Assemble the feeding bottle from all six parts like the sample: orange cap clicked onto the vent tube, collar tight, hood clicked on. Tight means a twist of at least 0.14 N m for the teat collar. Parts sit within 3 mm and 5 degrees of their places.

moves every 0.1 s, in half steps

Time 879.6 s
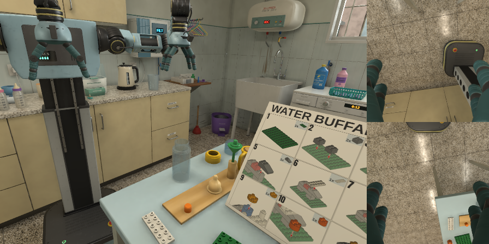C521 R414522396500600500585500552112t519434631i519566631m481566631r481434631e341479376 L497521466500600500415500448112t519566631i519434631m481434631r481566631e481499533

R496500500 L497498502
B503501499
B512504497
B525508495
R504502495 L503502493 B537511492
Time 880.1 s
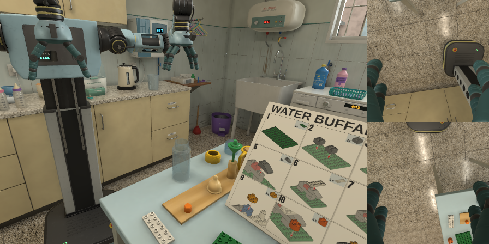C521 R417521392500600499586500551112t519434631i519566631m481566631r481434631e344479373 L501520462500600500414500449112t519566631i519434631m481434631r481566631e485499529

B545514490
B551516489
B554516488
B553516488
B549515489
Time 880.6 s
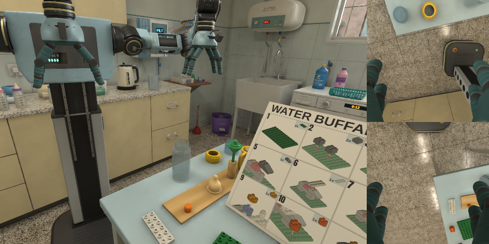C521 R435522370500600500588500548112t519434631i519566631m481566631r481434631e359479356 L522521436500600500412500452112t519566631i519434631m481434631r481566631e507499506

B541513491
B532509493
B519506496
hold
hold
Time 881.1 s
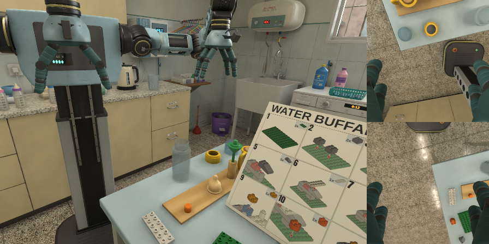C521 R442522361500600500589500546112t519434631i519566631m481566631r481434631e367478346 L530521425500600500411500454112t519566631i519434631m481434631r481566631e518500494

hold
hold
hold
hold
hold
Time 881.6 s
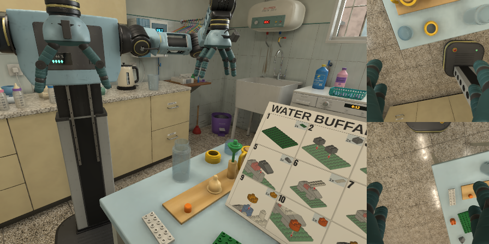C521 R442522361500600500589500546112t519434631i519566631m481566631r481434631e367479346 L530521425500600500411500454112t519566631i519434631m481434631r481566631e518499494

hold
hold
hold
hold
hold
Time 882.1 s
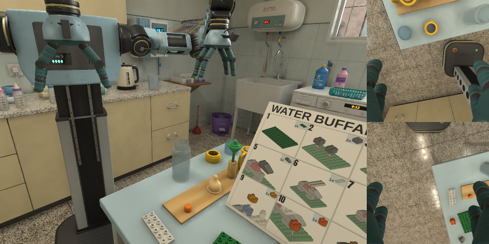C521 R441522361500600500589500546112t519434631i519566631m481566631r481434631e367479346 L529521426500600500411500454112t519566631i519434631m481434631r481566631e518499494

hold
hold
L498500501498498501500
L499502498498498504500
L501506497497496507500
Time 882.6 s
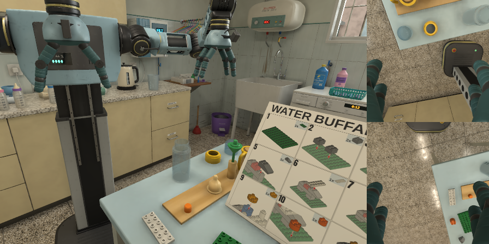C521 R441522361500600500589500546112t519434631i519566631m481566631r481434631e367479346 L529522426499600499412498453112t519566631i519434631m481434631r481566631e518499494

Re503500501 L501508494497496507500e501510494
L503510493496496509500e502516492
L501512490495496510500e504516491
Re503502501 L500514486496496512500e504516488
L500516481494496513500e505518485
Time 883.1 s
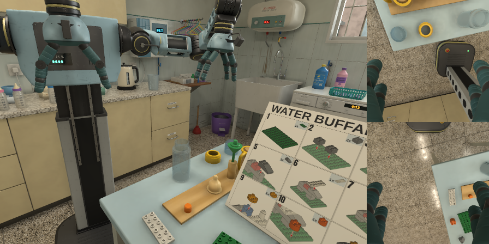C521 R441522361500600500589500546112t519434631i519566631m481566631r481434631e367479346 L530524424491600497414491450112t519566631i519434631m481434631r481566631e518502493

L500514477494496513500e506518482
L497516472494498513500e506518480
L496516467494500513500e509512473
L495514461494502513500e510510470
L493512458494502513500
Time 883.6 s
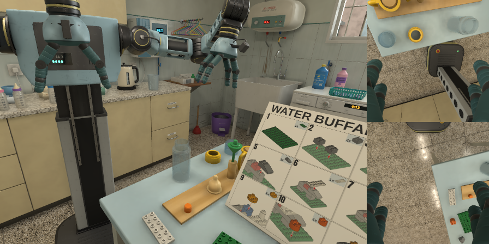C521 R441522361500600500589500546112t519434631i519566631m481566631r481434631e367479346 L530528417482598493415481450112t519566631i519434631m481434631r481566631e520505488

L492510453496502512500e511510460
L490506450496504509500e514500454
L491502447499504506500e514492454
L491496447499504503500e513488452
L494492449502504499500e513478452
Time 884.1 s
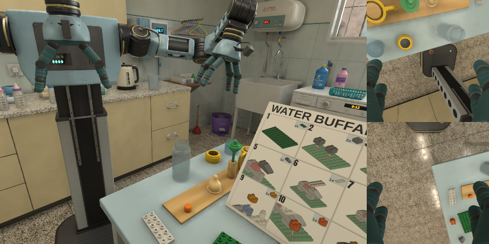C521 R441522361500600500589500546112t519434631i519566631m481566631r481434631e367479346 L529529407476597492415475453112t519566631i519434631m481434631r481566631e522505480

L497486453502504496500e511472453
L501482457503502493500e510464456
L505478462504500491500e509460461
Re503500501 L512474469504498488500e505452466
L516470476506496487500e501450471
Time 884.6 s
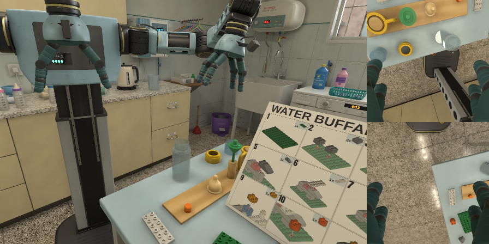C521 R441522361500600500589500546112t519434631i519566631m481566631r481434631e367479346 L530526399480598495414480453112t519566631i519434631m481434631r481566631e524498471

L523466484505494485500e499448479
L527464490505492485500e498450482
L528464497504492483500e495446489
L532464502504490483500e494450494
L530464507504490483500e493456497
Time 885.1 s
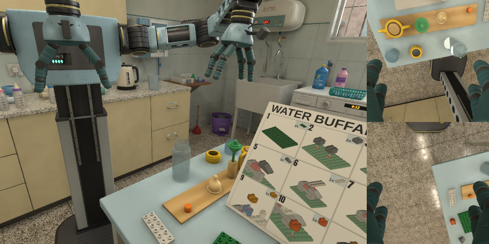C521 R441522361500600500589500546112t519434631i519566631m481566631r481434631e367478346 L536519397491600498415491448112t519566631i519434631m481434631r481566631e523488469

L531466512503488486500e493460500
L527470514503490486500e494468499
L525474513503490489500e494470501
L519478512501492490500e496476500
L514482508500494493500e496480500
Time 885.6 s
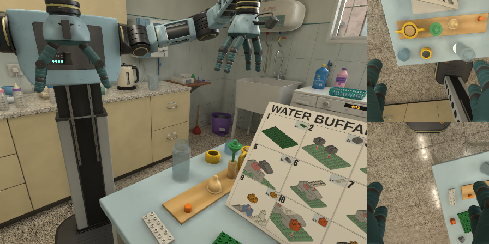C521 R441522361500600500589500546112t519434631i519566631m481566631r481434631e367478346 L542513399498600500419499442112t519566631i519434631m481434631r481566631e522481469

L509488506
L502492503501498497500
hold
hold
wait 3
L495498503
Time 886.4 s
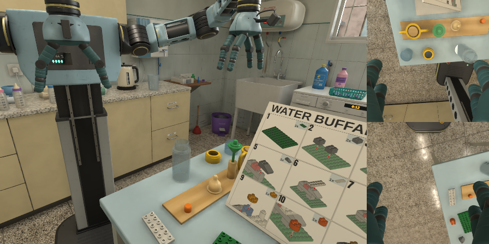C521 R441522361500600500589500546112t519434631i519566631m481566631r481434631e367478346 L543512399500600500419500441112t519566631i519434631m481434631r481566631e522480470

L492498503
hold
hold
hold
L501512502500510500500t500495500i500505500m500505500r500495500
L508532502500522500500t500488500i500512500m500512500r500488500
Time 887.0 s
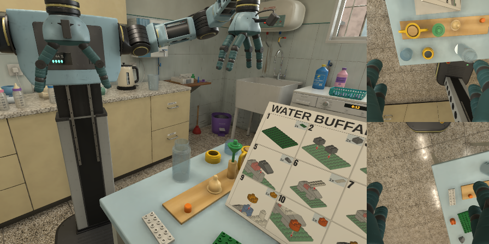C521 R441522361500600500589500546112t519434631i519566631m481566631r481434631e367478346 L543513399500600500419500442112t519565631i519435631m481435631r481565631e522480470

L520568502500546500500t500488500i500512500m500512500r500488500
L530600503500566500500t500489500i500511500m500511500r500489500
L537626503500584500500t500490500i500511500m500511500r500489500
L542640503500594500500t500491500i500514501m500514501r500486501
L543646504499598498500t500497500i500503500m500503500r500497500e505532497
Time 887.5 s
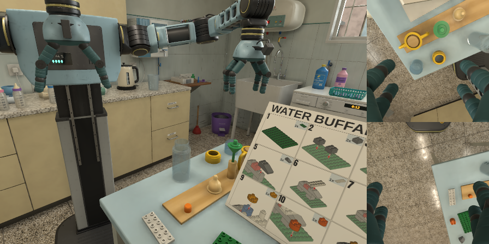C521 R441522361500600500589500546112t519434631i519566631m481566631r481434631e367478346 L549532399499600501402500482079t519547631i519452632m481452632r481548632e523486471

L543650504497598499500t500493500i500510500m500510500r500490500e504526491
L541650505497594499500t500500499i500499499m500499499r500501499e505526481
L540646504497590499500e505532471
L534634502499578498500t500503500
L527618502499562498500
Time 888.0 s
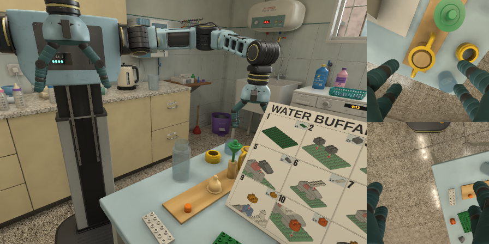C521 R441522361500600500589500546112t519434631i519566631m481566631r481434631e367478346 L558562400499600501410499544074t519545631i519455631m481455631r481545631e524492467

L515588502499542498500
L508560502499524498500r500501500
L501532502
L499514503499504498500
hold
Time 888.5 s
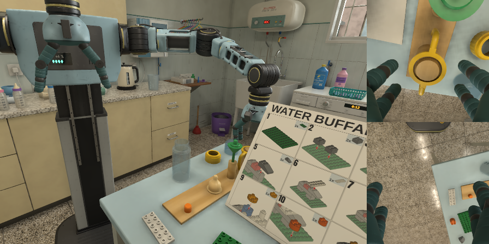C521 R441522361500600500589500546112t519434631i519566631m481566631r481434631e367478346 L560574400500600501420499560076t519546631i519455631m481455631r481546631e524496464

hold
hold
L497512499t500495500i500505500m500505500r500495500
L497526499
L496534500i500505500m500505500r500495500
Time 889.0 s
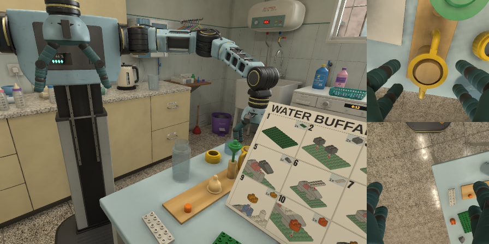C521 R441522361500600500589500546112t519434631i519566631m481566631r481434631e367478346 L560577400500600500420500560068t519542631i519458631m481458631r481542631e524497463

L497530502t500495500i500505500m500505500r500495500
L497518502t500495500i500505500m500505500r500495500
Lt500495500i500505500m500505500r500495500
Lt500495500i500505500m500505500r500495500
Lt500495500i500505500m500505500r500495500
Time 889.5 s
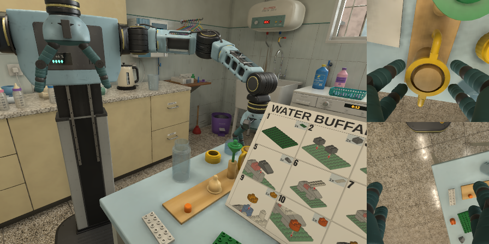C521 R441522361500600500589500546112t519434631i519566631m481566631r481434631e367478346 L560580400500600500420500560056t519536631i519464631m481464631r481537631e524498462

Lt500495500i500505500m500505500r500495500
Lt500495500i500505500m500505500r500495500
L498498501t500495500i500505500m500505500r500495500
L498496501t500498500i500505500m500501500r500495500
L497478502t500498499m500504499
L491456505499502498500t500493498i500511498m500512498r500489498
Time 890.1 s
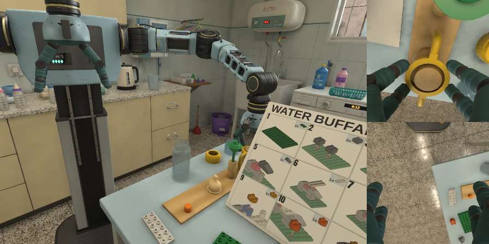C521 R441522361500600500589500546112t519434631i519566631m481566631r481434631e367478346 L560580400500600500420500560046t519531631i519469631m481468631r481531631e524498462

L473426521499508498500t500487497i500519495m500520495r500482495
L447408544500514500500t500486497i500521494m500521495r500479494
L417416575500524500500m500521495
L392436595501530502500
L371460603501538502500
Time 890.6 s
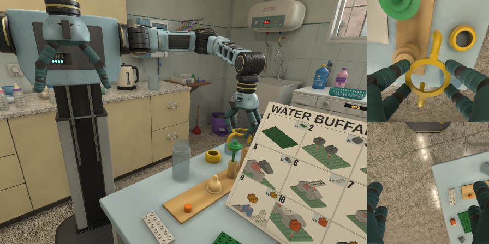C521 R441522361500600500589500546112t519434631i519566631m481566631r481434631e367478346 L550566409501600499427501569042t519529631i519471631m481469631r481530631e522496480

L357474596501544502500
L346480563501552502500
L341482521501558502500
L352482462501560502500
L370484411502558503500
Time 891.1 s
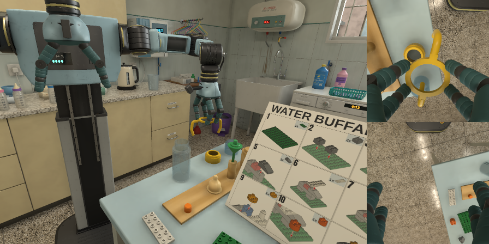C521 R441522362500600500589500546112t519434631i519566631m481566631r481434631e367479346 L521561419501600499455502589042t519529631i519471631m481469631r481530631e517499496

Re503500501 L395486372502552503500e548452353
L416492352501546502500
L433500353500538500500
L445512369500532500500
L458522406498522501500
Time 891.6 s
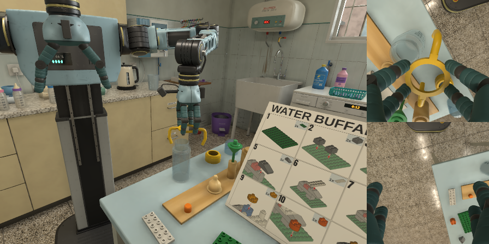C521 R441522361500600500589500546112t519434631i519566631m481566631r481434631e367478346 L505560393501600501484499599042t519529631i519471631m481469631r481530631e524490466

L472528440498514501500
L485524472
L493514488498504501500
hold
hold
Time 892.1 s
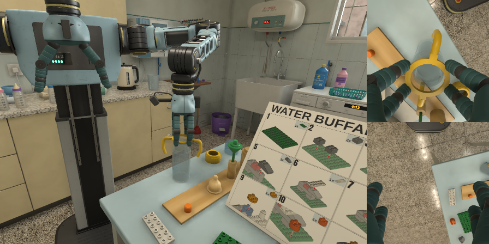C521 R441522361500600500589500546112t519434631i519566631m481566631r481434631e367478346 L502564385500600500490500600042t519529631i519471631m481469631r481530631e523490456

hold
hold
L497502502
L495508503
L495512503
L495514503
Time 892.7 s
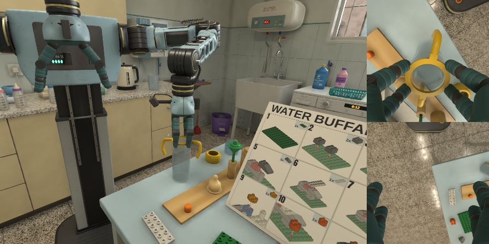C521 R441522361500600500589500546112t519434631i519566631m481566631r481434631e367478346 L502566385500600500491500600042t519529631i519471631m481469631r481530631e523491456

L497514502
L498514501
L498512501
L498512501
L497512502
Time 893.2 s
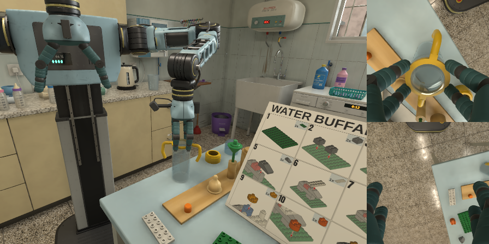C521 R441522361500600500589500546112t519434631i519566631m481566631r481434631e367478346 L502569385500600500491500600042t519529631i519471631m481469631r481530631e523492456

L497514502
L497514502
L498512501
L498508501
hold
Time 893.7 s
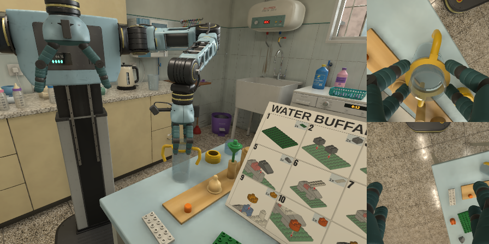C521 R441522361500600500589500546112t519434631i519566631m481566631r481434631e367478346 L502571385500600500491500600042t519529631i519471631m481469631r481530631e523493455

hold
hold
L496500500500498500500t499492498i501515496m501516496r501485496
Lt500497499i500505499m500505499r500495499
Lt500501500i500499500m500499500r500501500
L498496501t500503500i500497500m500497500r500503500
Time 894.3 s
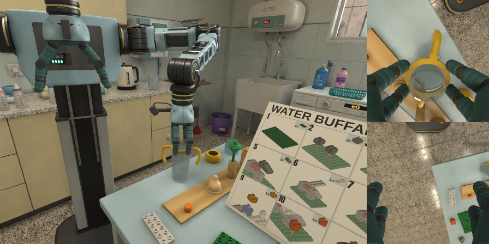C521 R441522361500600500589500546112t519434631i519566631m481566631r481434631e367478346 L502572385500600500490500599044t519530630i519469631m481468631r481531631e523493455

L498482501t500504500i500495500m500495500r500505500
L498462501500502500500t500507500i500494500m500494500r500506500
L500428496e499474506
L502402485i500497500m500498500r500502500e496464498
L508402460500498500500t500501500
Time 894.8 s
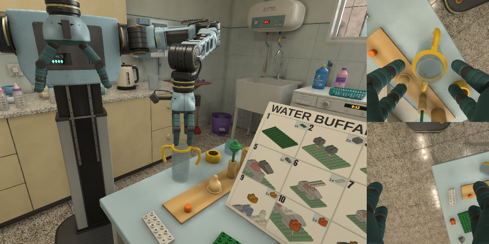C521 R441522361500600500589500546112t519434631i519566631m481566631r481434631e367478346 L502560384500600500490500600058t519537631i519463631m481462631r481537631e523490456

L516426431500496500500
L525476400500494500500
L530520381
L531562375499494498500
L530588381e452542381
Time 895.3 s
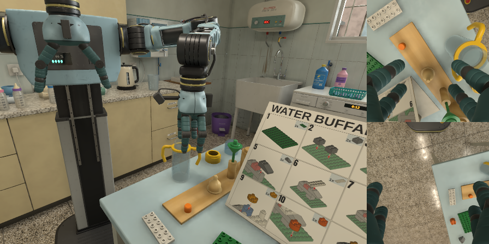C521 R441522361500600500589500546112t519434631i519566631m481566631r481434631e367478346 L508560363499600501487499599058t519537631i519463631m481462631r481537631e519488440

L525612400498494497500e448556389
L520624419e444566405
L515624444
L508616464496498498500
L506592482
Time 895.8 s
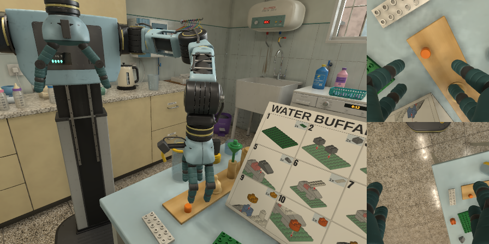C521 R441522361500600500589500546112t519434631i519566631m481566631r481434631e367478346 L511583349499600501484499599058t519537631i519463631m481462631r481537631e509500422

L501566494
L500536500
L498516501
hold
hold
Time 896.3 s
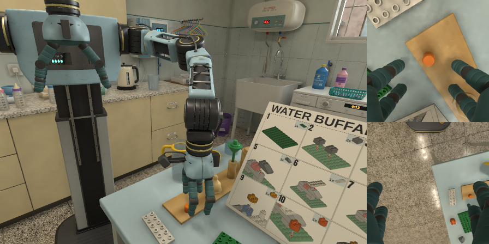C521 R441522361500600500589500546112t519434631i519566631m481566631r481434631e367478346 L512589349500600500484500599058t519537631i519463631m481462631r481537631e507506420

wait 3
L499498503
hold
hold
L499512503t499488500i500512500m500512500r500488500
L499524506
L498530504t500488500i500512500m500512500r500488500
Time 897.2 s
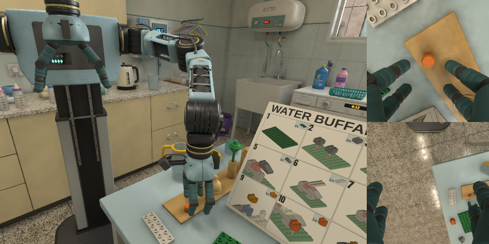C521 R441522361500600500589500546112t519434631i519566631m481566631r481434631e367478346 L512591349500600500484500599040t518527631i519472631m481471631r481528631e507506420

L498526504t500489500i500512500m500512500r500488500
Lt500489500i500512500m500512500r500488500
L499506503500500500500t500489500i500512500m500512500r500488500
Lt500499500i500503499m500503499r500497499
Lt500495498i500508497m500508497r500492497
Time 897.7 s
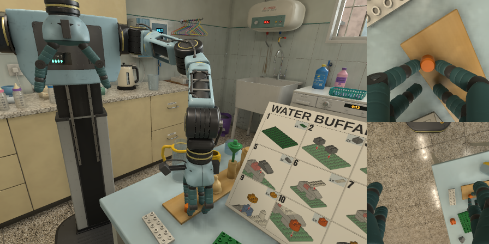C521 R441522361500600500589500546112t519434631i519566631m481566631r481434631e367478346 L512594349500600500484500599017t518516631i519484631m481484631r481515631e506509420

Lt500492497i500513495m500512495r500488495
Lt500489496i500516494m500515494r500485494
L497498502t500491497m500511496
L497496502t500490496i500515494
L497482502t500490497
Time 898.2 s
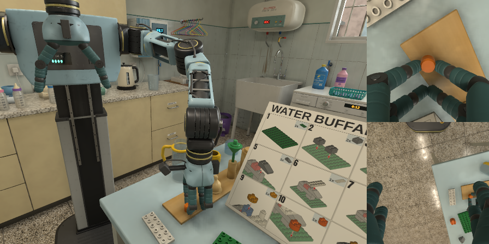C521 R441522361500600500589500546112t519434631i519566631m481566631r481434631e367478346 L512594349500600500484500599012t518514630i519486630m481494627r481506627e506509420

L498460504
L499420510500494500500e522452517
L502388522500486500500e534432533
Re500502500 L506370548500466500500e547420558
L511370575500444500500
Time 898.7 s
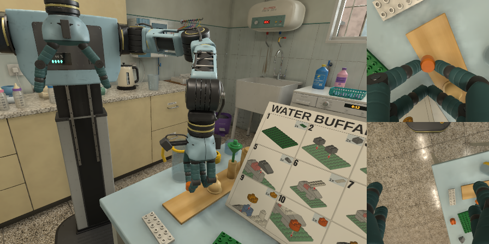C521 R441522361500600500589500546112t519434631i519566631m481566631r481434631e367478346 L513577353501600499475501597012t518514630i519486630m481494627r481506627e511499425

L521392607501420502500
L530416625501404502500
L549438629501392502500
L566448622503386501500e532480617
L590452607504384502500e521488602
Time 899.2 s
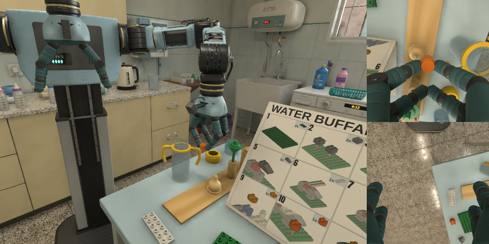C521 R441522362500600500589500546112t519434631i519566631m481566631r481434631e367478346 L522561376501600499420501560012t518514630i519486630m481494627r481506627e522490449

L604456591503386501500e512492584
L607470575501396502500e507500561
L599488561501410502500e503502543
L571506543503436501500e502508522
L545518526502460499500e501508506
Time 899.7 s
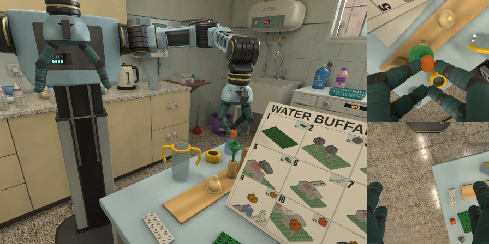C521 R441522361500600500589500546112t519434631i519566631m481566631r481434631e367478346 L541558389499600500400499501012t518514630i519486630m481494627r481506627e524489463

L517518513
L506510506
hold
hold
hold
L496510500
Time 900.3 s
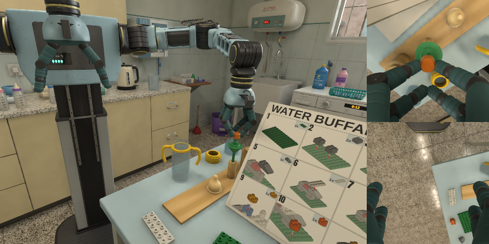C521 R441522361500600500589500546112t519434631i519566631m481566631r481434631e367478346 L543560390500600500400500496012t518514630i519486630m481494627r481506627e524490463

L494520501
L494526501
L496524500
L497516502
L497508502
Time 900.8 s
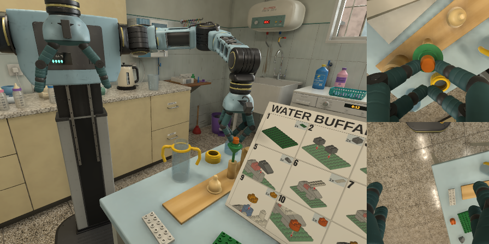C521 R441522361500600500589500546112t519434631i519566631m481566631r481434631e367478346 L542564390500600500400500496012t518514630i519486630m481494627r481506627e524491462

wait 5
L497498499
hold
hold
hold
L496498500500498500500t500495499i500508498m500503499r500497499
Lt500499500i500499500m500499500r500499500
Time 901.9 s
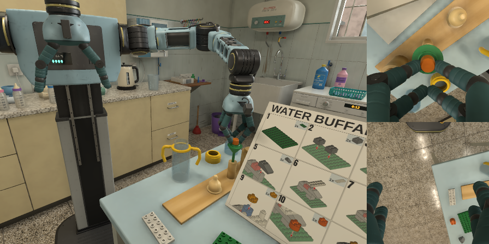C521 R441522361500600500589500546112t519434631i519566631m481566631r481434631e367478346 L542565390500600500400500496013t518514631i519485630m481494628r481506627e524492462

L497494502t500502500i500498500m500498500r500502500
L498490501t500504500i500496500m500496500r500504500
L496480500500502500500t500508500i500493500m500491501r500510501
L492472498t500508500i500493500m500489502r500512502
L478474499t500505500i500496500m500489503r500511503
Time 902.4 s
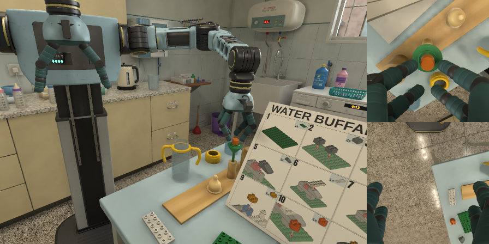C521 R441522361500600500589500546112t519434631i519566631m481566631r481434631e367478346 L542562390500600500400500496027t518521631i519478631m481486629r481514629e524491463

L467480499m500492502r500508502
L464492499
L471502499m500497501r500503501
L484512501
L494518501
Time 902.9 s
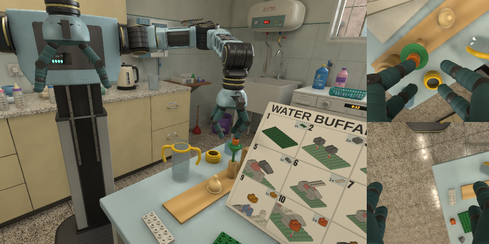C521 R441522361500600500589500546112t519434631i519566631m481566631r481434631e367478346 L537561389500600500400500496030t518523631i519477631m481478631r481522631e524491463

L499524503r500501500
L502528503i500498501
L502528503
L501522502i500497503
L497508502i500496504
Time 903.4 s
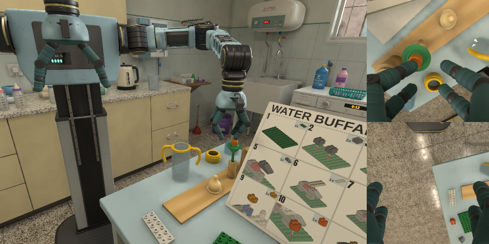C521 R441522362500600500589500546112t519434631i519566631m481566631r481434631e367478346 L537562389502600498400502496027t518523631i519480628m481477631r481523631e524491463

L497496502i500495505
L501488502i500494505
L509486504
L519492505
L526500505i500497501
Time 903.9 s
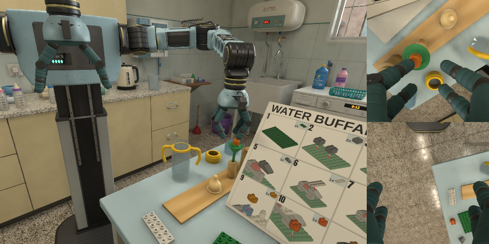C521 R442522361500600500589500546112t519434631i519566631m481566631r481434631e367478346 L539561389500600500400500496032t518523631i519475633m481477631r481523631e524491464

L524516504500500500500i500501499e499496487
L515528502i500502498e499498484
L506526501i500503498e500502488
hold
hold
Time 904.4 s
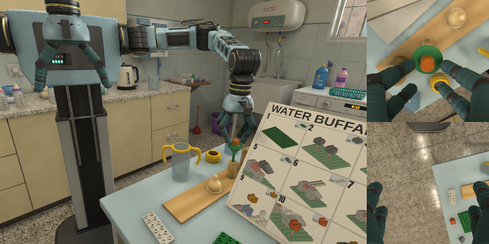C521 R441522361500600500589500546112t519434631i519566631m481566631r481434631e367478346 L542565389500600500400500496030t518523631i519477631m481477631r481523631e524491462

L497500502
hold
hold
hold
hold
hold
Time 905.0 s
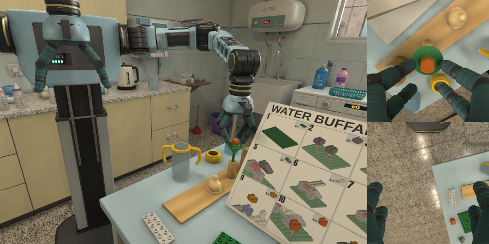C521 R441522361500600500589500546112t519434631i519566631m481566631r481434631e367478346 L542565389500600500400500496030t518523631i519477631m481477631r481523631e524491462

L498498501500498500500t500489500i500512500m500512500r500488500
hold
Lt500494500i500506500m500505500r500494500
Lt500497499i500506498m500506498r500494498
L498498501500502500500t500493497i500512495m500510495r500491496
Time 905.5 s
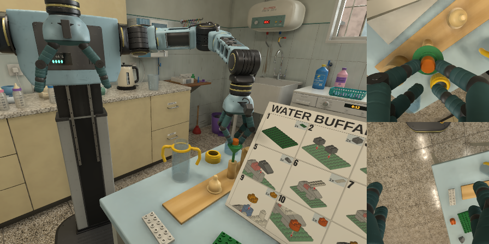C521 R441522361500600500589500546112t519434631i519566631m481566631r481434631e367478346 L542565389500600500400500495014t518515631i519485631m481487631r481512630e524491462

Lt500490495i500517492m500515493r500486493
Li500516493r500489495
L496494500t500490496i500517493m500509496r500492496
L496480500m500508497
L496458500
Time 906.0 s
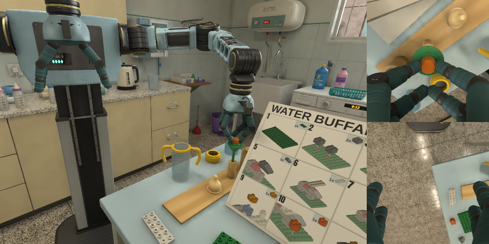C521 R441522361500600500589500546112t519434631i519566631m481566631r481434631e367478346 L542564389500600500400500496012t518514630i519486631m481495628r481506628e524491462

L497428502
L494402501
L480392503500498500500
L459392502500496500500
L419402503502492499500e496472512
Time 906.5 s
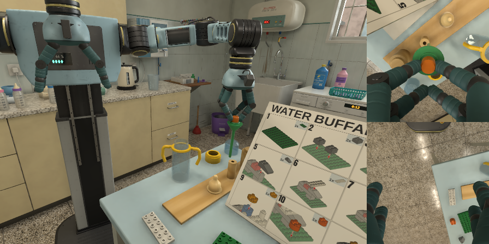C521 R441522361500600500589500546112t519434631i519566631m481566631r481434631e367478346 L540547389500600499400500495012t518515630i519486631m481495628r481506628e524488465

L384410503502488499500e495470508
L356422502502484499500e495470503
L342434504501484502500e494472494
L348454505501484502500e494474487
L364472504501486502500
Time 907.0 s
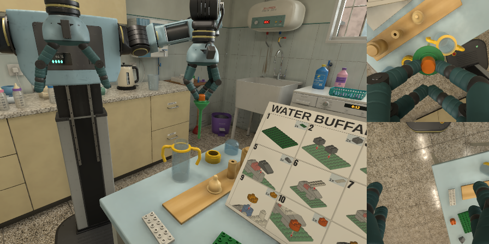C521 R441522361500600500589500546112t519434631i519566631m481566631r481434631e367478346 L512531390501600499401501485012t518515630i519486631m481495628r481506628e523482466

L399494504501488502500
L434510503
L464514503
hold
L492504503
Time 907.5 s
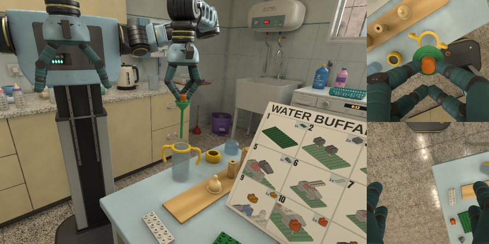C521 R441522361500600500589500546112t519434631i519566631m481566631r481434631e367478346 L501533390500600500402500481012t518515630i519486631m481495628r481506628e522481464

hold
hold
hold
L498514501
L497532502
L497560502
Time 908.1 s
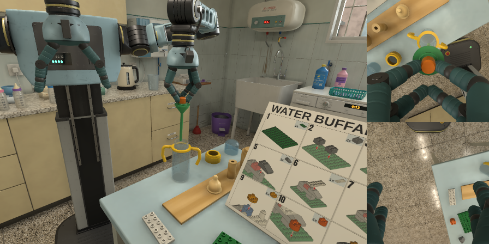C521 R441522361500600500589500546112t519434631i519566631m481566631r481434631e367478346 L501536390500600500402500481012t518515630i519486631m481495628r481506628e522482464

L496582500
L498598501
L498604501e503522486
L497594502
L497580502
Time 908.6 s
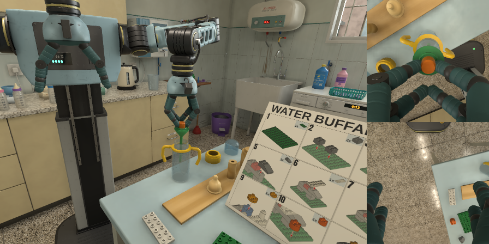C521 R441522361500600500589500546112t519434631i519566631m481566631r481434631e367478346 L501555390500600500402500481012t518515630i519486631m481495628r481506628e523486462

L497558502
L497540502
L497528502
L497520502
L498514501
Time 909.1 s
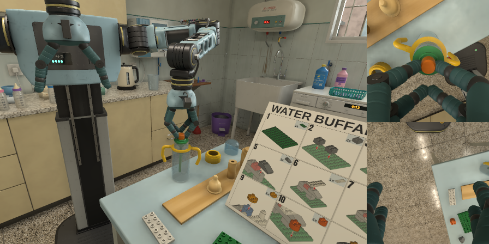C521 R441522361500600500589500546112t519434631i519566631m481566631r481434631e367478346 L501563390500600500402500481012t518515630i519486631m481495628r481506628e524489461

hold
hold
hold
L497498502500498500500t500492498i500512495m500506497r500494498
Lt500497499i500504498m500502499r500498499
Lt500501500i500499500m500499500r500501500
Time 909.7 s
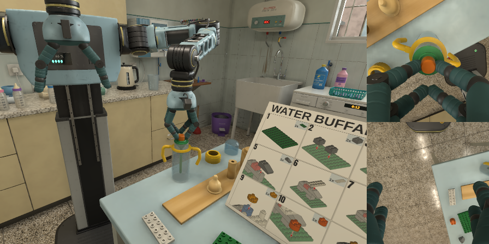C521 R441522361500600500589500546112t519434631i519566631m481566631r481434631e367478346 L501563390500600500402500480014t518515630i519485631m481494628r481507628e524489461

L498496501t500503500i500497500m500497500r500503500
L498482501t500505500i500495500m500495500r500505500
L499464498t500514500i500486500m500483502r500516502
L501442483t500511500i500488500m500482502r500516502
L507432463500496500500t500507500i500492500m500484502r500514502
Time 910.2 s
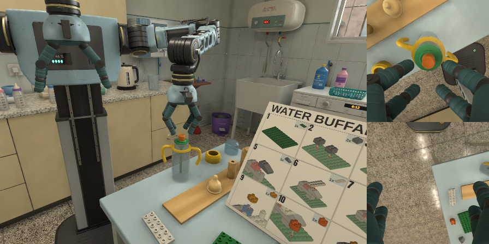C521 R441522361500600500589500546112t519434631i519566631m481566631r481434631e367478346 L502558389500600500402500480038t518528631i519473631m481479630r481521630e523488462

L524440429500490500500r500508501
L544458404500484500500m500495501r500505501e483476416
L571476409500480500500e484484425
L591490434499480498500
L596516469499482498500
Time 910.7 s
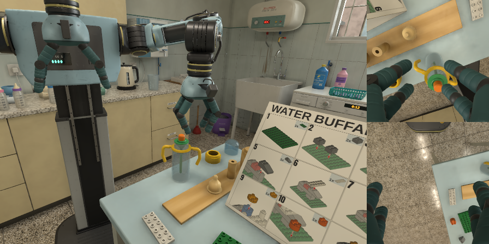C521 R441522361500600500589500546112t519434631i519566631m481566631r481434631e367478346 L513551373499600501405499469040t518528631i519472631m481473631r481527631e521484450

L586548494499486498500
L564590505499490498500
L544622506499492498500
L525632503e499548479
L514624503e496540474
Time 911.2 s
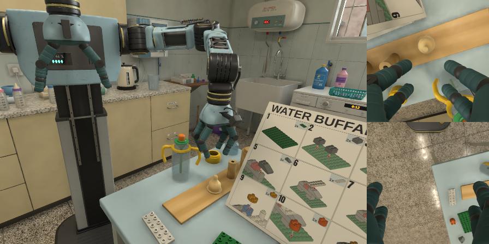C521 R441522361500600500589500546112t519434631i519566631m481566631r481434631e367478346 L525570373499600501407499463040t518528631i519472631m481472631r481528631e521491447

L505596504
L500566504
L498536504
hold
L497506502
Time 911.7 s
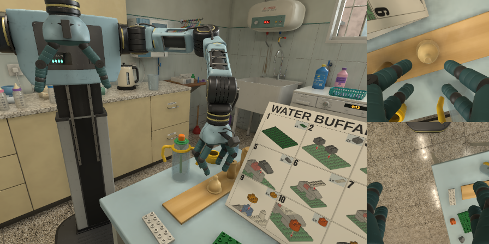C521 R441522361500600500589500546112t519434631i519566631m481566631r481434631e367478346 L525581373500600500407500463040t518528631i519472631m481472631r481528631e521495444

hold
hold
hold
L498512504t500489500i500512500m500512500r500488500
L498524504
L497532502t500489500i500512500m500512500r500488500
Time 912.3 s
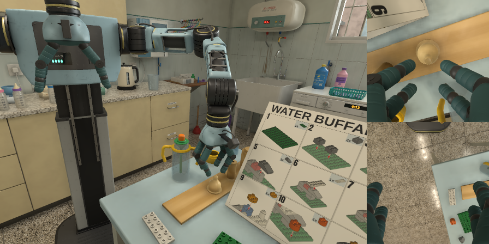C521 R441522361500600500589500546112t519434631i519566631m481566631r481434631e367478346 L525582374500600500407500463030t518523631i519477631m481477631r481523631e521496444

L498528501t500497500i500503499m500503499r500497499
Lt500496499i500506498m500506498r500494498
Lt500496500i500505500m500505500r500495500
Li500503501m500503501r500497501
Lt500497501i500503501m500502501r500498501
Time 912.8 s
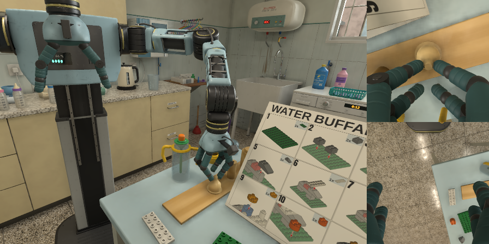C521 R441522361500600500589500546112t519434631i519566631m481566631r481434631e367478346 L525587374500600500407500463010t518514631i519487631m481488631r481512631e521498443

Lt500500499i500502499m500501499r500499499
L498496501t500498499i500505498m500505498r500495498
L498480501
L496456500t500496499i500506498m500505498r500495498
L493412500m500503499r500497499
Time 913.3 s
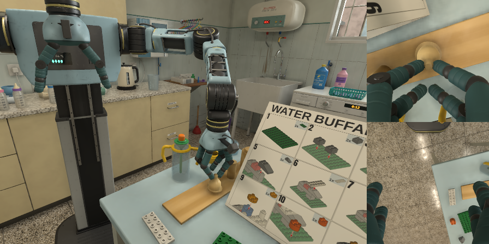C521 R441522361500600500589500546112t519434631i519566631m481566631r481434631e367478346 L525584374500600500407500463008t518513630i519488630m481492629r481508629e521497444

L488374500e505452523
L480346498e502440522
L466340498
L440362497
L416392500502498499500
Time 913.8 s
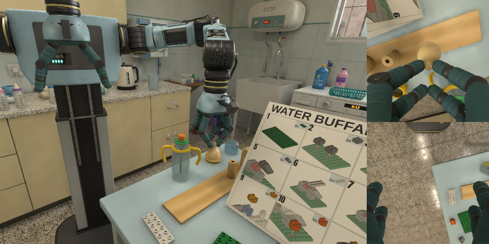C521 R441522361500600500589500546112t519434631i519566631m481566631r481434631e367478346 L521558373500600499407500463008t518513630i519489630m481493629r481507629e522487449

L395420525
L389438557
L406460587501498502500e508488563
L430482600501498502500e509500572
L457506583
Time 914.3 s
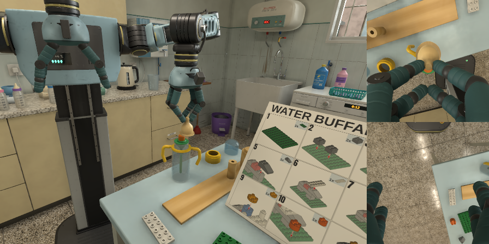C521 R441522361500600500589500546112t519434631i519566631m481566631r481434631e367478346 L503546383501600499407501462007t518512630i519489630m481493629r481507629e522483458

L476522552
L489524523
L494516509
hold
hold
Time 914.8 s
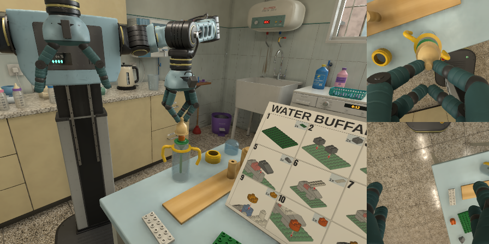C521 R441522361500600500589500546112t519434631i519566631m481566631r481434631e367478346 L500549390500600500408500462007t518512630i519489630m481493629r481507629e523485463

hold
hold
L498510501
L498522501
L498530501
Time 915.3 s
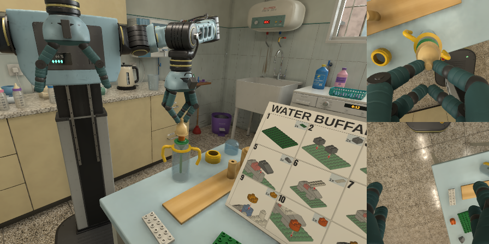C521 R441522361500600500589500546112t519434631i519566631m481566631r481434631e367478346 L500551390500600500408500462007t518512630i519489630m481493629r481507629e523485462

L498530501
L498528501
L498522501
hold
hold
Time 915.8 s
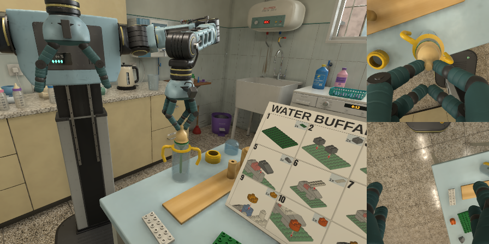C521 R441522361500600500589500546112t519434631i519566631m481566631r481434631e367478346 L500556390500600500408500462007t518512630i519489630m481493629r481507629e523487462

L498504501
hold
hold
hold
Rt500512500i500488500m500488500r500512500 L497500502500498500500t500498500i500502499
R499502503502500499500 Lt500499500i500501500m500499500r500499500
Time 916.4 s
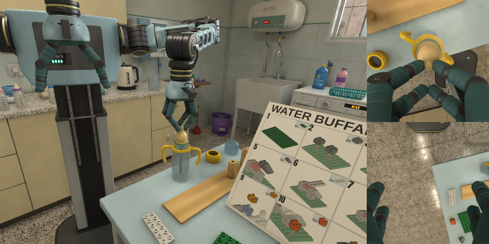C521 R441522361500600500589500546104t519440632i519561632m481561632r481439632e367478346 L500556390500600500408500461008t518513631i519489630m481493629r481507629e523487462

R511512507507502493500t500511500i500489500m500489500r500511500 L497500502500496500500t500502500i500498500m500498500r500502500
R527530514515504486500t500510499i500490499m500490499r500510499 L497496499t500505500i500496500m500495500r500505500
R553556528530510472500t500504500i500497500m500497500r500503500 L497480499500500500500t500512500i500488500m500488501r500513501
R573578542544516461500t500510501i500485501m500485501r500515501 L499462503t500523500i500476500m500475502r500525502
R588588554558524453500t500504500i500496500m500496500r500504500 L505448520500500500500t500527500i500471500m500469502r500532502
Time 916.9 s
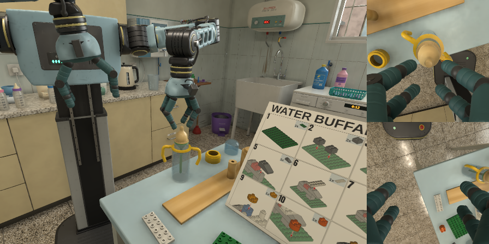C521 R451531366515598516590480540077t519454632i519546632m481546632r481454632e368485345 L500553390500600500408500461040t518529631i519474631m481477631r481523631e523487462

R593590562566530450500 L514448545502494499500t500520500m500474501
R593586570573536450500t500507499i500489499m500489499r500511499e489622497 L533470583502488499500i500487500r500516500
R589580572575540451500t500522498i500468495m500468495r500532495e485628507 L554500610500480500500i500494500
R582572567578546454500t500499500i500501500m500501500r500499500 L587526613500476500500
R575564560577552457500i500510500m500510500r500490500 L609542597500472500500
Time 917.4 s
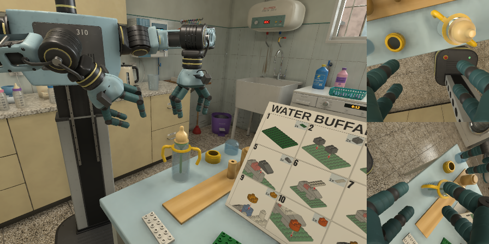C521 R470547380551570550582442497051t519464631i519531631m481531631r481469631e366509344 L510550407500600499413499451072t518544631i519456631m481456631r481544631e522492481

R566560549576556463500 L618560566502474499500r500501500
R558558537576560467500 L613580538503478498500
R549558526575564473500 L589610518503484498500
R542562519573568478500 L565636509
R532566513571572482500 L539644506501494497500
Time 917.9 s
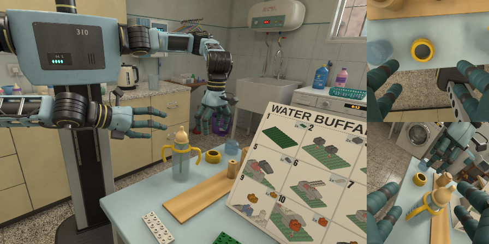C521 R482558387583531547556445438073t519455631i519545631m481545631r481455631e361533353 L530570413499600501420500441072t518544631i519456631m481456631r481544631e520497488

R525570513570574487500e489558540 L522636505
R514576510569576490500e509516515 L509606504
R503580508567576494500e518514514 L502574503
R489590505563578499500e516532533 L499542503
R479596504555576506500
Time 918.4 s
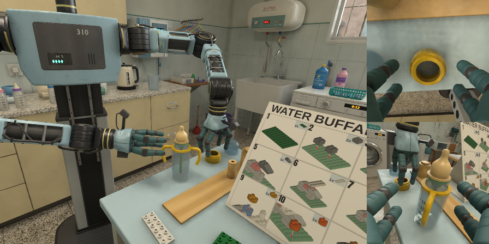C521 R485573387599512509511482402074t519455631i519545631m481545631r481455631e361541359 L532588414500600500420500440073t518544631i519456631m481456631r481544631e522499482

R477580509544562506500
R479558511531546504500
R486532508518528503500
hold
hold
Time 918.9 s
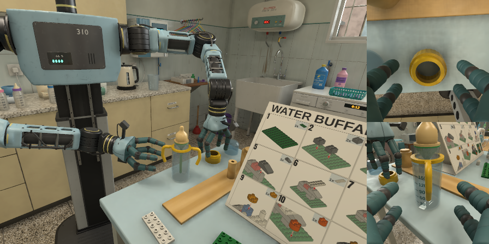C521 R482582388598515486486500401074t519455631i519545631m481545631r481455631e361550368 L532588414500600500420500440073t518544631i519456631m481456631r481544631e522499482

hold
R497500502
hold
hold
L497516502t500495500i500505500m500505500r500495500
L497534502
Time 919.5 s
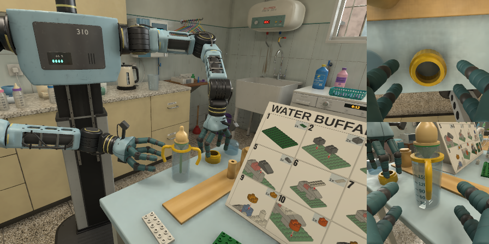C521 R482583388598516485485500401074t519455631i519545631m481545631r481455631e361550368 L532588414500600500420500440071t518544631i519456631m481456631r481544631e522499481

L497542502t500495500i500505500m500505500
L497538499t500495500i500505500m500505500r500495500
L497524499t500495500i500505500m500505500r500495500
R498498501 Lt500495500i500505500m500505500r500495500
Lt500495500i500505500m500505500r500495500
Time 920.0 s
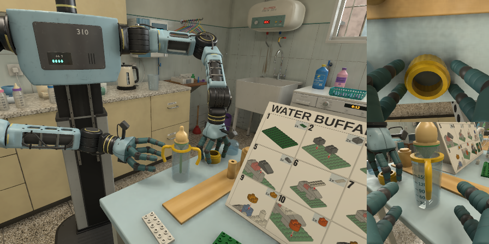C521 R482583388598516485485500401074t519455631i519545631m481545631r481455631e361550368 L532595414500600500420500440056t518535631i519464631m481464631r481536631e523500478

Lt500495500i500505500m500505500r500495500
Lt500495500i500505500m500505500r500495500
Lt500495500i500505500m500505500r500495500
Lt500495500i500505500m500505500r500495500
R500498500 L498496501t500501500i500501500m500500499r500495500
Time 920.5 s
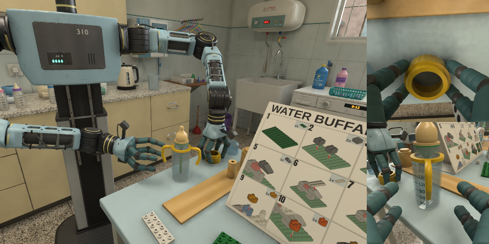C521 R482583388598516485485500401074t519455631i519545631m481545631r481455631e361550368 L532595414500600500420500440045t519530631i519469631m481469631r481530631e523500478

R512500500 L497480502t500499500i500501500m500501500r500499500e496504512
R529502498 L497460502t500493499i500511498m500511498r500490498e495502522
R549506496 L494422499t500486497i500521495m500522495r500481495
R564510493 L491388494500502500500t500482495i500527492m500527492r500474492
R569510490 L482360483500504500500
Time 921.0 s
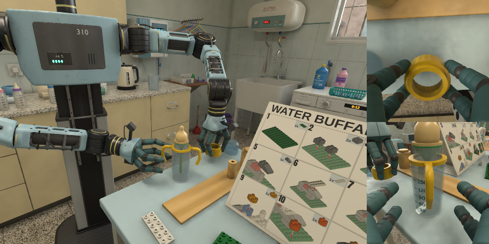C521 R489584387598515485485500401074t519455631i519545631m481545631r481455631e367550370 L531586413500600500420500440041t519528631i519471631m481471631r481528631e522499483

R567510491 L470348474500506500500i500525492
R554508492 L455350462501510502500r500476492
R539506495 L442356449501512502500
R521502496 L426370433501516502500
L411386421503520501500e515460418
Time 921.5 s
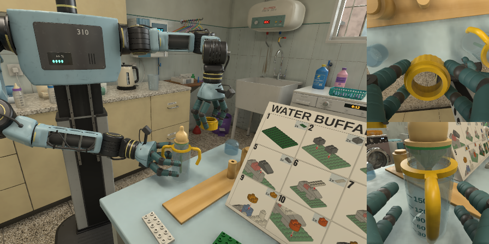C521 R500585386598515485485500401074t519455631i519545631m481545631r481455631e377550375 L523557405500600499416500445040t519527631i519471631m481471631r481527631e522496482

L400406411503522501500
L398426408500524500500
L406462417500520500500
L423498432498518501500
R497498502500498500500 L448524457
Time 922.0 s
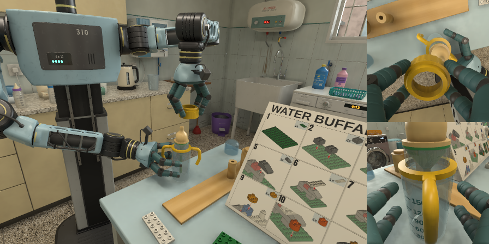C521 R500585386598516485485500401074t519455631i519545631m481545631r481455631e377550375 L505545388501600500409501458040t519527631i519471631m481471631r481527631e524489463

L472532477
L486524492
hold
L496504500
hold
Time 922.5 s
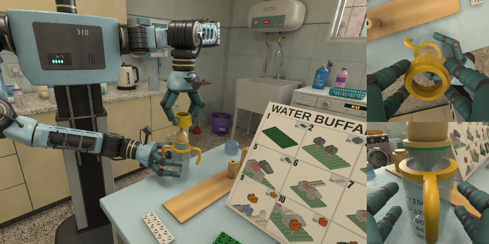C521 R500585386598516486486500401074t519455631i519545631m481545631r481455631e377550375 L502549386500600500408500460040t519527631i519471631m481471631r481527631e523490459

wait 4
R497498502
hold
hold
L497512502
L497528502
L497548502
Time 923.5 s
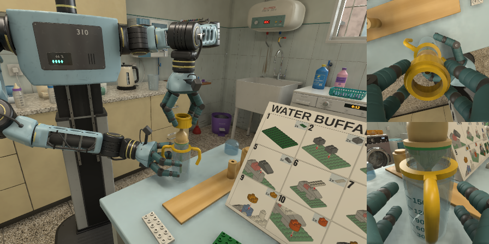C521 R500585386598516486486500401074t519455631i519545631m481545631r481455631e377550375 L502551385500600500408500460040t519527631i519471631m481471631r481527631e524490459

L497560502e500512493
L497558502
L498546501500498500500
L497532502500486500500
L497522502500472500500
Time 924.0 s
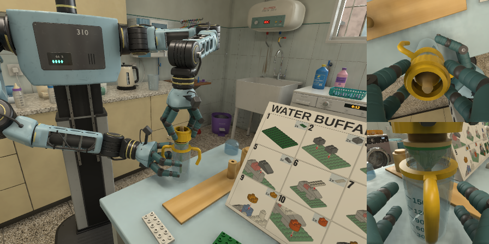C521 R500585386598516486486500401074t519455631i519545631m481545631r481455631e377550375 L502561386500600500409500459040t519527631i519471631m481471631r481527631e524492458

L497516499499460498500
L497512499499456498500
L497510499500454500500
L498508501500454500500
L498508501500454500500
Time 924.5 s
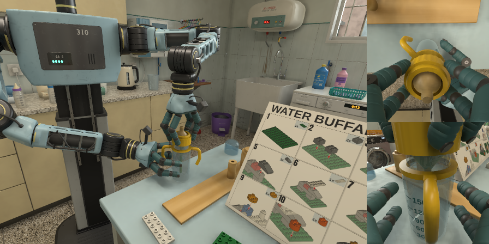C521 R500585386598516486486500401074t519455631i519545631m481545631r481455631e377550375 L502564385500600500425500434040t519527631i519471631m481471631r481527631e524494457

L498510501500456500500
L497508502500468500500
L496504500
hold
hold
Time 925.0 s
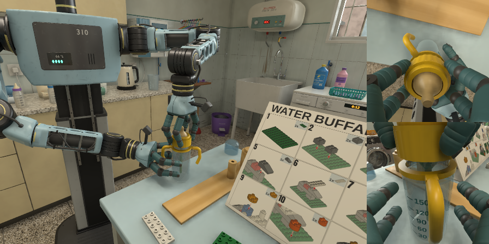C521 R500585386598516486486500401074t519455631i519545631m481545631r481455631e377550375 L502565385500600500440500420040t519527631i519471631m481471631r481527631e524494457

L497502502500500500500
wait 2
Rt500512500i500489500m500489500r500511500 L497500502500502500500
hold
Rt500511500i500489500m500489500r500511500 L497500502500504500500
Ri500490500 L496500500500508500500
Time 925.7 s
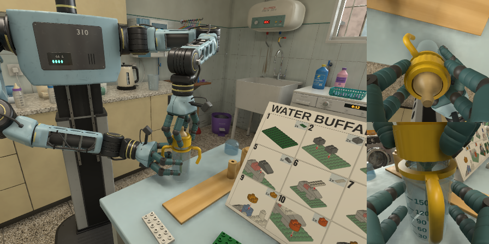C521 R500585386598516486486500401055t519465631i519536631m481536631r481464631e377550375 L502565385500600500440500420040t519527631i519471631m481471631r481527631e524494457

Rt500499500i500500499m500500499r500505500 L497502502500534500500e499496494
Rt500504499i500495499m500494499r500506499 L497502502500566500500
Rt500511498i500485497m500484497r500515497 L497502502500602500500
Rt500518496i500475494m500475494r500524494 L497502502500626500500t499485496i501525492m501525492r501476492
Rt500518496i500473494m500473494r500526493 L497502502500640500500e499496498
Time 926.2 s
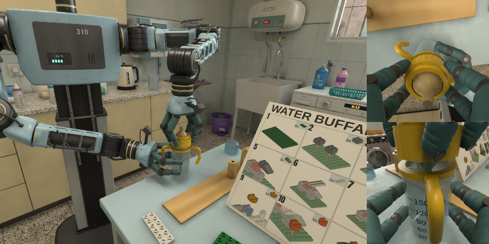C521 R500585386598516486486500401052t519467631i519535631m481535631r481467631e377550375 L502565385500600500411500454040t519528631i519471631m481471631r481527631e524494457

Rm500474494 L498502501500646500500i501525492m501525492r501476492
L498502501500648500500i501525492m501525492r501476492
L498502501500648500500i501525492m501525492r501476492
L499502503500648500500i501525492m501525492r501476492
L499502503500648500500i501525492m501525492r501476492e500500500
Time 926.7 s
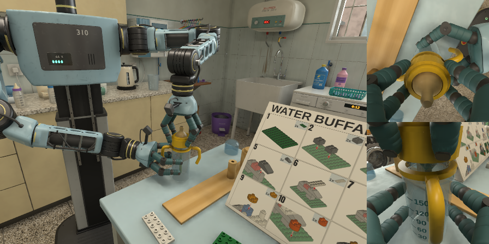C521 R500585386598516486486500401051t519467631i519534631m481534631r481467631e377550375 L502566386500600500413500550040t519528631i519471631m481471631r481527631e524494457

L498502501500648500500i501525492m501525492r501476492
L498502501502648499500i501525492m501525492r501476492
L498502501502648499500i501525492m501525492r501476492e500500496
L498502501500648500500i501525492m501525492r501476492
L498502501500650500500i501525492m501525492r501476492
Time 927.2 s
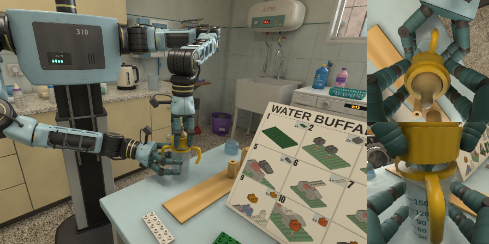C521 R500585386598516486486500401051t519467631i519534631m481534631r481467631e377550375 L502566386500600500495500600040t519528631i519471631m481471631r481527631e524494457

L498502501500648500500i501525491m501525492r501476491e500498500
L498502501502648499500i501525491m501525492r501476491
L498502501502648499500i501525492m501525492r501476492
L497502499502648499500i501525492m501525492r501476492
L497502499500648500500i501525492m501525492r501476492e499500494
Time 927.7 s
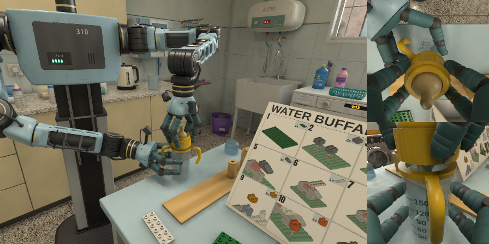C521 R500585386598516486486500401051t519467631i519534631m481534631r481467631e377550375 L502566386500600500582500558040t519528631i519471631m481471631r481527631e524494457

L497502499500648500500i501525492m501525492r501476492
L498502501500648500500i501525492m501525492r501476492
L498502501500650500500i501525492m501525492r501476492e499500494
L498502501500648500500i501525492m501525492r501476492
L496502500500648500500i501525492m501525492r501476492
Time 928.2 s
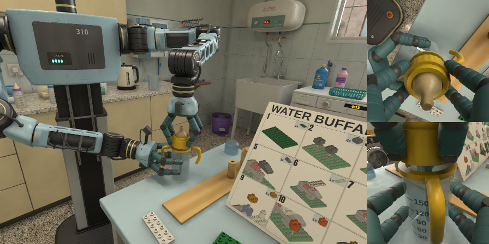C521 R500585386598516486486500401051t519467631i519534631m481534631r481467631e377550375 L502566385500600500592500462040t519528631i519471631m481471631r481527631e524494457

L496502500499648498500i501525492m501525492r501476492e499500494
L496502500499648498500i501525492m501525492r501476492
L497502502500646500500i501525492m501525492r501476492
L497502502500636500500i501525492m501525492r501476492e500500500
L497502502500618500500i501525492m501525492r501476492
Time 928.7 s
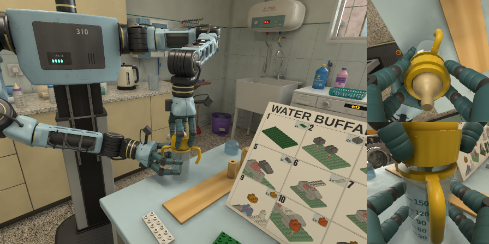C521 R500585386598516486486500401051t519467631i519534631m481534631r481467631e377550375 L502566385500600500528500404040t519528631i519471631m481471631r481527631e524494457

L497502502500580500500i501525492m501525492r501476492
L498502501500544500500i501525492m501525492r501476492
Li501525492m501525492r501476492
Li501525492m501525492r501476492
Li501525492m501525492r501476492
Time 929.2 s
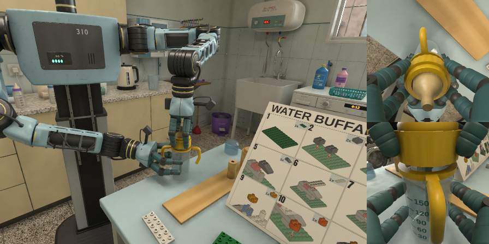C521 R500585386598516486486500401051t519467631i519534631m481534631r481467631e377550375 L502566385500600500485500401040t519528631i519471631m481471631r481527631e524494456

Li501525492m501525492r501476492
L497500502t500492498i501513497m501513497r501488497
L497498502500500500500t500501500i500501500m500501500r500501500
L499496503t500502500i500498500m500498500r500502500
Lt500504500i500496500m500496500r500504500
L498498501500482500500t500506500i500494500m500494500r500506500
L497498502499452498500t500506500i500494500m500493500r500506500
L496498500499416498500t500504500i500497500m500496500r500505500e500498500
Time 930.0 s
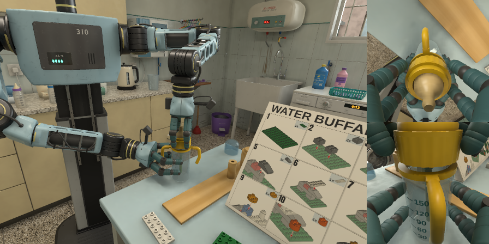C521 R500585386598516486486500401051t519467631i519534631m481534631r481467631e377550375 L502566386500600500493500400053t519535631i519466631m481465631r481534631e524494457

L496498500500386500500t500501500m500499500r500502500
L497498499500368500500
L498498501500360500500e499498494
L498498501500356500500
L497500502500354500500
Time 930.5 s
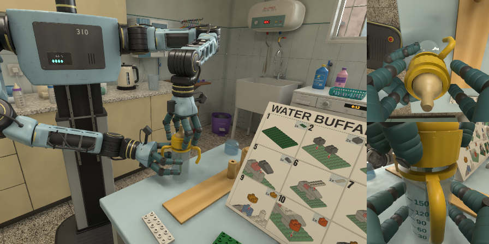C521 R500585386598516486486500401051t519467631i519534631m481534631r481467631e377550375 L502566385500600500571500430055t519536631i519464631m481464631r481536631e524494457

L497500502500354500500e500498500
L498500501500354500500
L497498499500354500500
L497498499500354500500
L498498501500354500500e499500494
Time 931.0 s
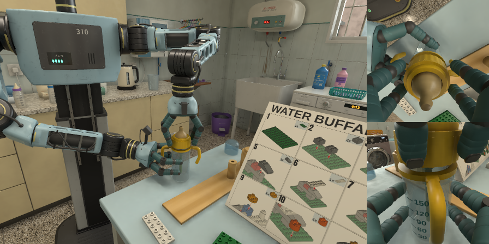C521 R500585386598516486486500401051t519467631i519534631m481534631r481467631e377550375 L502566385500600500597500523055t519536631i519464631m481464631r481536631e524494457

L498498501500356500500
L498498501500356500500
L497498502500356500500e499496498
L497500502500354500500
L497498502500354500500
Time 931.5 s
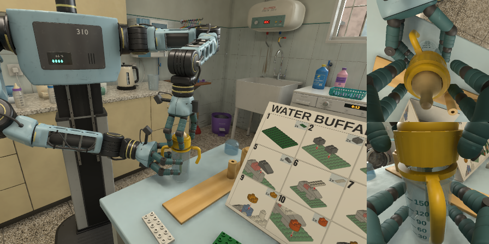C521 R500585386598516486486500401051t519467631i519534631m481534631r481467631e377550375 L502566386500600500534500594055t519536631i519464631m481464631r481536631e524494457

L497498499500354500500
L498498501500354500500e500498500
L498498501500354500500
L498498501499354498500
L497498502499354498500
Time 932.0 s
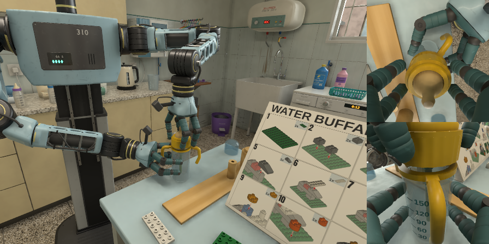C521 R500585386598516486486500401051t519467631i519534631m481534631r481467631e377550375 L502566386500600500447500585055t519536631i519464631m481464631r481536631e524494457

L498500501500354500500e500500500
L497500499500354500500
L497500499500356500500
L496498500500356500500
L497498502499356498500e500500500
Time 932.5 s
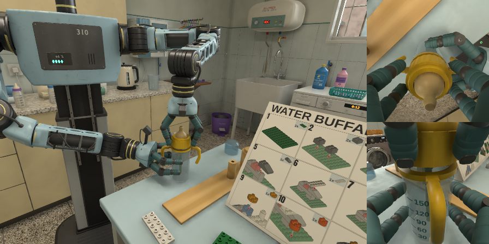C521 R500585386598516486486500401051t519467631i519534631m481534631r481467631e377550375 L502566385500600500400500491055t519536631i519464631m481464631r481536631e524494457

L497498502500362500500
L498498501500374500500
L498498501500402500500
L498498501500440500500
hold
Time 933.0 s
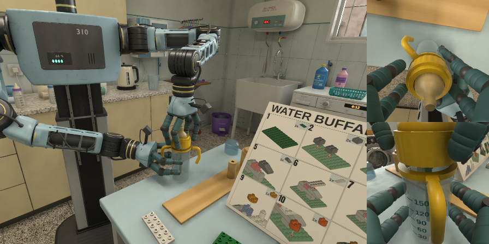C521 R500585386598516486486500401051t519467631i519534631m481534631r481467631e377550375 L502566386500600500436500423055t519536631i519464631m481464631r481536631e524494457

hold
hold
hold
L496500500t500494500i500506500m500506500r500494500
L496500500500502500500t500498500i500502500m500503500r500498500
Lt500493500i500511499m500511499r500489499
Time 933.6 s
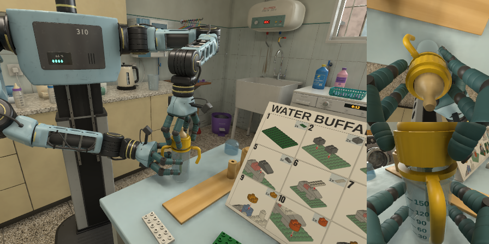C521 R500585386598516486486500401051t519467631i519534631m481534631r481467631e377550375 L502566386500600500439500420051t519533631i519466631m481466631r481534631e524495457

L498500501500508500500i500505500m500505500r500495500
L498500501499534498500i500505500m500505500r500495500e499494498
Re504496495 L498500501499566498500i500504499m500505499r500495499
L498500501499602498500t500492499i500515497m500515497r500485497
L498500501502624499500t500485496i500524493m500524493r500476493
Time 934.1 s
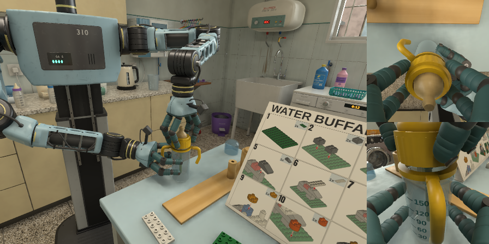C521 R500585386598516486486500401051t519467631i519534631m481534631r481467631e377550375 L502566385500600500419500441043t519530631i519471631m481471631r481530631e524494457

L498502501502638499500t500484496i500525492m500525492r500474492
L498500501500642500500
L497500502500644500500t499485496e500500500
L497500502500646500500
L497500502500646500500
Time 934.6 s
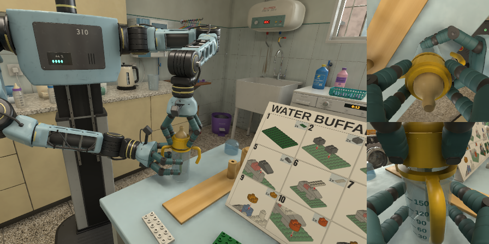C521 R500585386598516486486500401051t519467631i519534631m481534631r481467631e377549374 L502566386500600500406500533040t519528631i519472631m481472631r481529631e524494457

L498500501500646500500e500496500
L498500501500646500500
L498500501500646500500
L498500501500646500500
L498500501500646500500e499500494
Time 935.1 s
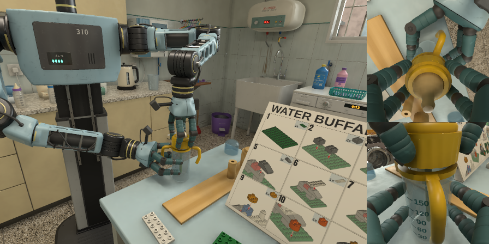C521 R500585386598516486486500401051t519467631i519534631m481534631r481467631e377549375 L502567385500600500467500595040t519528631i519472631m481472631r481529631e524494457

L498500501500644500500
L498500501500646500500
L497500502500646500500
L498500501500646500500e499498498
L498500501500646500500
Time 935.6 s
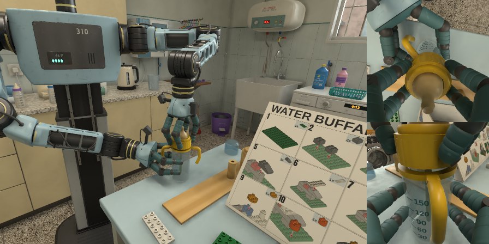C521 R500585386598516486486500401051t519467631i519534631m481534631r481467631e378549375 L502567386500600500570500572040t519528630i519472631m481472631r481529631e524494457

L498500501500644500500
L498500501500646500500
L498500501500646500500e499494494
L498500501499646498500
L498500501499646498500
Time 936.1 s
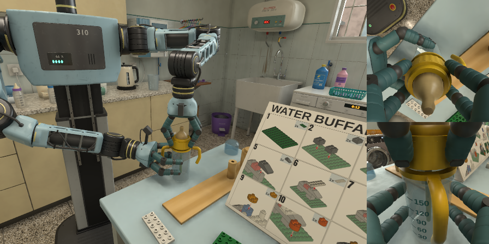C521 R500585386598516486486500401051t519467631i519534631m481534631r481467631e377549374 L502567386499600500599501490040t519528630i519472631m481472631r481529631e524494457

L498500501499644498500
L498500501500644500500
L498500501500646500500e499500494
L498500501500644500500
L496500500500632500500
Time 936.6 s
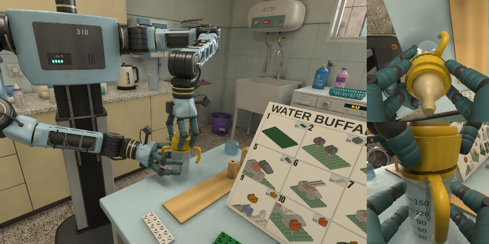C521 R500585386598516486486500401051t519467631i519534631m481534631r481467631e377549375 L502567386500600500536500407040t519528630i519472631m481472631r481529631e524494457

L496500500500614500500
L498500501500578500500
L498500501
hold
hold
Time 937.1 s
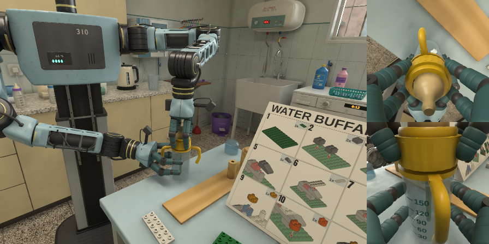C521 R500585386598516486486500401051t519467631i519534631m481534631r481467631e377549375 L502567386500600500485500401040t519528630i519472631m481472631r481529631e524494457

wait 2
L498498501t500493498i500512497m500513497r500487497
L498496501499498498500t500499500i500500501m500501500r500501500
Lt500502500i500498500m500498500r500502500
L496496500500494500500t500504500i500496500m500496500r500504500
L496498500500470500500t500506500i500494500m500494500r500505500
L496498500500440500500t499506500i500493500m500493500r500506500e499496494
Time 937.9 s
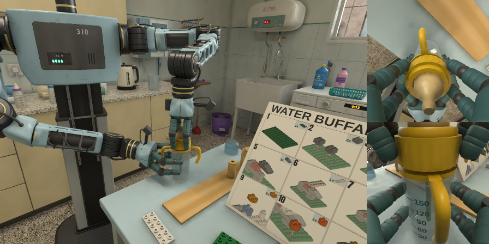C521 R500585386598516486486500401051t519467631i519534631m481534631r481467631e377549374 L502567385500600500489500401048t519533631i519468631m481468631r481533631e524494457

L498498501500408500500t499503500i500496500m500496500r500503500
L498498501500388500500r500501500
L498498501500376500500
L498500501500370500500e499500494
L498498501500368500500
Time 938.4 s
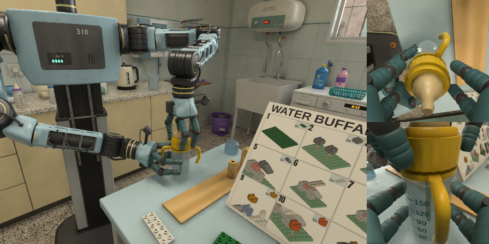C521 R500585386598516486486500401051t519467631i519534631m481534631r481467631e377549375 L502567386500600500550500414055t518536631i519464631m481464631r481536631e524494457

L497498502500370500500
L497498502500380500500
L497500502500396500500e499498498
L497498499500430500500
L497498499500462500500
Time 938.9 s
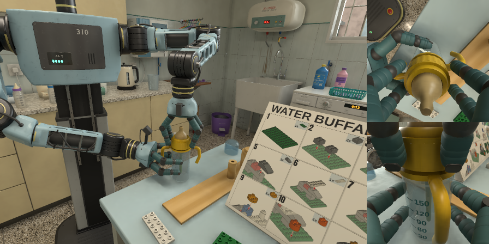C521 R500585386598516486486500401051t519467631i519534631m481534631r481467631e377549374 L502567386500600500599500483055t518536631i519464631m481464631r481536631e524494457

hold
hold
hold
hold
Lt500489500i500511500m500511500r500489500
L498500501500502500500t500496500i500506499m500506499r500493500
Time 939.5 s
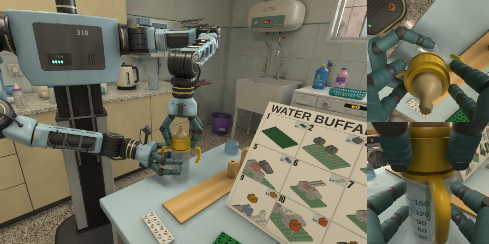C521 R500585386598516486486500401051t519467631i519534631m481534631r481467631e377550374 L502567386500600500599500489052t518534631i519466631m481466631r481535631e524494457

Lt500497500i500504500m500504500r500496500
L498500501500506500500t500499500i500502500m500502500r500499500
L498500501500526500500t500492499i500512498m500512498r500489498
L497502502500550500500t500486497i500522495m500522495r500479495
L498502501500578500500t500483496i500526492m500526492r500474492
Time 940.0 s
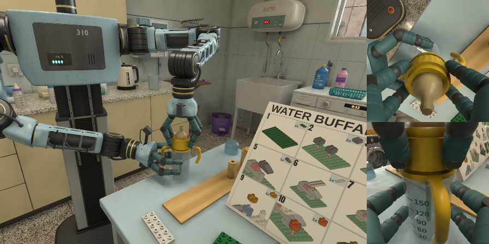C521 R500585386598516486486500401051t519467631i519534631m481534631r481467631e377550374 L502567386500600500598500478042t518528631i519471631m481471631r481529631e524494457

L498500501500596500500
L498500501499606498500e499498494
L497500502499610498500
L497500502499602498500
L497500502500588500500
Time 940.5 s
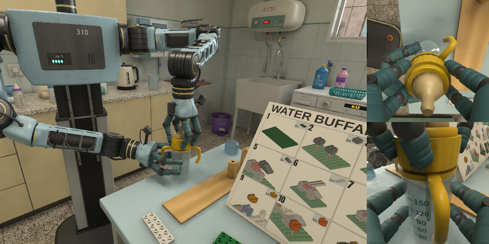C521 R500585386598516486486500401051t519467631i519534631m481534631r481467631e377549375 L502567386500600500567500425040t519528630i519472631m481471631r481528631e524494457

L498500501500560500500
hold
hold
hold
hold
hold
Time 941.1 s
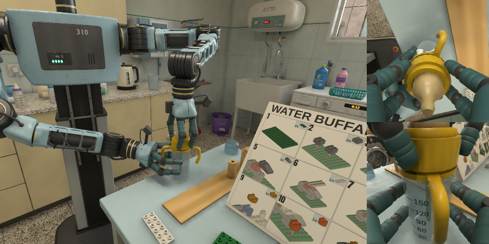C521 R500585386598516485485500401051t519467631i519534631m481534631r481467631e378549375 L502567386500600500539500408041t519528630i519471631m481471631r481529631e524494457

Lt500492498i500513497m500513497r500488497
L498500501500500500500t500499500i500499500m500501500r500499500
Lt500502500i500498500m500498500r500502500
L498498501t500504500i500496500m500496500r500504500
L497482502t500511500i500490500m500490500r500510500
L498462501499502498500t499519500i500483500m500481500r500518500
L508432505499500498500t499514500i500487500m500485500r500515500
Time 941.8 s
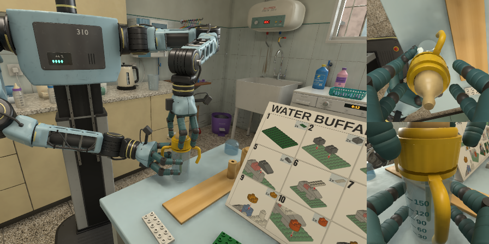C521 R500585386598516486486500401051t519467631i519534631m481534631r481467631e377549374 L502564386500600500539500408068t519543631i519459631m481458631r481542631e524494457

L524414509499494498500m500492500r500508500e499470522
L560426524502482499500t500501500e501480539
L596454537502470499500e501492556
L624494552501460502500
L636522564500454500500
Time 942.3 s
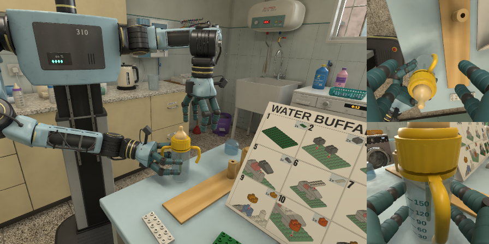C521 R500585386598516486486500401051t519467631i519534631m481534631r481467631e377549374 L518554391499600500553500415076t519546631i519454631m481454631r481546631e524491466

L634540579500450500500
L626546594502450499500
L612548609501450497500
L601550621501452497500
L587558629501452497500
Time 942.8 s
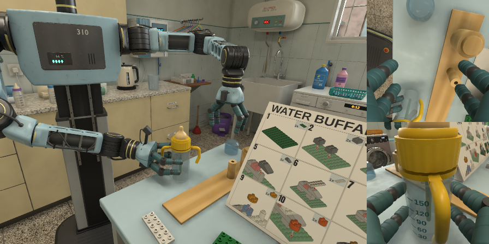C521 R500585386598516486486500401051t519467631i519534631m481534631r481467631e377549374 L542564411499600499579500438076t519546631i519454631m481454631r481546631e522496483

L575568628502456499500
L557580608502464499500
L542586582502472499500
L524576551
L511558526
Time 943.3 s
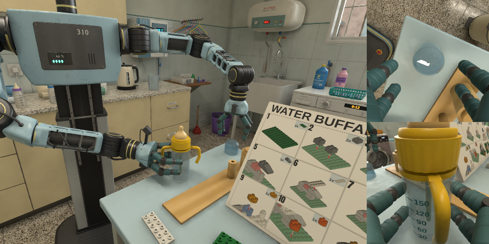C521 R500585386598516486486500401051t519467631i519534631m481534631r481467631e377549374 L552579429499600500590501456076t519546631i519454631m481454631r481546631e518499493

L502534511
hold
hold
hold
hold
L500514500t500494500i500505500m500505500r500495500
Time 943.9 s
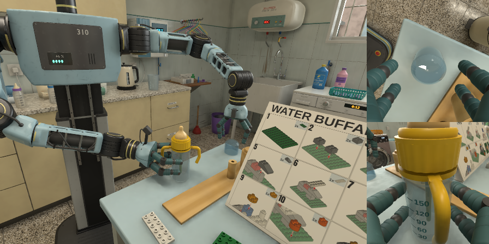C521 R500585386598516486486500401051t519467631i519534631m481534631r481467631e377549374 L552583430500600500590500457076t519546631i519454631m481454631r481546631e518500493

L499530498
L499544498t500494500i500505500r500495500
L497548499499498498500t500495500i500505500m500505500r500495500
L498540501t500495500i500505500m500505500r500495500
L498528501t500495500i500505500m500505500r500495500
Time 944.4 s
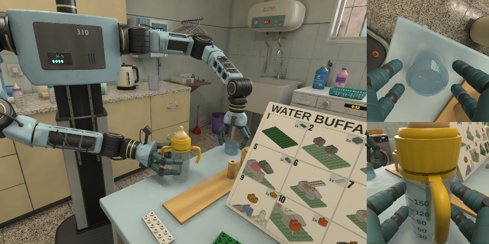C521 R500585386598516486486500401051t519467631i519534631m481534631r481467631e377549374 L553590430500600500590500457061t519538631i519461631m481460631r481540631e520500489

Lt500495500i500505500m500505500r500495500
Lt500495500i500505500m500505500r500495500
Lt500495500i500505500m500505500r500495500
Lt500495500i500505500m500505500r500495500
Lt500495500i500505500m500505500r500495500
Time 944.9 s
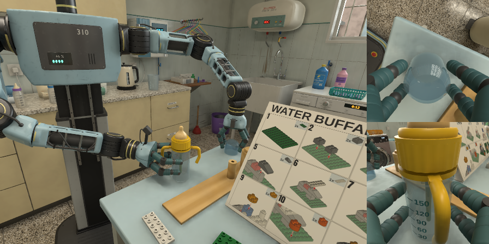C521 R500585386598516486486500401051t519467631i519534631m481534631r481467631e377549374 L553592430500600500590500457047t519530631i519467631m481467631r481533631e520501489

Lt500495500i500505500m500505500r500495500
Lt500498500i500505500m500505500r500495500
L497496502t500501500i500499500m500501500r500495500
L497480502t500499500i500502500m500502500r500499500
L496456500t500492498i500512497m500512497r500489497
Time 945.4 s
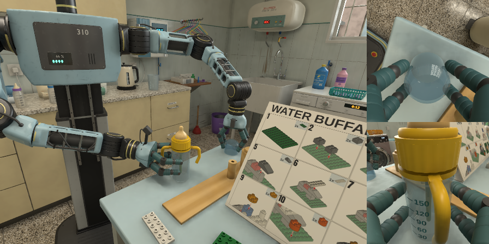C521 R500585386598516486486500401051t519467631i519534631m481534631r481467631e377549374 L553592430500600500590500457044t519529631i519469631m481469632r481529631e520500489

L491416494t500485496i500523494m500522494r500480494
L482380486t500481494i500528491m500528490r500473491
L467358473t500483495
L450350461m500525491
L432358443r500477492
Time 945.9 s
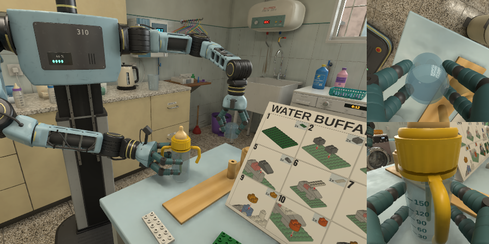C521 R500585386598516486486500401051t519467631i519534631m481534631r481467631e377549374 L549570426501600499591499458036t519525630i519473631m481473630r481526630e517499495

L416370429i500524492
L401388416
L389404409501498502500
Re501500502 L381420402e527468418
L377432397
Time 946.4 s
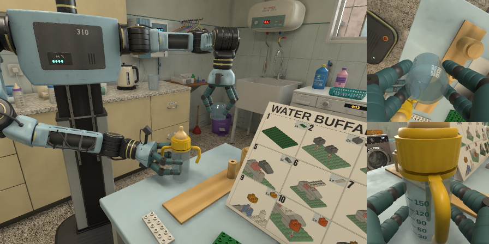C521 R500585386598516486486500401051t519467631i519534631m481534631r481467631e377549374 L533550412501600500591499458036t519525630i519473631m481473630r481526630e521496486

L373444393
Rt500516497i500474493 L373456393
L381482402
L396508416499498503500e499472395
L426528442e497488427
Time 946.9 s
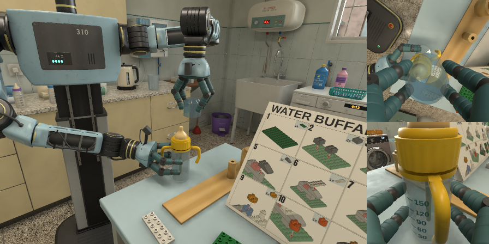C521 R500585386598516486486500401051t519467631i519534631m481534631r481467631e377549375 L507542390501600500591499459036t519525630i519473631m481473630r481526630e524488464

L456534466
L477526486
hold
L494504499500500500500
hold
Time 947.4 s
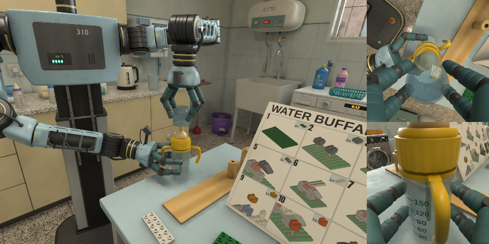C521 R500585386598516486486500401051t519467631i519534631m481534631r481467631e377549375 L502546386500600500591500459036t519525630i519473631m481473630r481526630e523488459

hold
hold
L497512502t500482494i500529489m500529489r500472489
L494526501t500481494i500530488m500530489r500471489
L494546501m500530488r500471488
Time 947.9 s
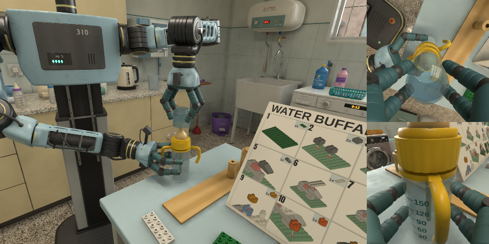C521 R500585386598516486486500401051t519467631i519534631m481534631r481467631e377549375 L502548385500600500591500459035t519525630i519474631m481474630r481525630e523489458

L496556500
L497554502
L498544501
L498534501
L497528499
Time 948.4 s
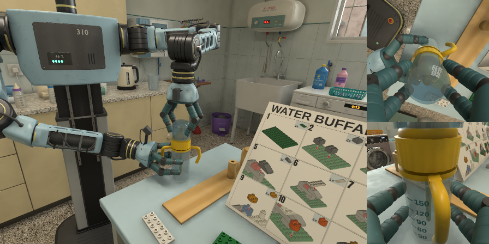C521 R500585386598516486486500401051t519467631i519534631m481534631r481467631e377549374 L502558385500600500591500459037t519526630i519473631m481473631r481526630e524492458

L497524502
L497526502
L497526502500500500500
L498524501
L498510501
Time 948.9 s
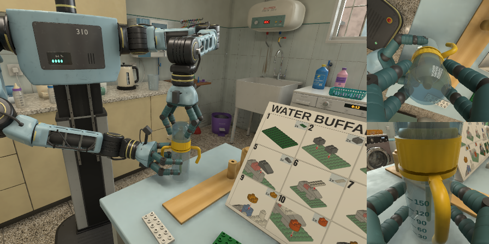C521 R500585386598516486486500401051t519467631i519534631m481534631r481467631e378549375 L502559385500600500591499459037t520526630i519473631m481473630r481527630e524492458

L498498501
L498496501
hold
hold
hold
Rt500512498i500480496m501481497r500519496 Lt499484495i500524492m500524492r500476492
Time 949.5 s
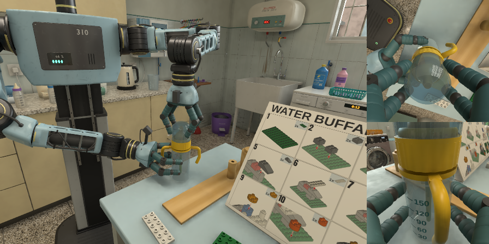C521 R500585386598516486486500401051t519467631i519534631m481534631r481467631e377549374 L502558385500600500591500459037t520526630i519473631m481473631r481527630e524492458

R497498499500498500500t500504499i500493499m500493499r500507499 Lt500495499i500508498m500509498r500492498
Rt500499500i500501500m500501500r500499500 Lt500501500i500499500m500499500r500501500
Rt500497500i500503500m500503500r500497500 Lt500503500i500497500m500497500r500503500
Rt500495500i500505500m500505500r500495500 Lt500505500i500496500m500495500r500505500
R496498500t500489500i500511500m500511500r500488500 Lt499518500i500483500m500483500r500517500
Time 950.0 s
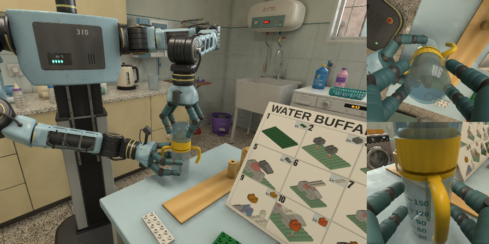C521 R500585386598516487487500401058t519464631i519537631m481537631r481464631e377549374 L502558385500600500591500459044t520529630i519469631m481469631r481530631e524492458

R483496503i500509500m500509500 Lt499523500i500477500m500480500r500523500
R468492506499502498500t500494500i500506500m500505500r500493500 L496500500500498500500t499516500i500484500m500485500r500516500
R443490510i500501500r500498500 Lt499506500i500493500m500493500r500507500
R421486513 L496496500t500499500
R410486514 L498484501i500501500
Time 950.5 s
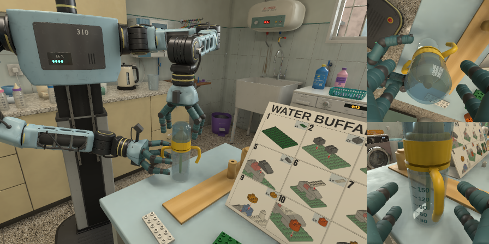C521 R492584387598516486486500401074t519455631i519545631m481545631r481455631e371550371 L502558385500600500592500460081t519549631i519451631m481452631r481548631e524492458

R410484514e428498472 L498468501500502500500e498484501
R427486512 L498438501
R447490509 L498412501
L498400501
R485496502 L498404501
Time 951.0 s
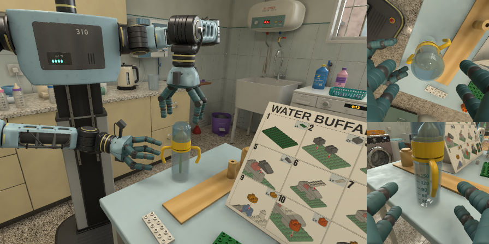C521 R480582389598516486486500401074t519455631i519545631m481545631r481455631e359550367 L502545385500600500591500459080t519548631i519452631m481452631r481548631e523488459

L496426500
R497498502 L496448500
L496470500
hold
hold
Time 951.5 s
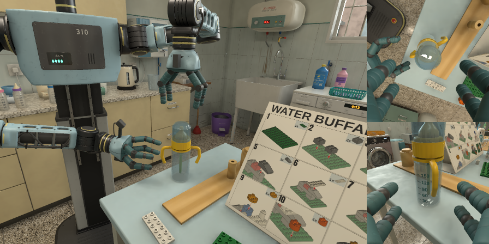C521 R480582389598516486486500401074t519455631i519545631m481545631r481455631e359550367 L502536385500600500591500459080t519548631i519452631m481452631r481548631e523486459

hold
hold
hold
hold
hold
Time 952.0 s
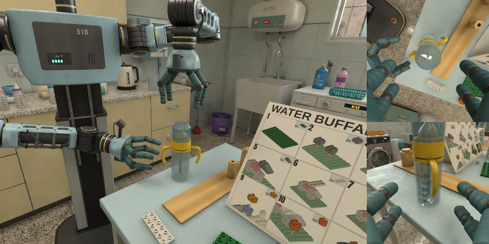C521 R480582389598516486486500401074t519455631i519545631m481545631r481455631e359550367 L502536385500600500591500459080t519548631i519452631m481452631r481548631e523486459

hold
hold
hold
hold
hold
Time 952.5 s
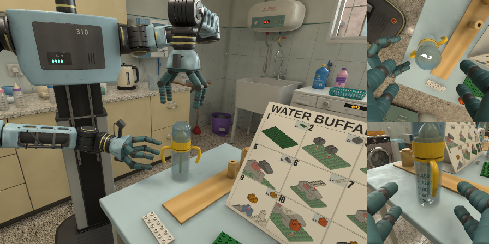C521 R480582389598516486486500401074t519455631i519545631m481545631r481455631e359550367 L502536385500600500591500459080t519548631i519452631m481452631r481548631e523486459

done
